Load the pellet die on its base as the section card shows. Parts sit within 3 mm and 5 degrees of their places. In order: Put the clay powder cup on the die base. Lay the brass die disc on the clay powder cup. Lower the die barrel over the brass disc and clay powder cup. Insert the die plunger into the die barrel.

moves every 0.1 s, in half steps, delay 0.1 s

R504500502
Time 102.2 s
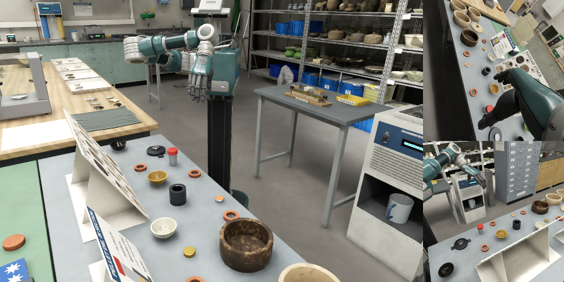C524 R497575528500600501476501403096t515488623i521606624m504606625r487607622l472604602e425542577

hold
Ri501500500r500489501l500498501
R501498502i502500500m501500500r500458494l502476507
Ri502500500m502500500r502437467l506446496
Rm502500500r503450448l507439468
Rr502477457l505462455
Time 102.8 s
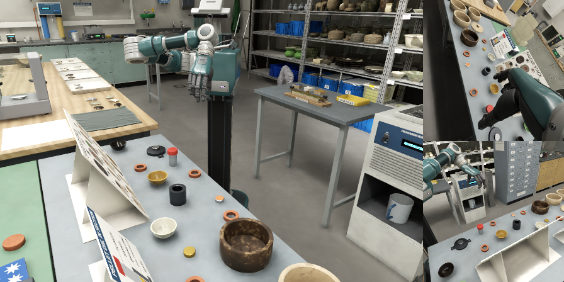C524 R497575528500600501476501403096t515488623i523605624m504606625r487577620l473589608e425542577

Rl501489465
Rl500500486
Rr500500498l500501494
Rr500500498 B501502499
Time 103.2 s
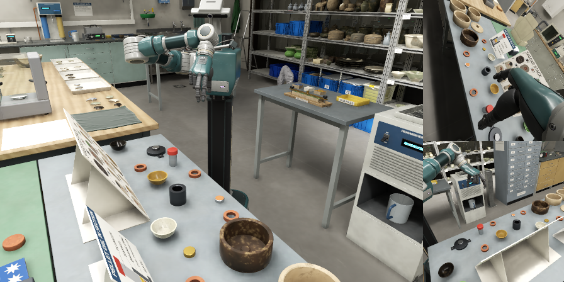C524 R497575528500600501476501403096t515488623i523606624m506606625r490539571l478538564e425542577

Rr500500498 B502506497
Rr500500498 B504513493
B506521489
Rr500500498 B509528485
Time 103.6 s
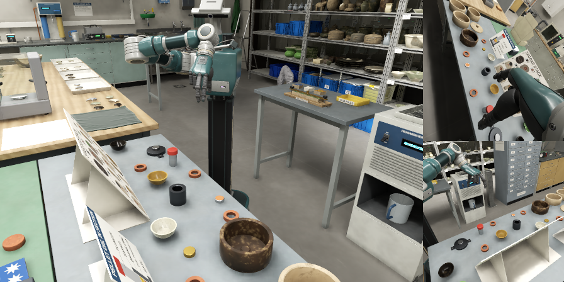C524 R497575527500600501475501403096t515488623i523606624m506606625r490539568l478539560e427542576

Rr500501499 B511535482
Rr500501499 B513540479
B514546476
B516551473
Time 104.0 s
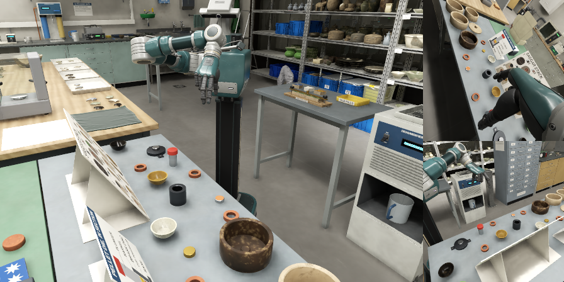C524 R503575520500600501471501404096t515488623i523606624m506606625r490540567l478539560e435542573

B518556470
B520560467
B522564465
B523568464
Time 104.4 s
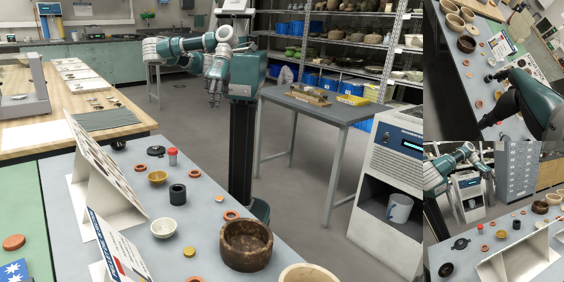C524 R512575509500600501463501407096t515488623i523606624m506606625r490540566l478539560e448542567

R503500501 B524570462
B524572461
B525573460
B525575460
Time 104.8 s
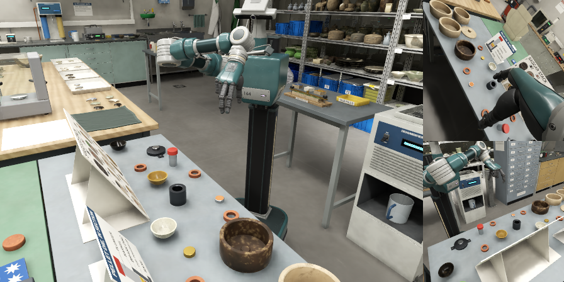C524 R520575495500600501455501411096t515488623i523606624m506606625r490540566l478539560e464542557

B526575460
B525575460
B525573461
B524571461
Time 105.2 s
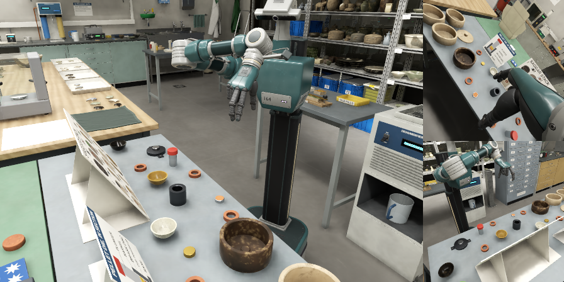C524 R529575477500600501445501417096t515488623i523606624m506606625r490540566l478539560e480542545

B523569463
B522566464
B521563467
B519558468
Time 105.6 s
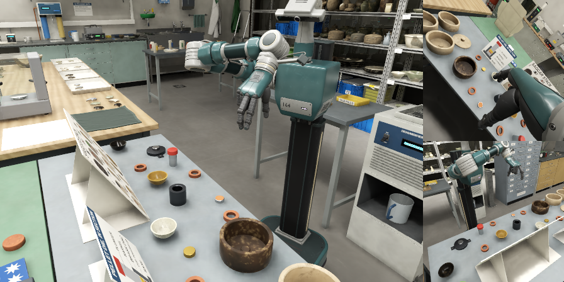C524 R536575457501600501435501424096t515488623i523606624m506606625r490540566l478539560e493542533

B517554471
B516548474
B514543477
B512537480
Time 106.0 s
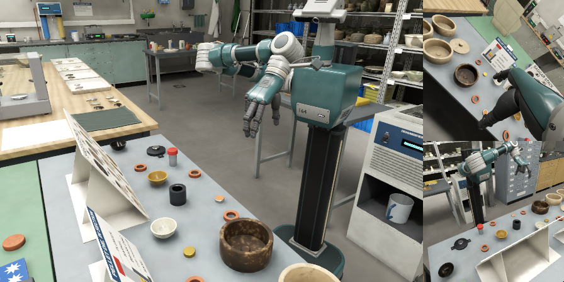C524 R539575443500600501429501429096t515488623i523606624m506606625r490540566l478539560e503542522

B509531483
B508524487
B505518491
B503511494
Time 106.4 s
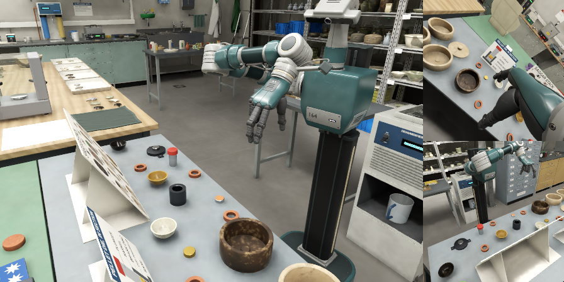C524 R541575435501600501426501433096t515488623i523606624m506606625r490540566l478539560e508542515

hold
hold
hold
hold
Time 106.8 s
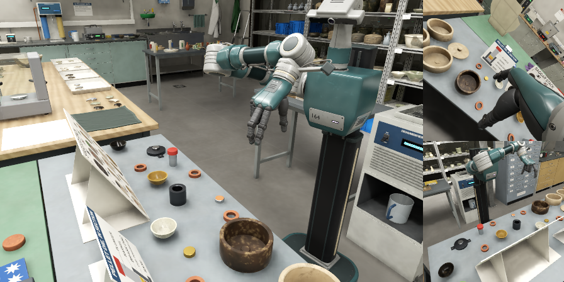C524 R541575433500600501425501434096t515488623i523606624m506606625r490540566l478539560e510542514

hold
R496518508t500501500i500497501m500499500
R482536520t500506501i500490501m500493500
R467562533t500512501i500486501m500488500
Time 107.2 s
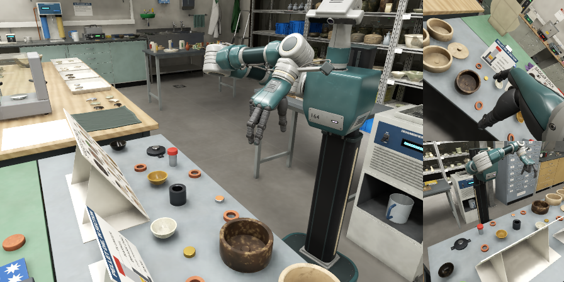C524 R540576433500600501425501434096t515488623i523605624m506606625r490540566l478539560e509542514

R460576540500502500500t500514501i501488500m500488500
R454590546t500511500i501489500m500488500
R453592547t500510500i500489500m500488500
R454594549t500512500i500489500m500488500
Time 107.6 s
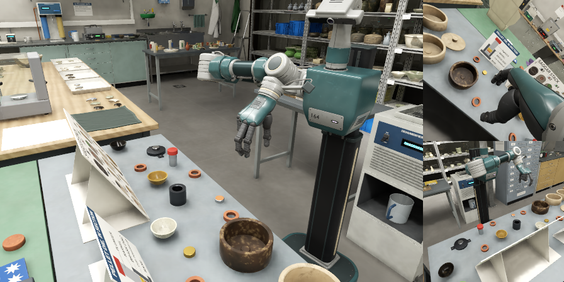C524 R532591441501600500424501434073t515503624i524589626m506592625r490540566l478539560e503551524

R454594549499502503500t500511500i500496500m500489500
R453596547t500504500i500496500m500495500
R453596547500504500500t500503500m500497500
R453596547t500502500i500497500m500498500r500500499l501500499
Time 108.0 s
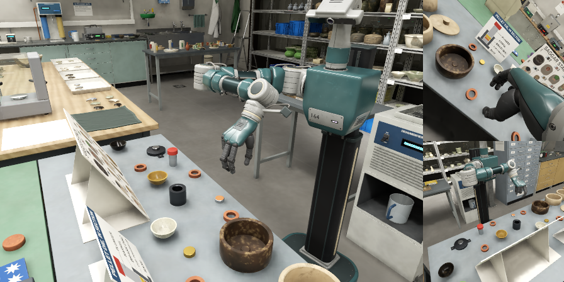C524 R523610451500600500424500435050t515514624i524579626m506579625r490540566l478539560e499562538

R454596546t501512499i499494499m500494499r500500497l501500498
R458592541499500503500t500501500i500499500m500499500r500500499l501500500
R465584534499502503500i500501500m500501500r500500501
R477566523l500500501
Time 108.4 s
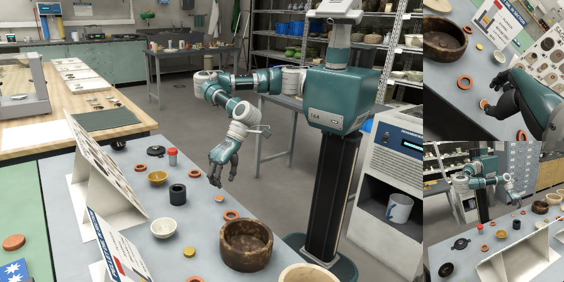C524 R513629460500600500423500436039t516521624i523574625m506575625r490540565l479539559e498572551

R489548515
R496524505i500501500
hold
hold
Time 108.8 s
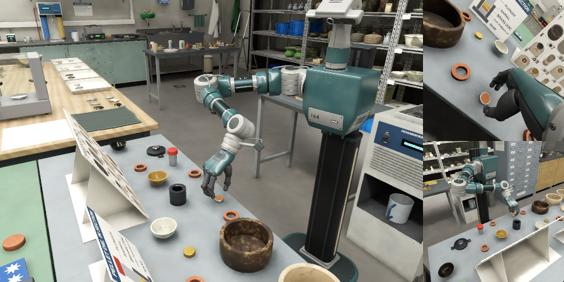C524 R510639463500600500423500437046t515516624i524577625m506577625r490540566l479539560e499577555

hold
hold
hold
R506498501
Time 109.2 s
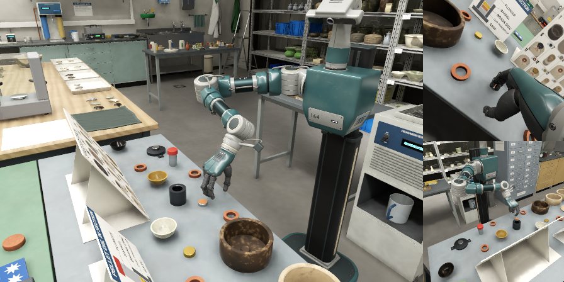C524 R509640463500600500422500437046t515516624i524577625m506577625r490540566l479539560e499577555

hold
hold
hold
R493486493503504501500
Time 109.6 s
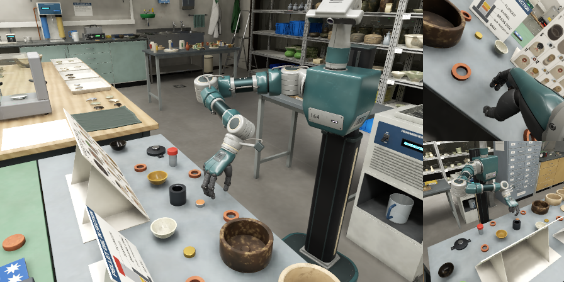C524 R510639463500600500423500437046t515516624i524577625m506577625r490540566l479539560e499577555

R481472486504510502500
R462466477506518505500
R450472474509526506500
R444492476509528506500
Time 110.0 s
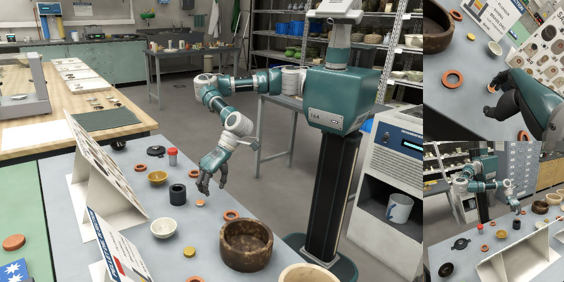C524 R504635460498600503417500444046t515516624i524577625m506577625r490540566l479539560e499575552

R449514479509526506500
R465528488506518505500
R481528494502512503500
R494516499
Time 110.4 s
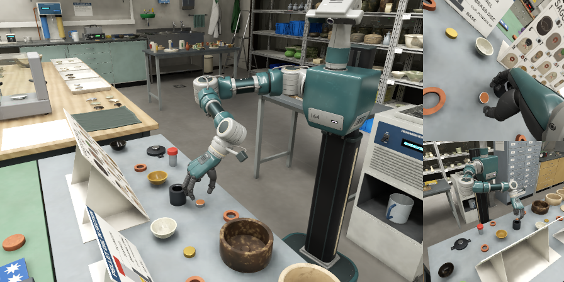C524 R495638457496599509410500457046t515516624i524577625m506577625r490540566l479539560e499575543

R500506500501502502500
hold
hold
hold
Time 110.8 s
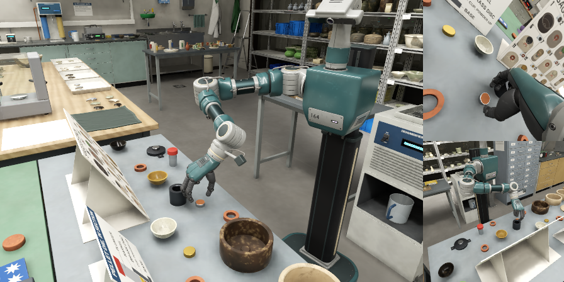C524 R494639457496599510409500459046t515516624i524577625m506577625r490540566l479539560e499576542

R503502501
R503506501
R501510502
R501512502
R501512502
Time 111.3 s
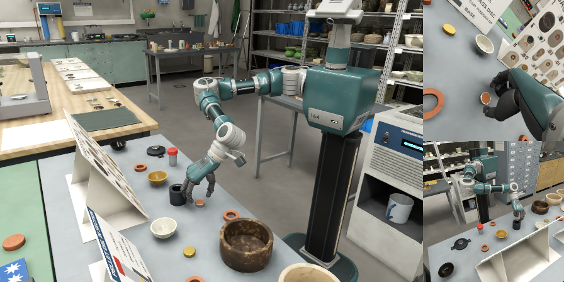C524 R494640457496599510409500459046t515516624i524577625m506577625r490540566l479539560e499577542

R501510502
R501510502
R503510501
R503512501
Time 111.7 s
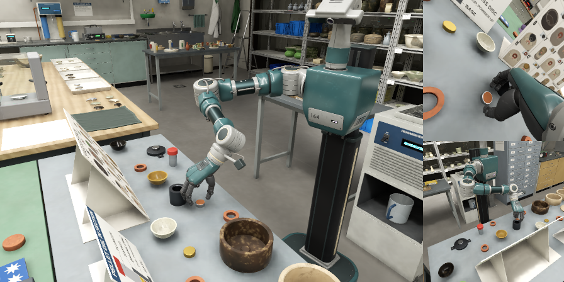C524 R494643457496599510409500459046t515516624i524577625m506577625r490540566l479539560e499578542

R503512501
R503512501
R502510499
R503498501
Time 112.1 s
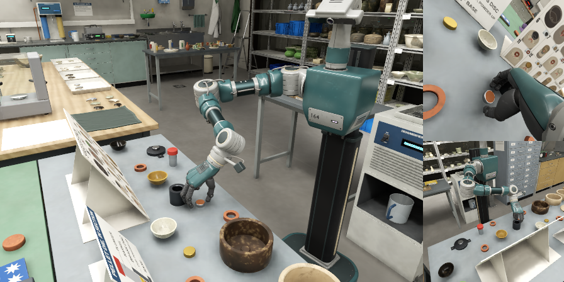C524 R494645457496599510409500459046t515516624i524577625m506577625r490540566l479539560e499579542

R503498501
hold
hold
hold
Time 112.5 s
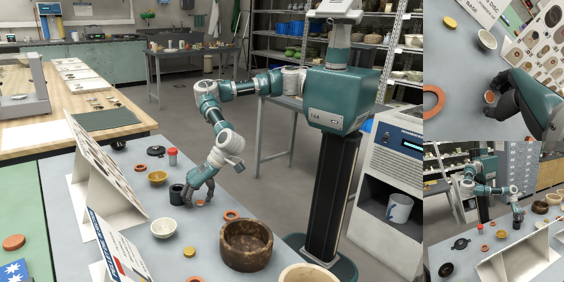C524 R494645457496599510409500459046t515516624i523577625m506577625r490540566l479539560e499579542

hold
Rt500502500i501499500m500499500
Rt500507500i500493500m500493500
Rt500512500i500488500m500488500
Rt500512500i500488500m500489500
Rt500504499i500498499m500499499r500500499l500500499
Rt501507498i499497499m500499499r500500497l500500498
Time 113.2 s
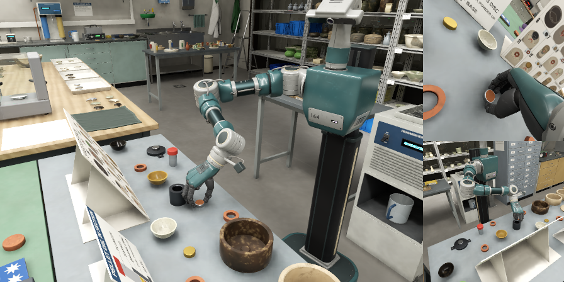C524 R494645457496599510409500459027t515526625i524568626m506567625r490540566l479539560e499579542

Rt501509498i499496499m500498499l501500497
Rt501508498i499495499r500500497
Ri499494499m500497500r500500497l501501497
Rt501508498i499492498m500497499r500500497
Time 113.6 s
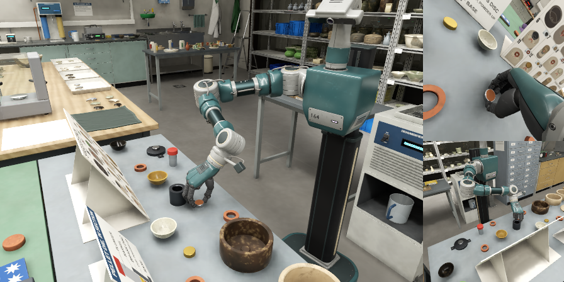C524 R494645457496599510409500459024t515528624i524568625m506565624r490540563l479539557e499579542

Rr500500497l500500498
Rr500500497l500500498
R503492501
R508472502i499494499r500501497l500501498
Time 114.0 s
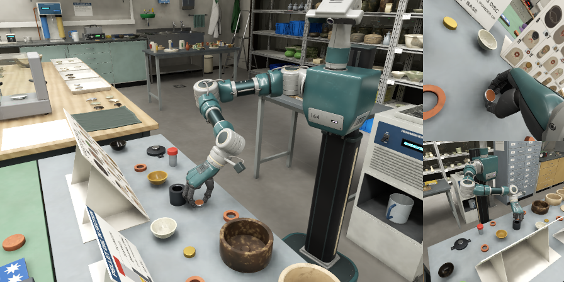C524 R494645457496599510409500459024t515528624i524568625m506565624r490540560l479540554e499579542

R516448506
R533432519500504500500
R536426538500506500500t501506499m500499500r500501499l500501499
R523430562500510500500r500502499
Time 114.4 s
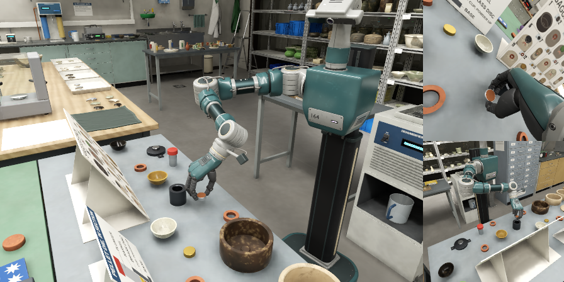C524 R496637459495599510408500460024t515528624i523568626m506565624r490541557l478541552e499575544

R497440583500512500500
R471452595500514500500t502508498m500498499
R453462601502516499500t502509498
R441468602502518499500
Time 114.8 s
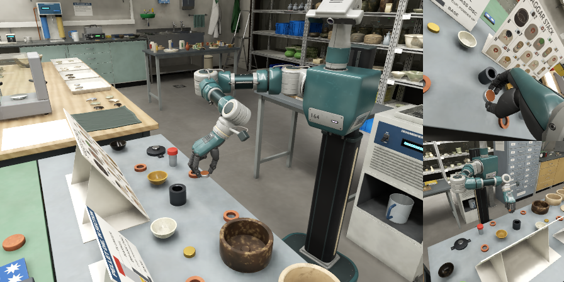C524 R497625474496599509406499467024t515527624i523567626m506565624r490542556l478542551e499570557

R437472599502520499500i500493498m500497499
R434474597500520500500
R432476596500520500500
R431478597501522502500
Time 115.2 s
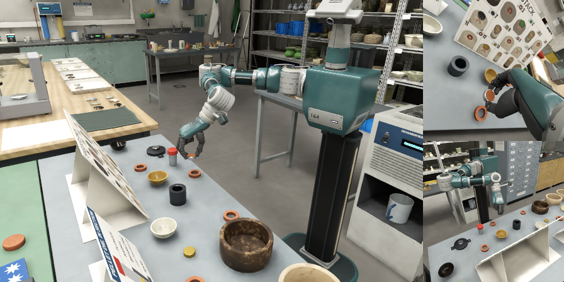C524 R484619494498599510402500479023t515527624i524567625m506564624r490542556l478542551e504567577

R430480595501522502500m500499500l500500499
R430482595500522500500t501507499i499494499
R431484597500522500500t501506499i499495499
R432488598501522502500m500499500l501500501
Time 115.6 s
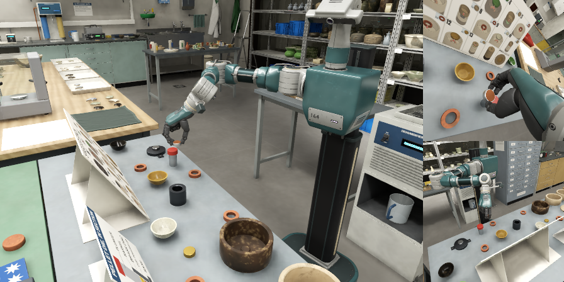C524 R472616511499599510400500492023t515527624i524567625m506564624r490542556l478542551e510567592

R434498597501520502500t502507499r499500501
R435516596501520502500
R439532594500518500500
R441548590501518502500t501508498i498494498m500498499r500500499
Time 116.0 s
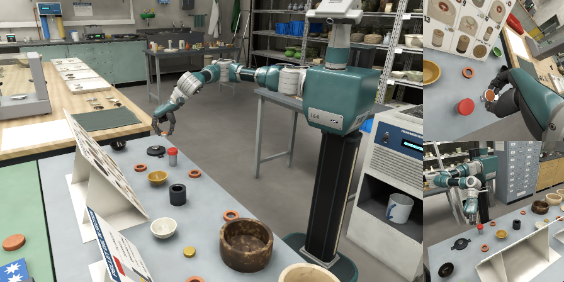C524 R457615530501599511400500507024t515527624i524567626m506564625r490543557l478542551e517567601

R443558583501516502500t501509498i498493498l500500499
R451564573501512502500r500501499
R461562559501510502500
R476552539
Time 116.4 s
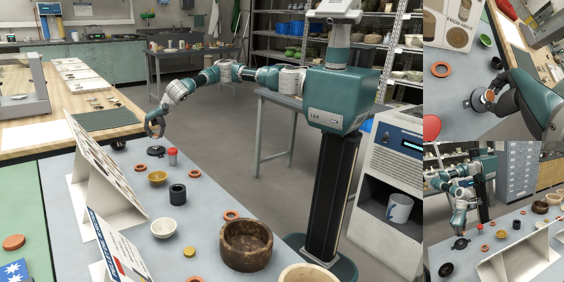C524 R444626549502599511402500519023t515527624i524567625m506564624r490543556l478542551e520568604

R489538520498504501500
R497518507
Rt501506499i500495499m500499500
R503498498501500502500l500500501
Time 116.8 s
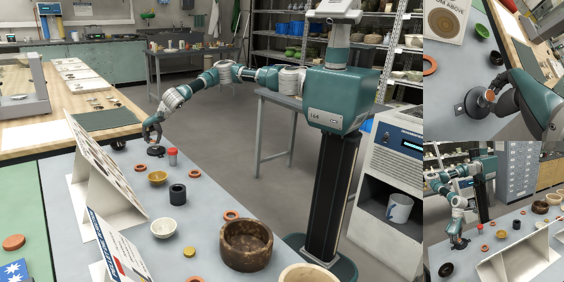C524 R440635555503599510403500523023t515527624i524567625m506564624r490543556l478542551e520569604

Rr500499501
Rl501500501
hold
R506500501
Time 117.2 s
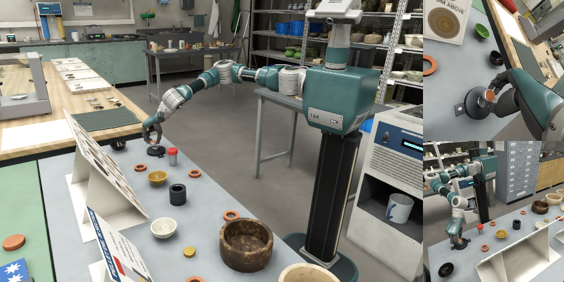C524 R440635555502599511403499523024t515527625i524567625m506564625r490542557l478542552e520569604

R508502502
R510504500
R512504499
R512506499
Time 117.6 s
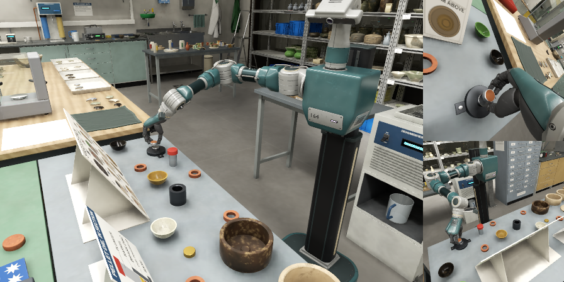C524 R441636555502599511403499523024t515527625i524567625m506564625r490542557l479542552e520569604

R512508499
R509508499
R504508499
R503508501
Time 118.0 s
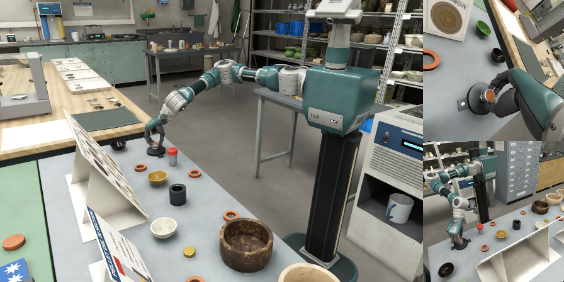C524 R443638555502599511403499523024t515527625i524567625m506564625r490542557l479542552e520569605

R503510501
R503510501
R503498501
Rt502508498i498494499m500499499
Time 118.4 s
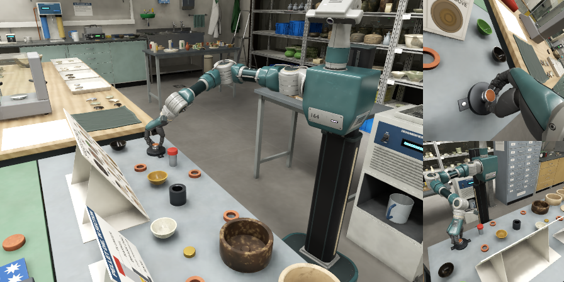C524 R443639555502599510403499523024t515527625i524567625m506564625r490542557l479542552e520570605

hold
hold
Rr500501499
hold
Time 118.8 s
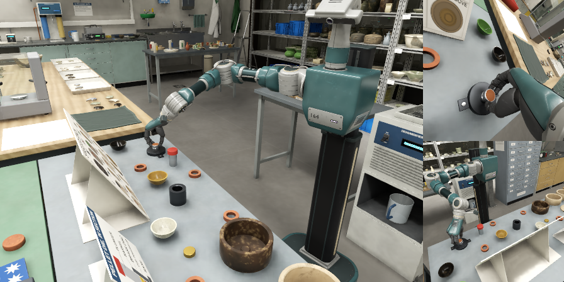C524 R443639555502599510403500523024t515527624i523568626m506564624r490542557l479542552e520570605

Rt501506499
R506498498
R508496497r500499500
Ri500494499
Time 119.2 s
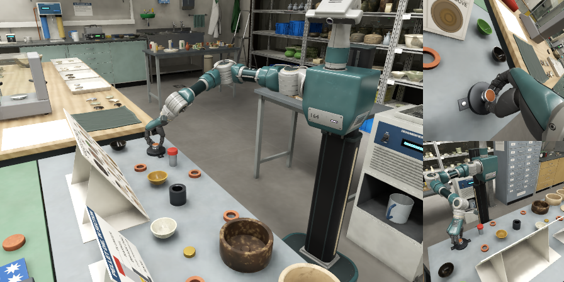C524 R443639555502599510403500523024t515527625i523567626m506564624r490543557l479542552e520570605

R503498498
hold
hold
hold
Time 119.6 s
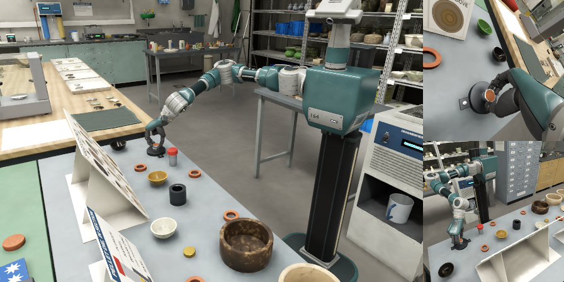C524 R443639555502599511403499523024t515527625i524567626m506564624r490542557l479542552e520570605

hold
R500498500
hold
R501498502
hold
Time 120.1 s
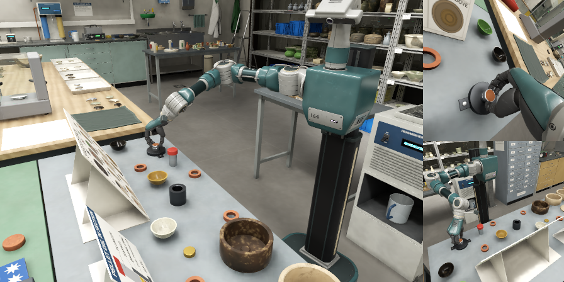C524 R443639555502599511403500523024t515527625i524567626m506564624r490542557l479542552e520570605

R503498501
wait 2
Rt500503499i499497499m500499500
Rt500501500i500499500m500499500
R503498501500498500500t500499500i500501500m500501500
R503494501t500499500i500502500m500502500
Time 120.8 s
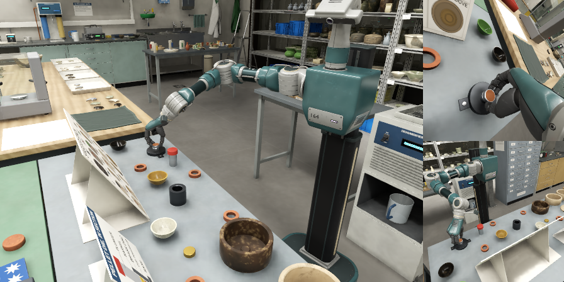C524 R443639555502599511403500523025t515526625i524567626m506564624r490542557l479542552e520570605

R504478499t500498500i500503500m500503500
R505456494t500497500i500503500m500504500
R509436474499496498500t500492500i500508500m500509501r500498502l500499502
R514428454499490498500t500492500m500510501r500499504l500500503
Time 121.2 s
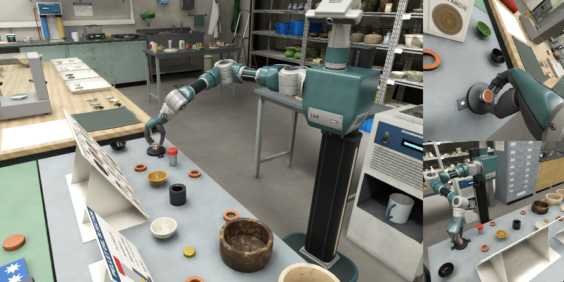C524 R443635555502599511402500522030t515524625i524571626m506567624r490542557l479542552e521569605

R522428426499484498500l500499504
R527432409498482501500r500500502
R532442395497480499500r500500502
R534454391497478499500r500500502l500500502
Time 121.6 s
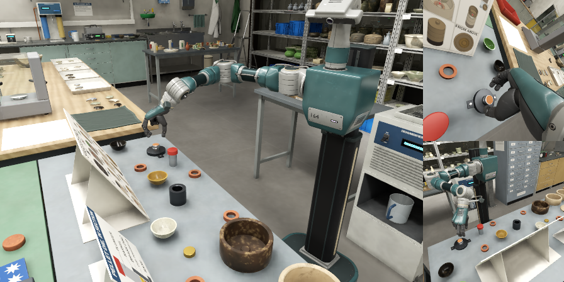C524 R446621542501600510401500513046t515516625i524577626m506577625r490541561l478540556e518568602

R536470387499476498500r500500502
R537482384497476499500r500500502l500500502
R538494383497474499500r500500502e463498440
R540502382497474499500r500500502e466498436
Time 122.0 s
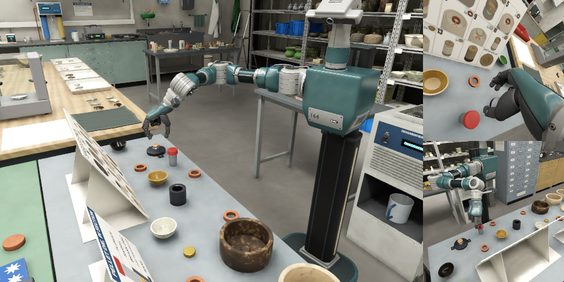C524 R452615522501600509400501499046t515516625i524577626m506577625r490541563l478540557e511569592

R541508384497474499500l501499501
R539514385497472499500r500499501
R538514386497472499500r500499501
R539514385497472499500
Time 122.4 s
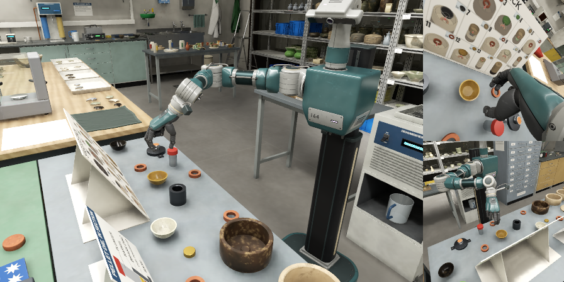C524 R460616496500600507402501479046t515516625i524577626m506577625r490541565l479539559e504569579

R541512384497472499500
R539510385497470499500
R539506385497470499500
R539506385497472499500
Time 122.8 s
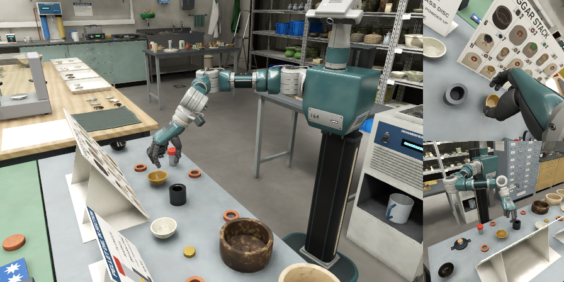C524 R467619473499600506409502459046t515516625i524577626m506577625r490540566l479539559e500571563

R539506385497474499500e494502411
R539506385497474499500
R539508385497474499500
R539512385496474501500
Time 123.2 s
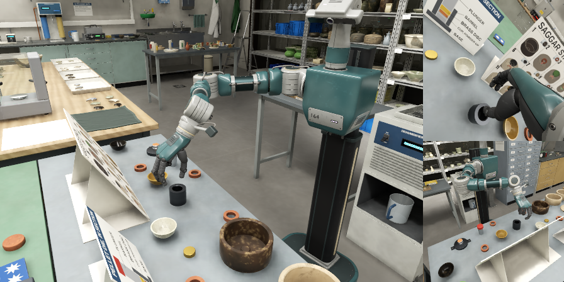C524 R475620450499600504418502443046t515516625i524577626m506577625r490540566l479539559e498572545

R538520386496476501500
R537528389497476499500
R538538391497478499500
R537544396497480499500
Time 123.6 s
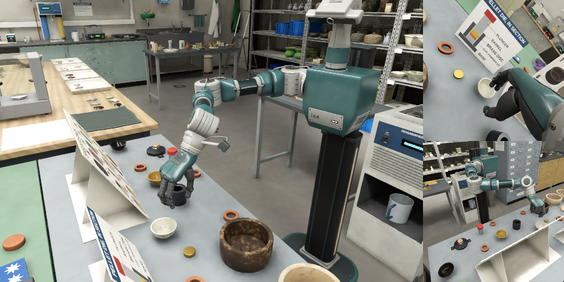C524 R482624426500600502429501429046t515516625i524577626m506577625r490540566l479539559e501574526

R533552407497482499500
R527556423497484499500
R518552449498488501500
R511542473498494501500
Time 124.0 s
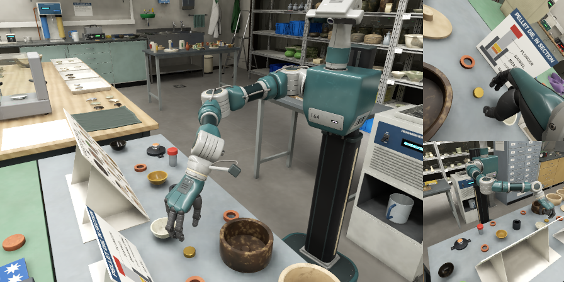C524 R488634407501600501439501421046t515516625i524577626m506577625r490540566l479539559e509579509

R503522491498498501500
R503508498
hold
hold
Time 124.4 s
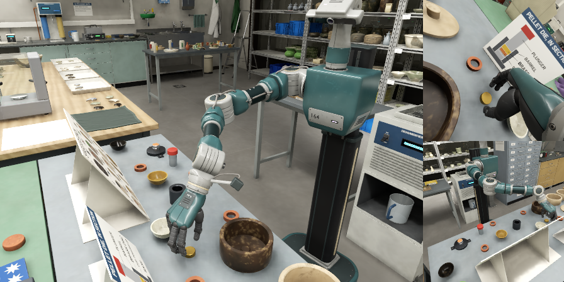C524 R489640403500600501442501419046t515516625i524577626m506577625r490540566l479539559e511582506

hold
R501500502
R500506500
R500510500
R502510499
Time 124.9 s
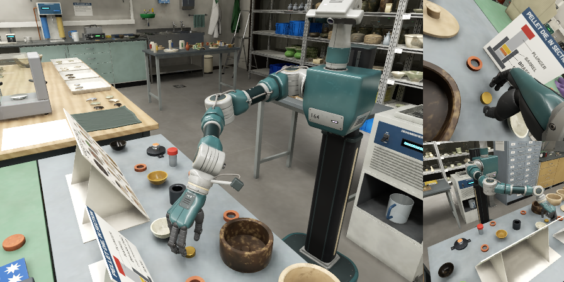C524 R489641403500600500441500419046t515516625i524577626m506577625r490540566l479539559e511583506

R501508502
R501510502
R501510502
R502510499
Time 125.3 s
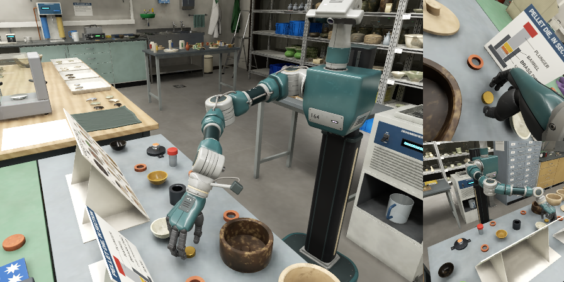C524 R489643403500600500442500419046t515516625i524577626m506577625r490540566l479539559e511584505

R503510501
R503512501
R503510501
R503510501
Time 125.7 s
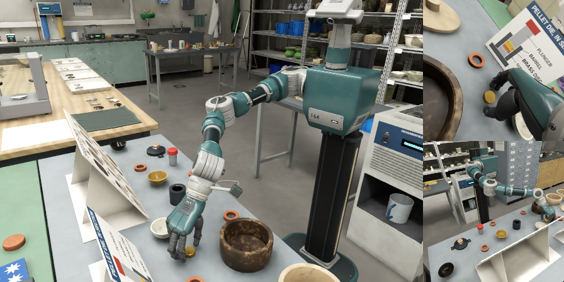C524 R489645403500600500441500419046t515516625i524577626m506577625r490540566l479539559e512585505

R503498501
Rt500501500i500500499
hold
hold
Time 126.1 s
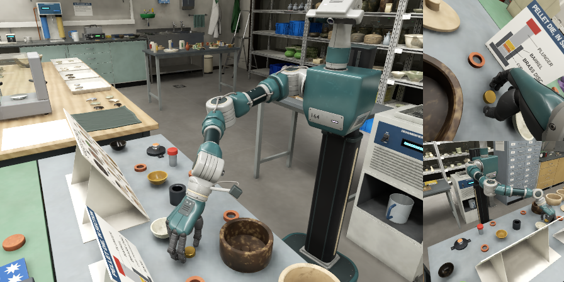C524 R488646403500600500441500419046t515516625i524577626m506577625r490540566l479539559e512585505

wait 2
Rt500503500i500498501m500497500
Rt500509500i500492501m500492500
Rt500512500i500488500m500488500
Rt500502500i500498500m500499500
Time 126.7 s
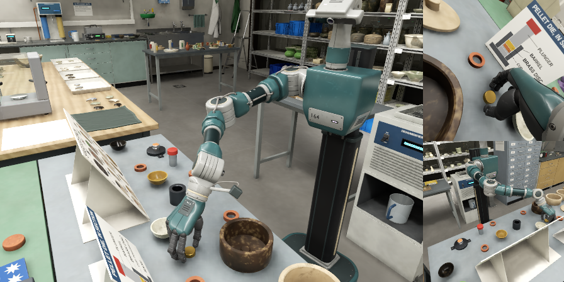C524 R489646403500600500441500419043t515518625i524576626m506575625r490540566l479539559e512585505

Rt501506498i499498499m500498499r500500499l500500499
Rt501512497i499494498m500495498r500500497l500500497
Rt501516496i499491498m500491498l501500497
Rr500500497
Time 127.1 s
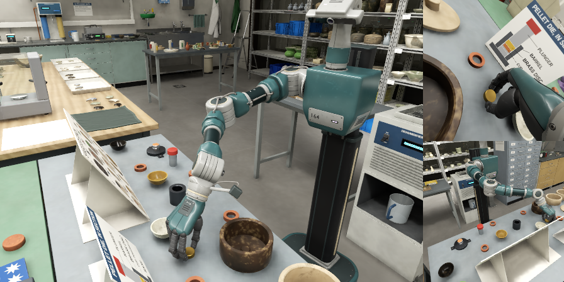C524 R488646403500600500441500419028t515526624i524569625m506569625r490540565l479539559e512585505

Rt501510498m500496499r500500497l501501498
Rt501508498i499495499m500498499l500500498
Rr500500497l500500498
Rr500500497l500500498
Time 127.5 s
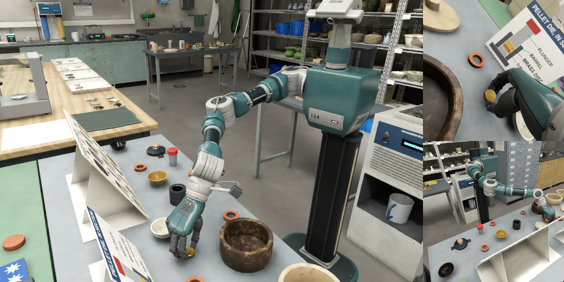C524 R489646403500600500441500419024t515528624i524568625m506566625r490540561l479540555e512585505

Rm500497499l500501498
hold
R504486502r500501498l500501498
R504464502500502500500
R501436512498506501500
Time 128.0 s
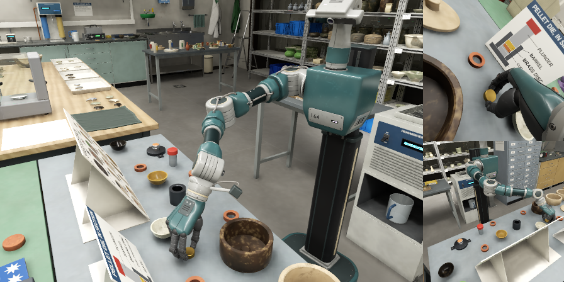C524 R489645403500600500441501419024t515528624i524568625m506566625r490540558l479541552e512585505

R501416529500512500500r499502499l500501499
R496414557500516500500t502509498i499494499m500496499
R491424582500518500500t502511498i499493499
R481446603500520500500t502512497i499492498m500495498r500501499
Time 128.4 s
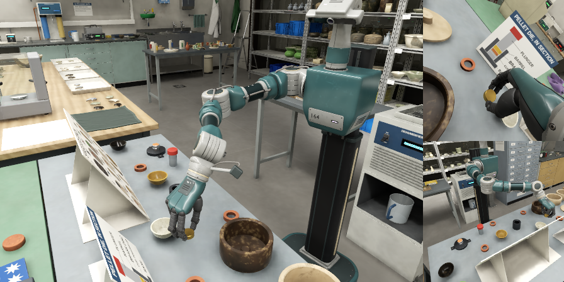C524 R488631409500600500436500423024t515528624i524568625m506566625r490542556l478542551e507577511

R478462612502520499500t501512497
R472474617502522499500t501513497i499491498m500494499
R468482615502524499500
R463486616500526500500
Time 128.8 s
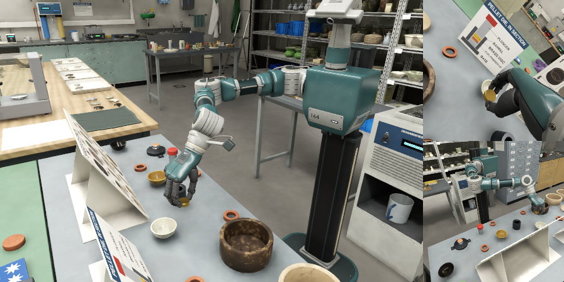C524 R483622430500600500426500433023t515528624i524568625m506566625r490543556l478542550e500573531

R462488614500526500500
R461488615502526499500
R461490615502526499500
R459488613502528499500
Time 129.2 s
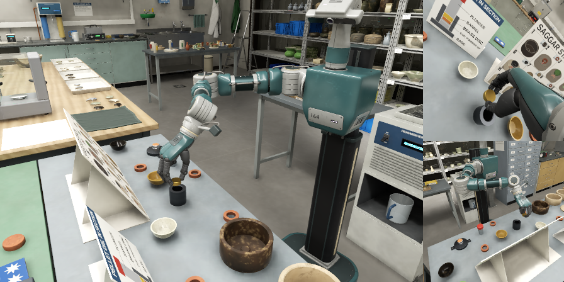C524 R475620453500600500415500447023t515528624i524567626m506565625r490543555l478542550e498572550

R459488613500528500500
R459486613500528500500
R461488615500528500500
R462486614502528499500
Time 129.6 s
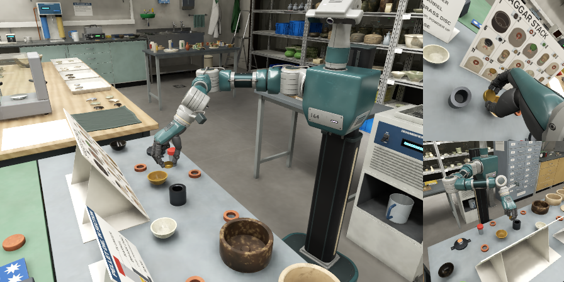C524 R467618476500600499406500465023t515528624i524567626m506565625r490543555l478542550e501570568

R462486614502528499500
R464486613501526502500
R463488616501526502500
R464492617502526499500
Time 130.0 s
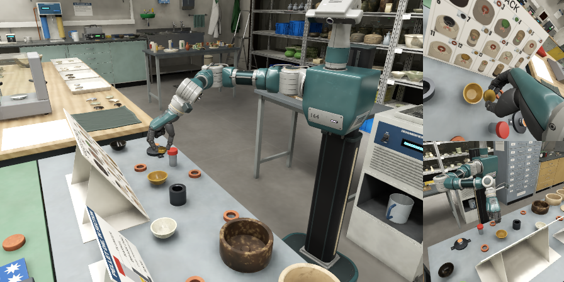C524 R459615499500600500401500483023t515528624i524567626m506565625r490543555l478542550e506569584

R466498616502526499500
R468506615500524500500
R468516615500524500500
R469528614500522500500
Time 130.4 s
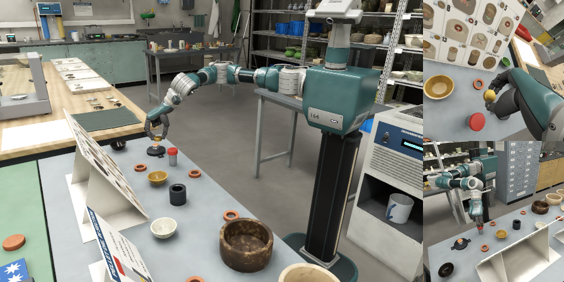C524 R451615523500600500400500501023t515528624i524567626m506565625r490543555l478542550e514568597

R473540609501522502500
R477550601501520502500
R480558587501516502500
R487558565500512500500
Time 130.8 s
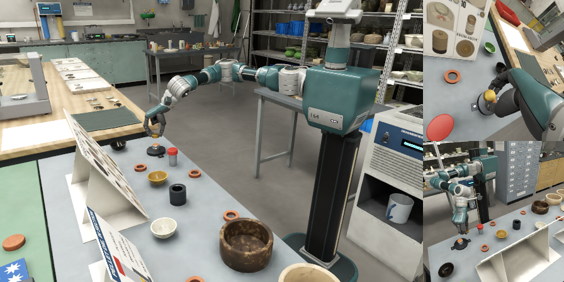C524 R445623545500600500401500516023t515528624i524567626m506565625r490543555l478542550e522568606

R493548539500508500500
R498532518500506500500
hold
hold
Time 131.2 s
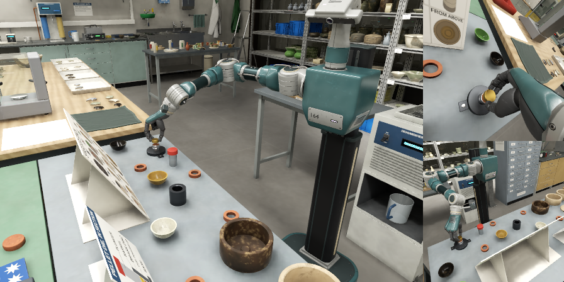C524 R443633554501600500403501523023t515528624i524567626m506565625r490543555l478542550e524568608

R503496498501500502500
hold
hold
R503500501
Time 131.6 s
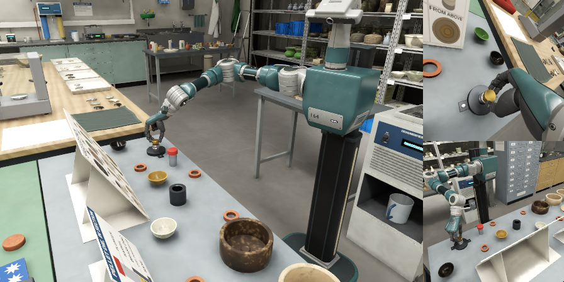C524 R443633554500600500403500523023t515528624i524567626m506565625r490543555l478542550e523568608

R501502502
R501506504
R502508503
R502510503
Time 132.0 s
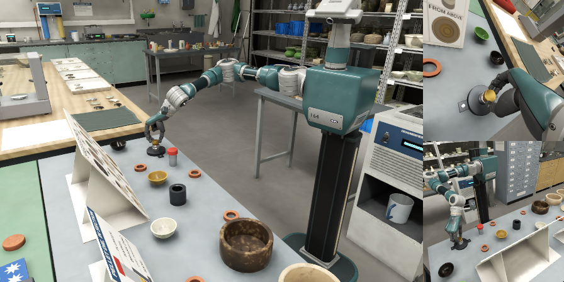C524 R443634554500600500403500523023t515528624i524567626m506565625r490543555l478542550e523568608

R503510501
R503510501
R503498501
hold
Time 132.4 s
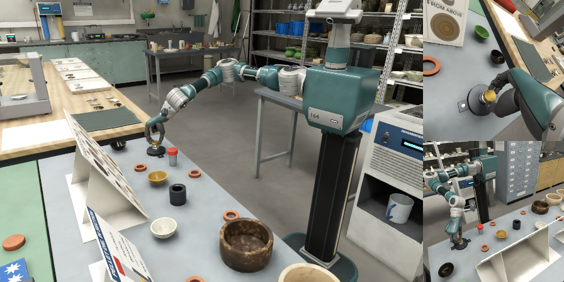C524 R443636555500600500403500523023t515528624i524567626m506565625r490543555l478542550e523568608

R502498499
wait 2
R504498499
Rt502512497i499493499m500495498
Rt501505499i500497499m500498499
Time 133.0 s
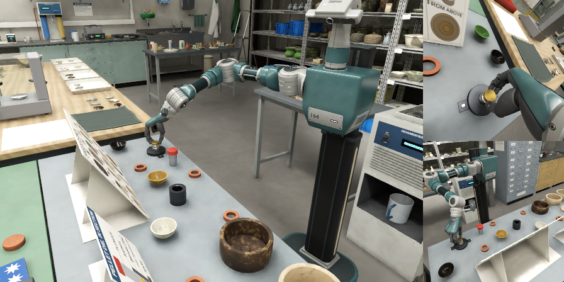C524 R443636555500600500403500523023t515528624i524567626m506565625r490543555l478542550e523568608

R504498499500498500500t500499500i500500499m500501500
Ri500501500m500501500
Rt500498500i500502500m500502500
R502482499t500498500i500502500m500502500
R503458498t500495500i500504500m500505500r500500501
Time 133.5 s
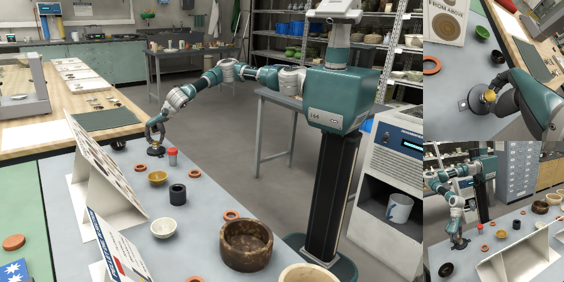C524 R443636555500600500402500522027t515526624i524569626m506567625r490543555l478542550e524568608

R509436482498496501500t500490500i500509500m500510500r500499502l500499501
R518426459500490500500t500486500i500513500m500514500r500498506l501498505
R527428430500482500500t500483500i500516500m500516500r500499504l501497505
R535438410500478500500t500484500i500515500m500516500r500499506l501499506
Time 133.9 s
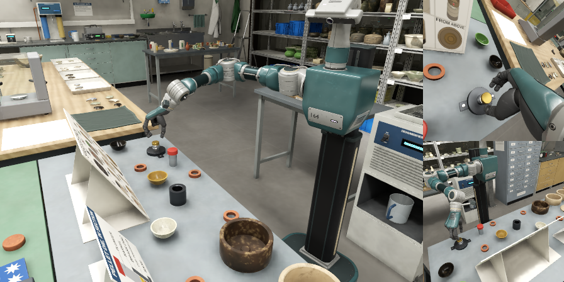C524 R444627553500600500402500520041t515519625i524576626m506575625r490542557l478541551e524567609

R541454398500476500500i500509500r500499504
R542466393500476500500r500499504l500500503
R541478391500474500500r500500502
R542488388500472500500r500500502l500500501
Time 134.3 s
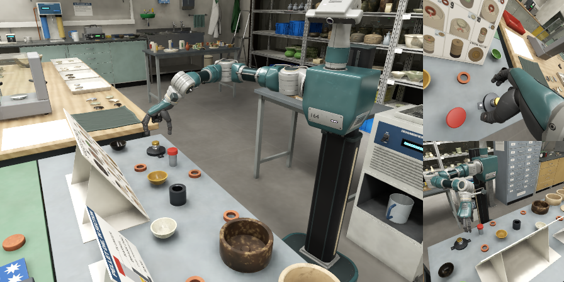C524 R451615532500600500400500503076t515501625i524592626m506593626r490540564l479539558e519568603

R542500388500470500500
R542510388500470500500e463508443
R540518389500470500500e465504442
R540520389500470500500e467510438
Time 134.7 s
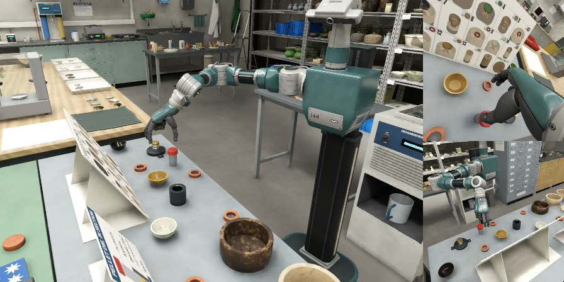C524 R458614513500600500401500486077t515501625i524592626m506593625r490540566l479539559e511570593

R540522389500472500500e468518432
R540524392500474500500e470516428
R540526392498474501500
R540526392498476501500
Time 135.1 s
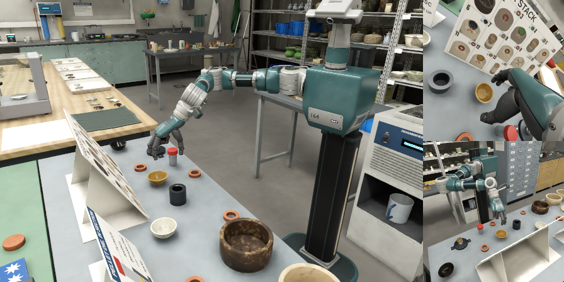C524 R465619491500600501406500466077t515501625i524592626m506593625r490540566l479539559e504573578

R537532399500480500500
R532532410500482500500
R525532434498486501500
R518530459498492501500
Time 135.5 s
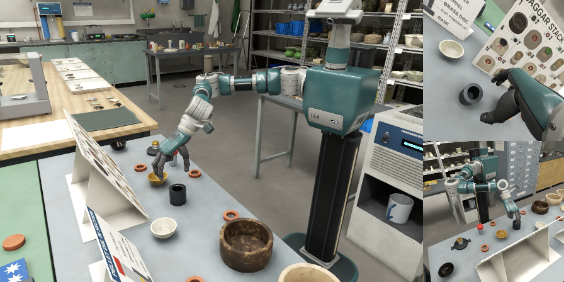C524 R472625470500600501412500452077t515501625i524592626m506593625r490540566l479539559e500576563

R509520482
hold
hold
hold
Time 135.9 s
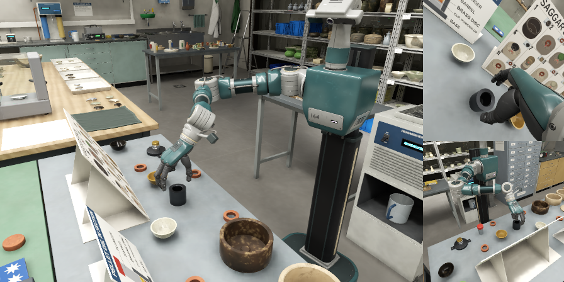C524 R475630462500600500415500448077t515501625i524592626m506593625r490540566l479539559e500579558

R506518501t500504500i500497500m500496500
R507536503t500509500i500491500m500490500
R507546503t500511500i500489500m500488500
R506538501t500511500i500490500m500488500
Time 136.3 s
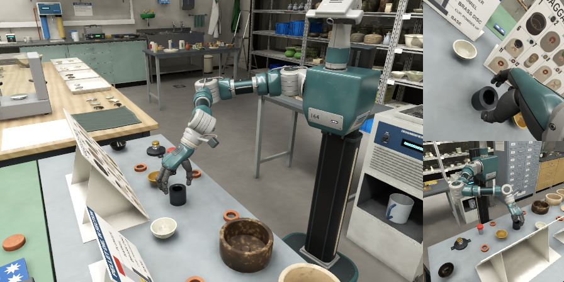C524 R476635462500600500415500448065t515507625i524586626m506586626r490540566l479539559e500580558

R504524499t500510500i500489500m500489500
Rt500509500i500495500m500495500
Rt500505499i499497499m500497499r500500499
Rt502523496i498490498m500490497r500500498l500500498
R503500501t503537490i498482496m500482494r500500497
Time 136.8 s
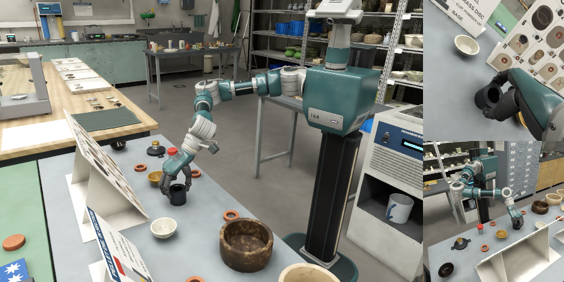C524 R476639462500600500415500448050t515514625i524579626m506578626r490540566l479539559e500582558

Rt504540487i498479496m500480493r500500497l501500497
Rt504542486i498477495m499477493r500500497
R501486502r500500497l501501498
R499466506500502500500i497477495r500500497l500501498
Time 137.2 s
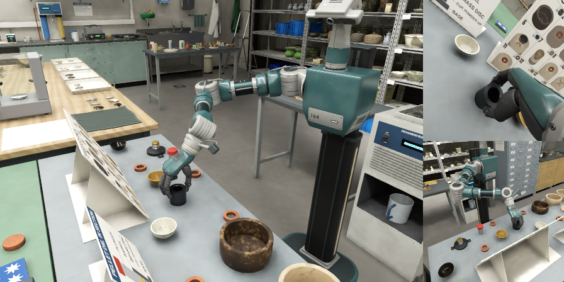C524 R476639462500600500415500448047t515516624i525578625m506577625r490540562l479539556e500582558

R495442521500506500500t503539488i497478496m500479493r500500497l500500498
R489420544498512501500t503535490i498481496m501482494l500500498
R480412570498516501500t502530492i498483497m501484495r500501497l500501498
R474416586500520500500t501526494i498486498m501486496l500501498
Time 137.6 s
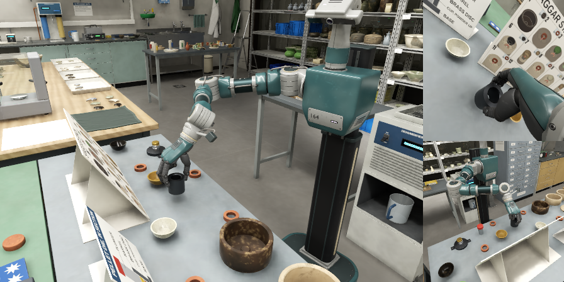C524 R474631467500600500413500451048t515515625i524578625m505577625r490540559l479540554e500579562

R470428594500524500500t501524495i498487498m500487497l500501498
R468440598500526500500t501522496i498488498m500488497r500501499
R463448601500526500500l500501499
R461456605502526499500t501525495i498487498m500487496r499502499
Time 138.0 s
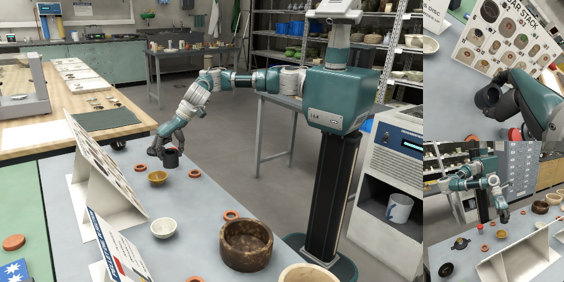C524 R468617485500600500406499465048t515514624i524578626m506577626r490541557l478541551e503573576

R459464606500528500500t502531493i498485497m500485495
R458470607500528500500t502535491i498482497m500483495
R459474609500528500500t503537489i498481496m500482494
R460478611500528500500
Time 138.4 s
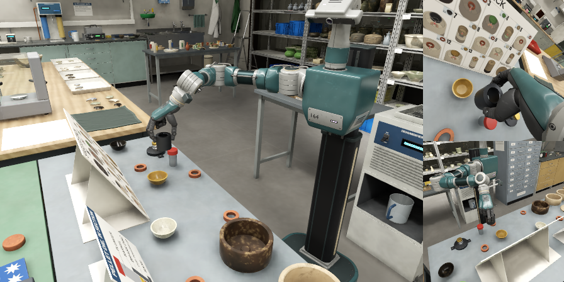C524 R460610506500600500401500484048t515514624i524578625m506577625r490543556l478542551e509570590

R463490611501528502500t503537490
R464504610501528502500t502535490i498482496
R466520609501526502500t502533492i498483497m500483495
R466532606500524500500t502531492i498485497m500485495
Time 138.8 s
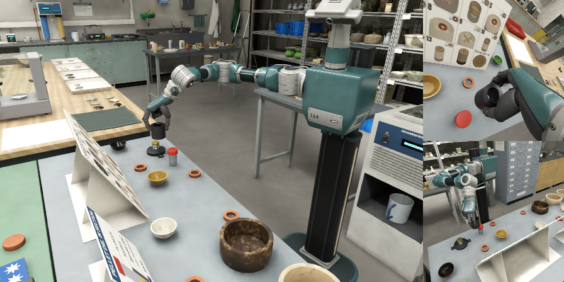C524 R450609531500600500400500505048t515514624i525577625m506577625r490543556l478542551e517568601

R469540599500522500500t502528494i497486498m499486496
R474544589500518500500t502527494i498487498
R481544567503514501500t502526495i498487498m500487497
R490538541501510502500t502525495
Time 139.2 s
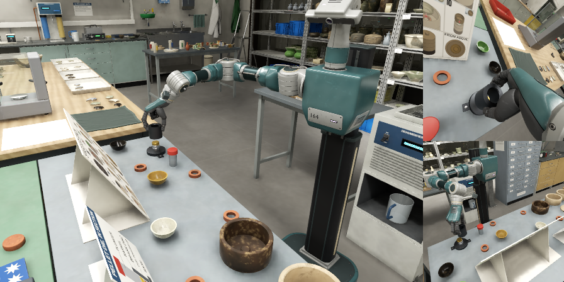C524 R444619550500600500402500519048t515514624i524578626m505577626r490543556l478542551e523567608

R497524517t502526495
R502508506500502500500
Rt502530493i498485497m500485495
Rt502531493m500484495
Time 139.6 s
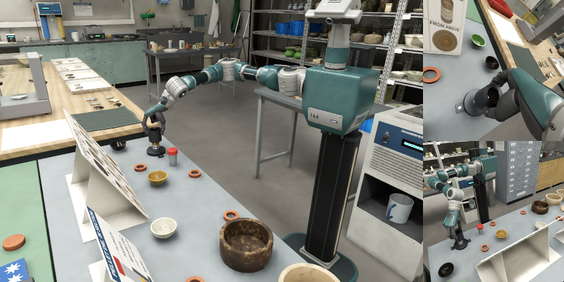C524 R442624554500600500403500523048t515514625i524578626m506577626r490543556l478542551e524567609

Rt502532492i498484497
Rt503533492
hold
hold
R503494498
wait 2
Rt502532492
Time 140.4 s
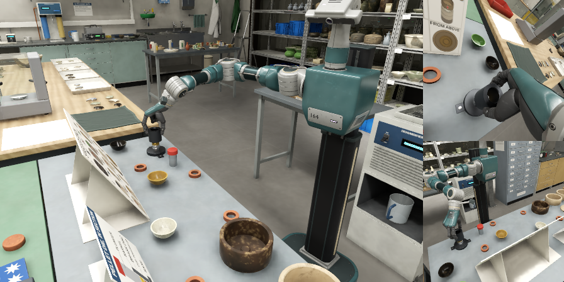C524 R442624554500600500403500523048t515514625i524578626m506577626r490543556l478542551e524567609

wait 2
R504498502499500503500
R503502505
R503506505
R502506503498500501500t503531493
R503506501
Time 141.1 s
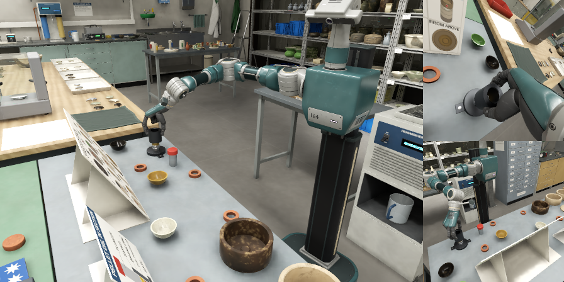C524 R443625554499600500403499523048t515514625i524578626m506577626r490543556l478542551e525567609

R503506501
R503506501
R504508499t502530493i498485497m500485495
R503506498
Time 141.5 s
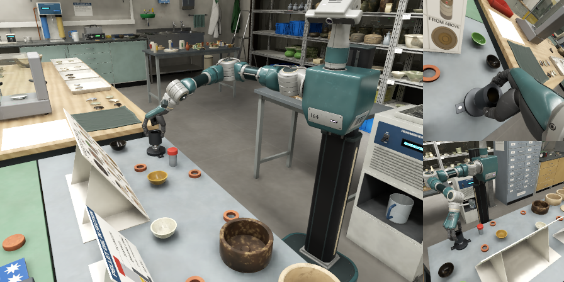C524 R442627555499600499403499523048t515514625i524578626m506577626r490543556l478542551e525567609

R503506498
R503506501
R503506501
R503506501
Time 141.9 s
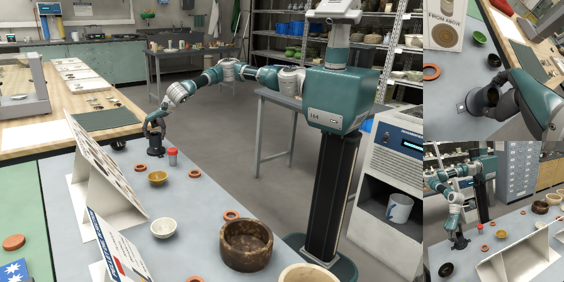C524 R442630555499600499403499523048t515514625i524577626m506576626r490543556l478542551e524568609

R503506498
R504506499
R503506501
R503506501
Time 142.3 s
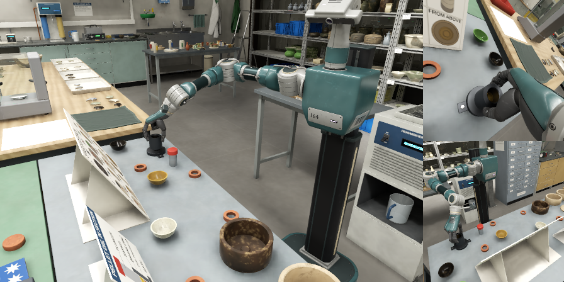C524 R442632554499600499403499523048t515514625i524577626m506576626r490543556l478542551e524568609

R503506501
R503506498
R503506498
R503508501
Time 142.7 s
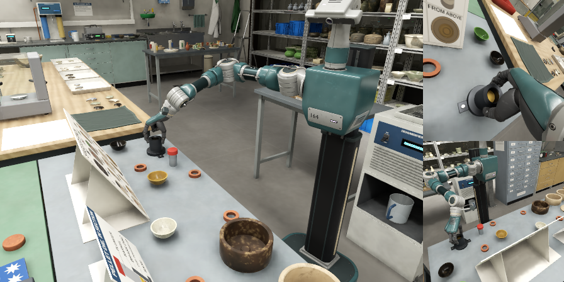C524 R442635555499600499403499523048t515514625i524577626m506576626r490543556l478542551e524568609

R503508501
R503494501
R504494499t502531492
hold
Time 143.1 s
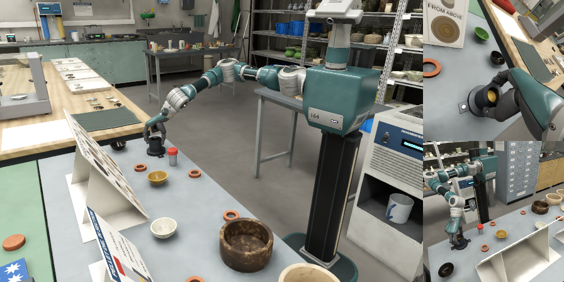C524 R442635555499600499403499523048t515514625i525578625m506577625r490543556l478542551e524568608

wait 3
Rt502528494i498486498m500486496
R503500501t501513498i499493499m500493498
R504500499501498502500t500499500i500501500m500501500
hold
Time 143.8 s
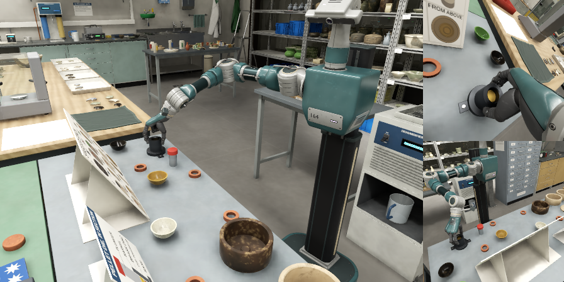C524 R442635555499600499403499523048t515514624i525578626m506577625r490543556l478542551e524568608

R504500499500498500500t500499500i500501500m500501500
R503496501t500498500i500502500m500501500
R503476501t500496500i500504500m500503500
R504452499500502500500t500492500i499509500m500509500r500500503l500498503
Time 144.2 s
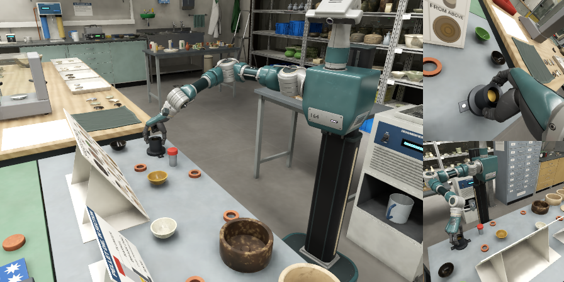C524 R442635554499600499402499522053t516512624i525581626m506579626r490543556l478542551e524568609

R510432490500500500500t500495500i499506500m500507500r500499504l500499503
R519426475500494500500i499502500r500498507l501498506
R535430449500486500500r500499504l501499504
R551442426502482499500t500501500r500501503l500500503
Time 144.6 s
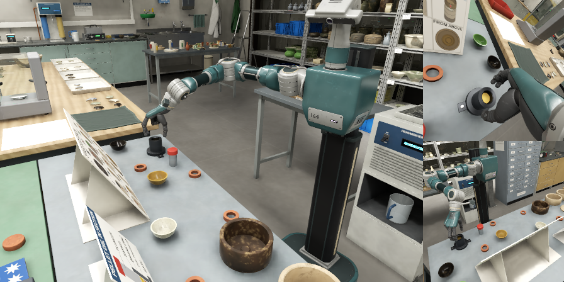C524 R444624553499600499402499521066t515506624i524588626m506587626r490541560l478540554e525567610

R564464409502478499500r500500502l500500502
R566488403502478499500r500500502
R562516411501480497500
R554536424499482498500r500500501l501500501
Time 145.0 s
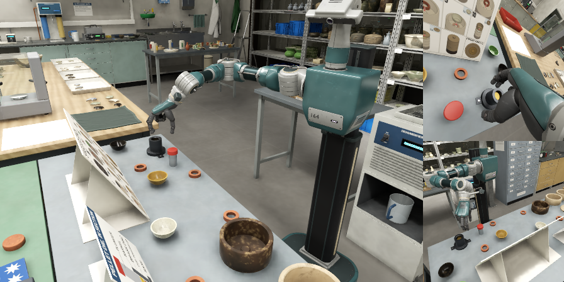C524 R453616539499600500400499509065t515506624i524587626m506587626r490541564l478540558e522568607

R536544451500486500500r500499501
R521540474500492500500
R509524492r500499501l500499501
hold
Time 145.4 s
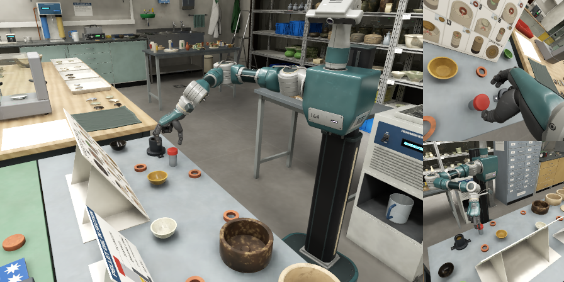C524 R462623525499600500400499498065t515507624i524587626m506587626r490541565l479540559e519570603

hold
hold
R510512500t500506500i500495500m500494500
R514526500t500511500i500490500m500489500
R514536500t500512500i500489500m500488500
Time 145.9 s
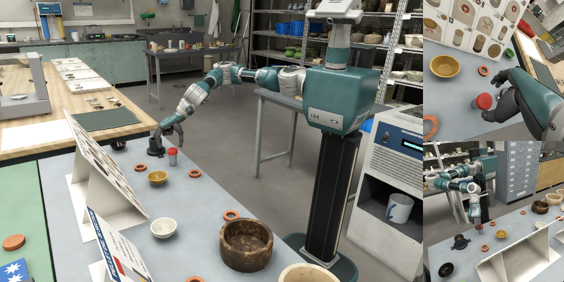C524 R463626525500600500400500497063t515508624i524586626m506586626r490540566l478539560e519571603

R509532499t500511500i500488500m500487500
R504520499t500510500i500489500m500494500
Rt499508500i500494500m500494500
Rt500505499i499496499m500496499
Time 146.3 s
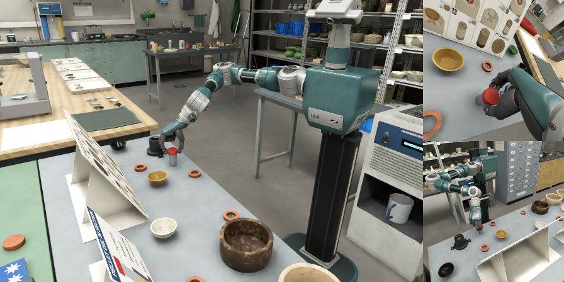C524 R465632525500600500400500497037t515520625i524572626m506571626r490540566l478539560e519571603

Rt502521494i498488496m500488495r500501498l501501498
Rt504535487i498481494m499482492r500500497
Rt504538486i498480494m499481492r500500497l501500497
Rt504540484i497478493m499479492r500500497l501500497
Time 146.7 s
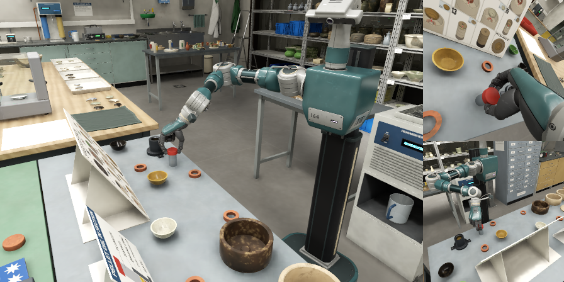C524 R465632525500600500400500497033t516522624i524570625m506570625r490540564l479540558e519572603

R503486501i497477493r500500497
R501466504t503538485i497478493r500500497l500500498
R489440515500506500500t503535487i498480494m500481493r500500497l500500498
R477420533500510500500t502531489i498482495m500484493l500500498
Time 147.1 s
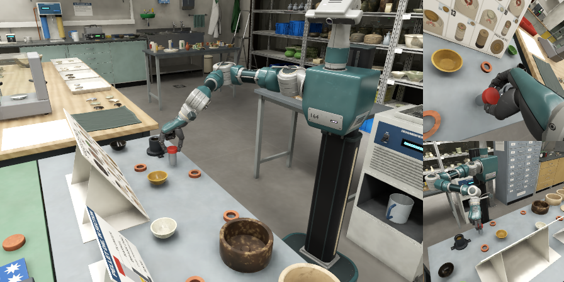C524 R465631525500600500400500497033t516522624i524570625m505569625r490540561l479539555e519571603

R464410549498516501500t502527492i498485496m500486495r500501497l500501498
R457412561498518501500t501524493i498486497m500487495l500501498
R452422567500520500500t501523494i498488497m500488496
R446438576500520500500t501521494i499488497m500489496r500501499l500501499
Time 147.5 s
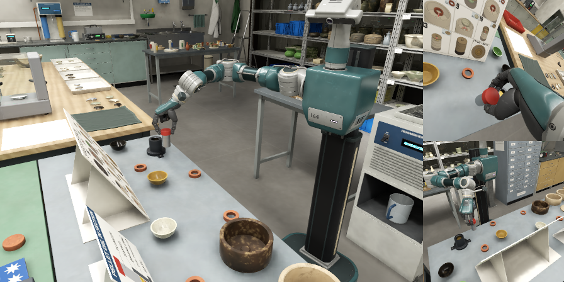C524 R458615534500600500400500507034t516521624i524570626m506569626r490541558l479540552e522568606

R444462578500518500500t501521495i499489497l500501499
R446494576501516502500i499488497r500501499
R458518558501512502500t501526493i498487497m500487496r499501499
R475530537501508502500t502528492i498486496m500487495
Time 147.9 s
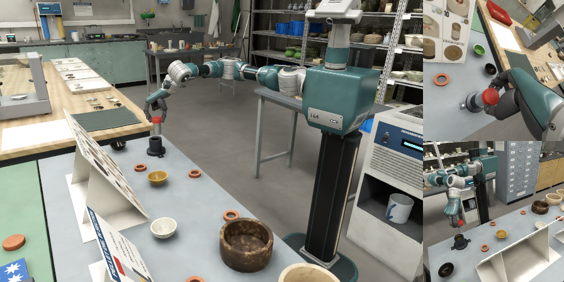C524 R445608551500600500402500520034t515520624i524570626m506569626r490542557l478541551e524567609

R491524516r500501499
hold
hold
R503494498
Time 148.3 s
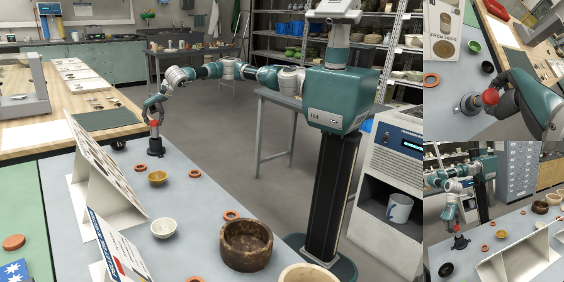C524 R442613554500600500403500523034t515521624i524570626m506569626r490543556l478542551e525567609

hold
hold
R503500501
R502504503497500499500
R502506503
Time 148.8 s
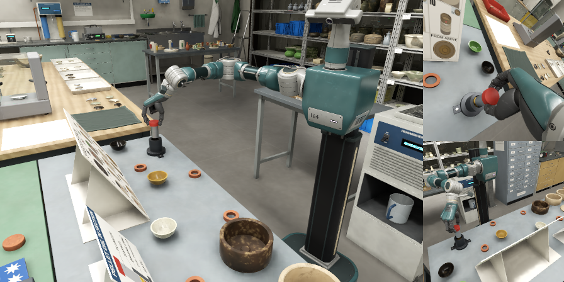C524 R442613554500600500403500523034t515521624i524570626m506569626r490543556l478542551e524567609

R502506503
R503506501
R503508501
R503508501
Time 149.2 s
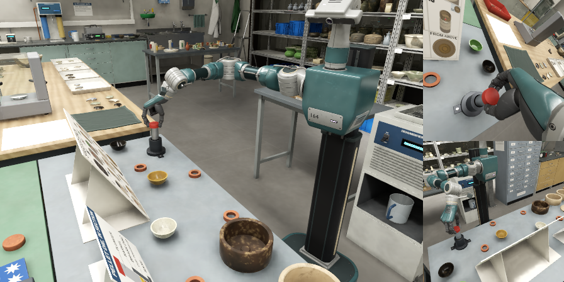C524 R442616554500600499403501523034t515521624i524570626m506569626r490543556l478542551e525567610

R503508501
R504506499
R503506498
R503506498
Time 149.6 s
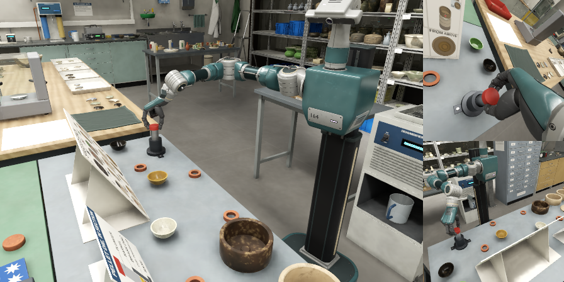C524 R442618555500600499403501523034t515521624i524570626m506569626r490543556l478542551e525567610

R503506501
R503506501
R503508501
R503496501t503529491
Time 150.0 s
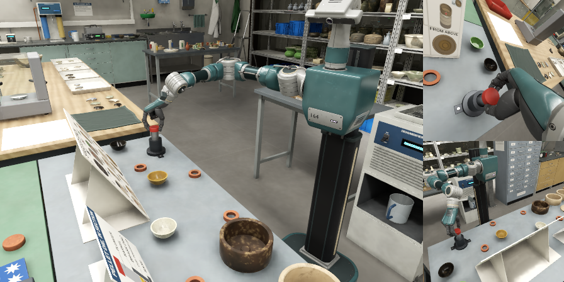C524 R442620554500600499403500523034t515521624i524569625m506569625r490543556l478542551e525567610

R503494501500500500500
hold
hold
hold
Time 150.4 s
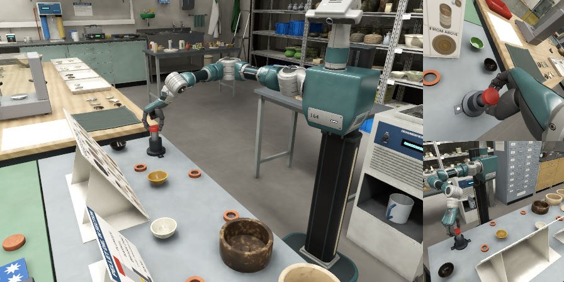C524 R442620554500600499403500523034t515521624i524569625m506569625r490543556l478542551e525567609

hold
Rt502524493i498488497m500489496
R504500499t501510498i499495499m500495499
Rt500499500i500501500m500501500
R504500499500498500500
Rt500499500i500502500m500502500
R503496501t500498500i500502500m500502500
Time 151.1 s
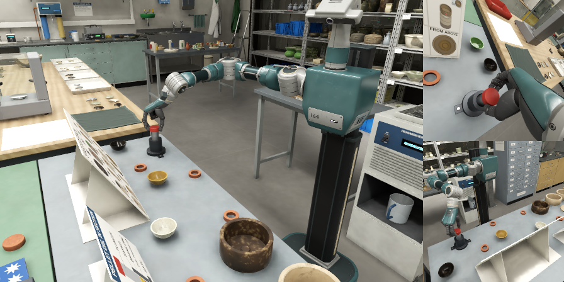C524 R442620554500600499402500522037t515519624i524571626m506571626r490543556l478542551e525567610

R503478501t500496500i500504500m500505500r500500501
R504456499500502500500t500492500i500509500m500510500r500497503l501498503
R514430500t500488500i500513500m500514500r500498506l500498505
R528416498t500489500i500513500m500513500r500499504l500499504
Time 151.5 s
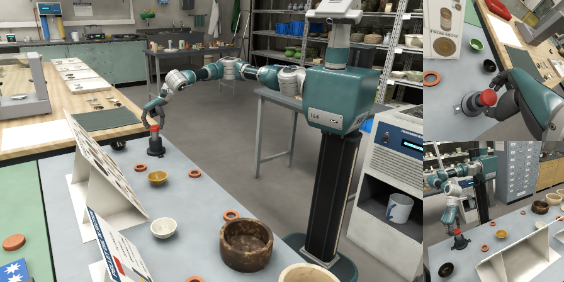C524 R442617555500600499402500522044t515516624i524575626m506574626r490542556l478541551e525566610

R539414497r500500506l500500502
R545422498t500497500l501500502
R540440499r500500504
R529458499l500500502
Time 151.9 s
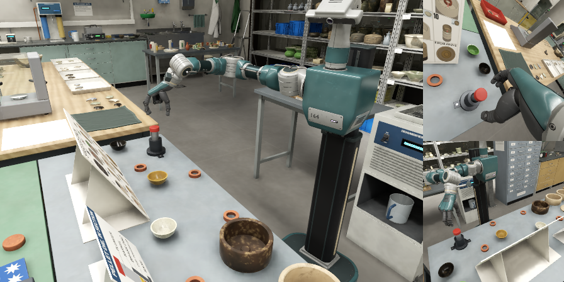C524 R449600554500600499403500523070t515504625i524589626m506589626r490540564l478540556e527565612

R515480497l500500502
R506492498
hold
Rl500500501
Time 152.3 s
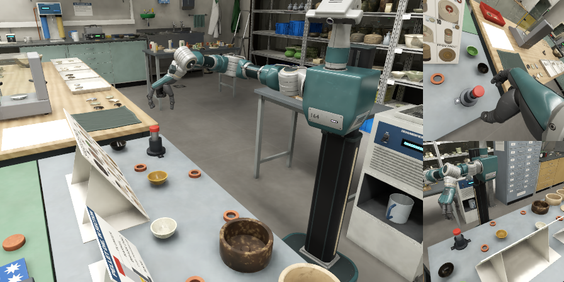C524 R452595554500600499403500523071t515504625i524589626m506589626r490540566l479539558e528564612

hold
hold
hold
hold
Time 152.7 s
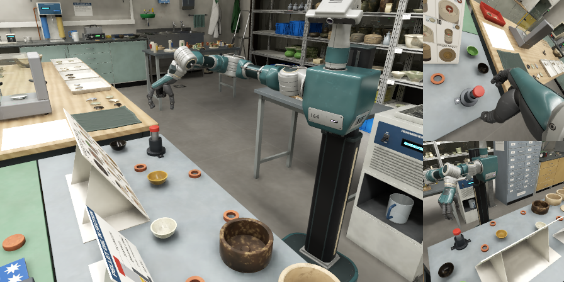C524 R452595554500600499403500523071t515504625i524589626m506589626r490540566l478539559e528564612

hold
hold
hold
hold
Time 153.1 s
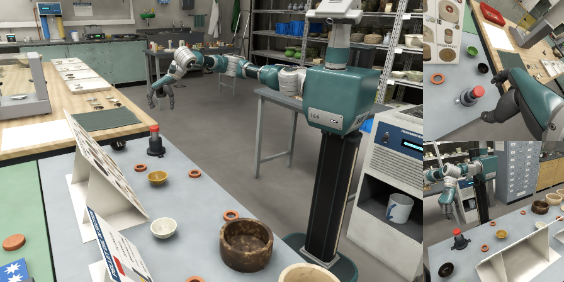C524 R452595554500600499403500523071t515504625i524589626m506589626r490540566l478539559e528564612

done
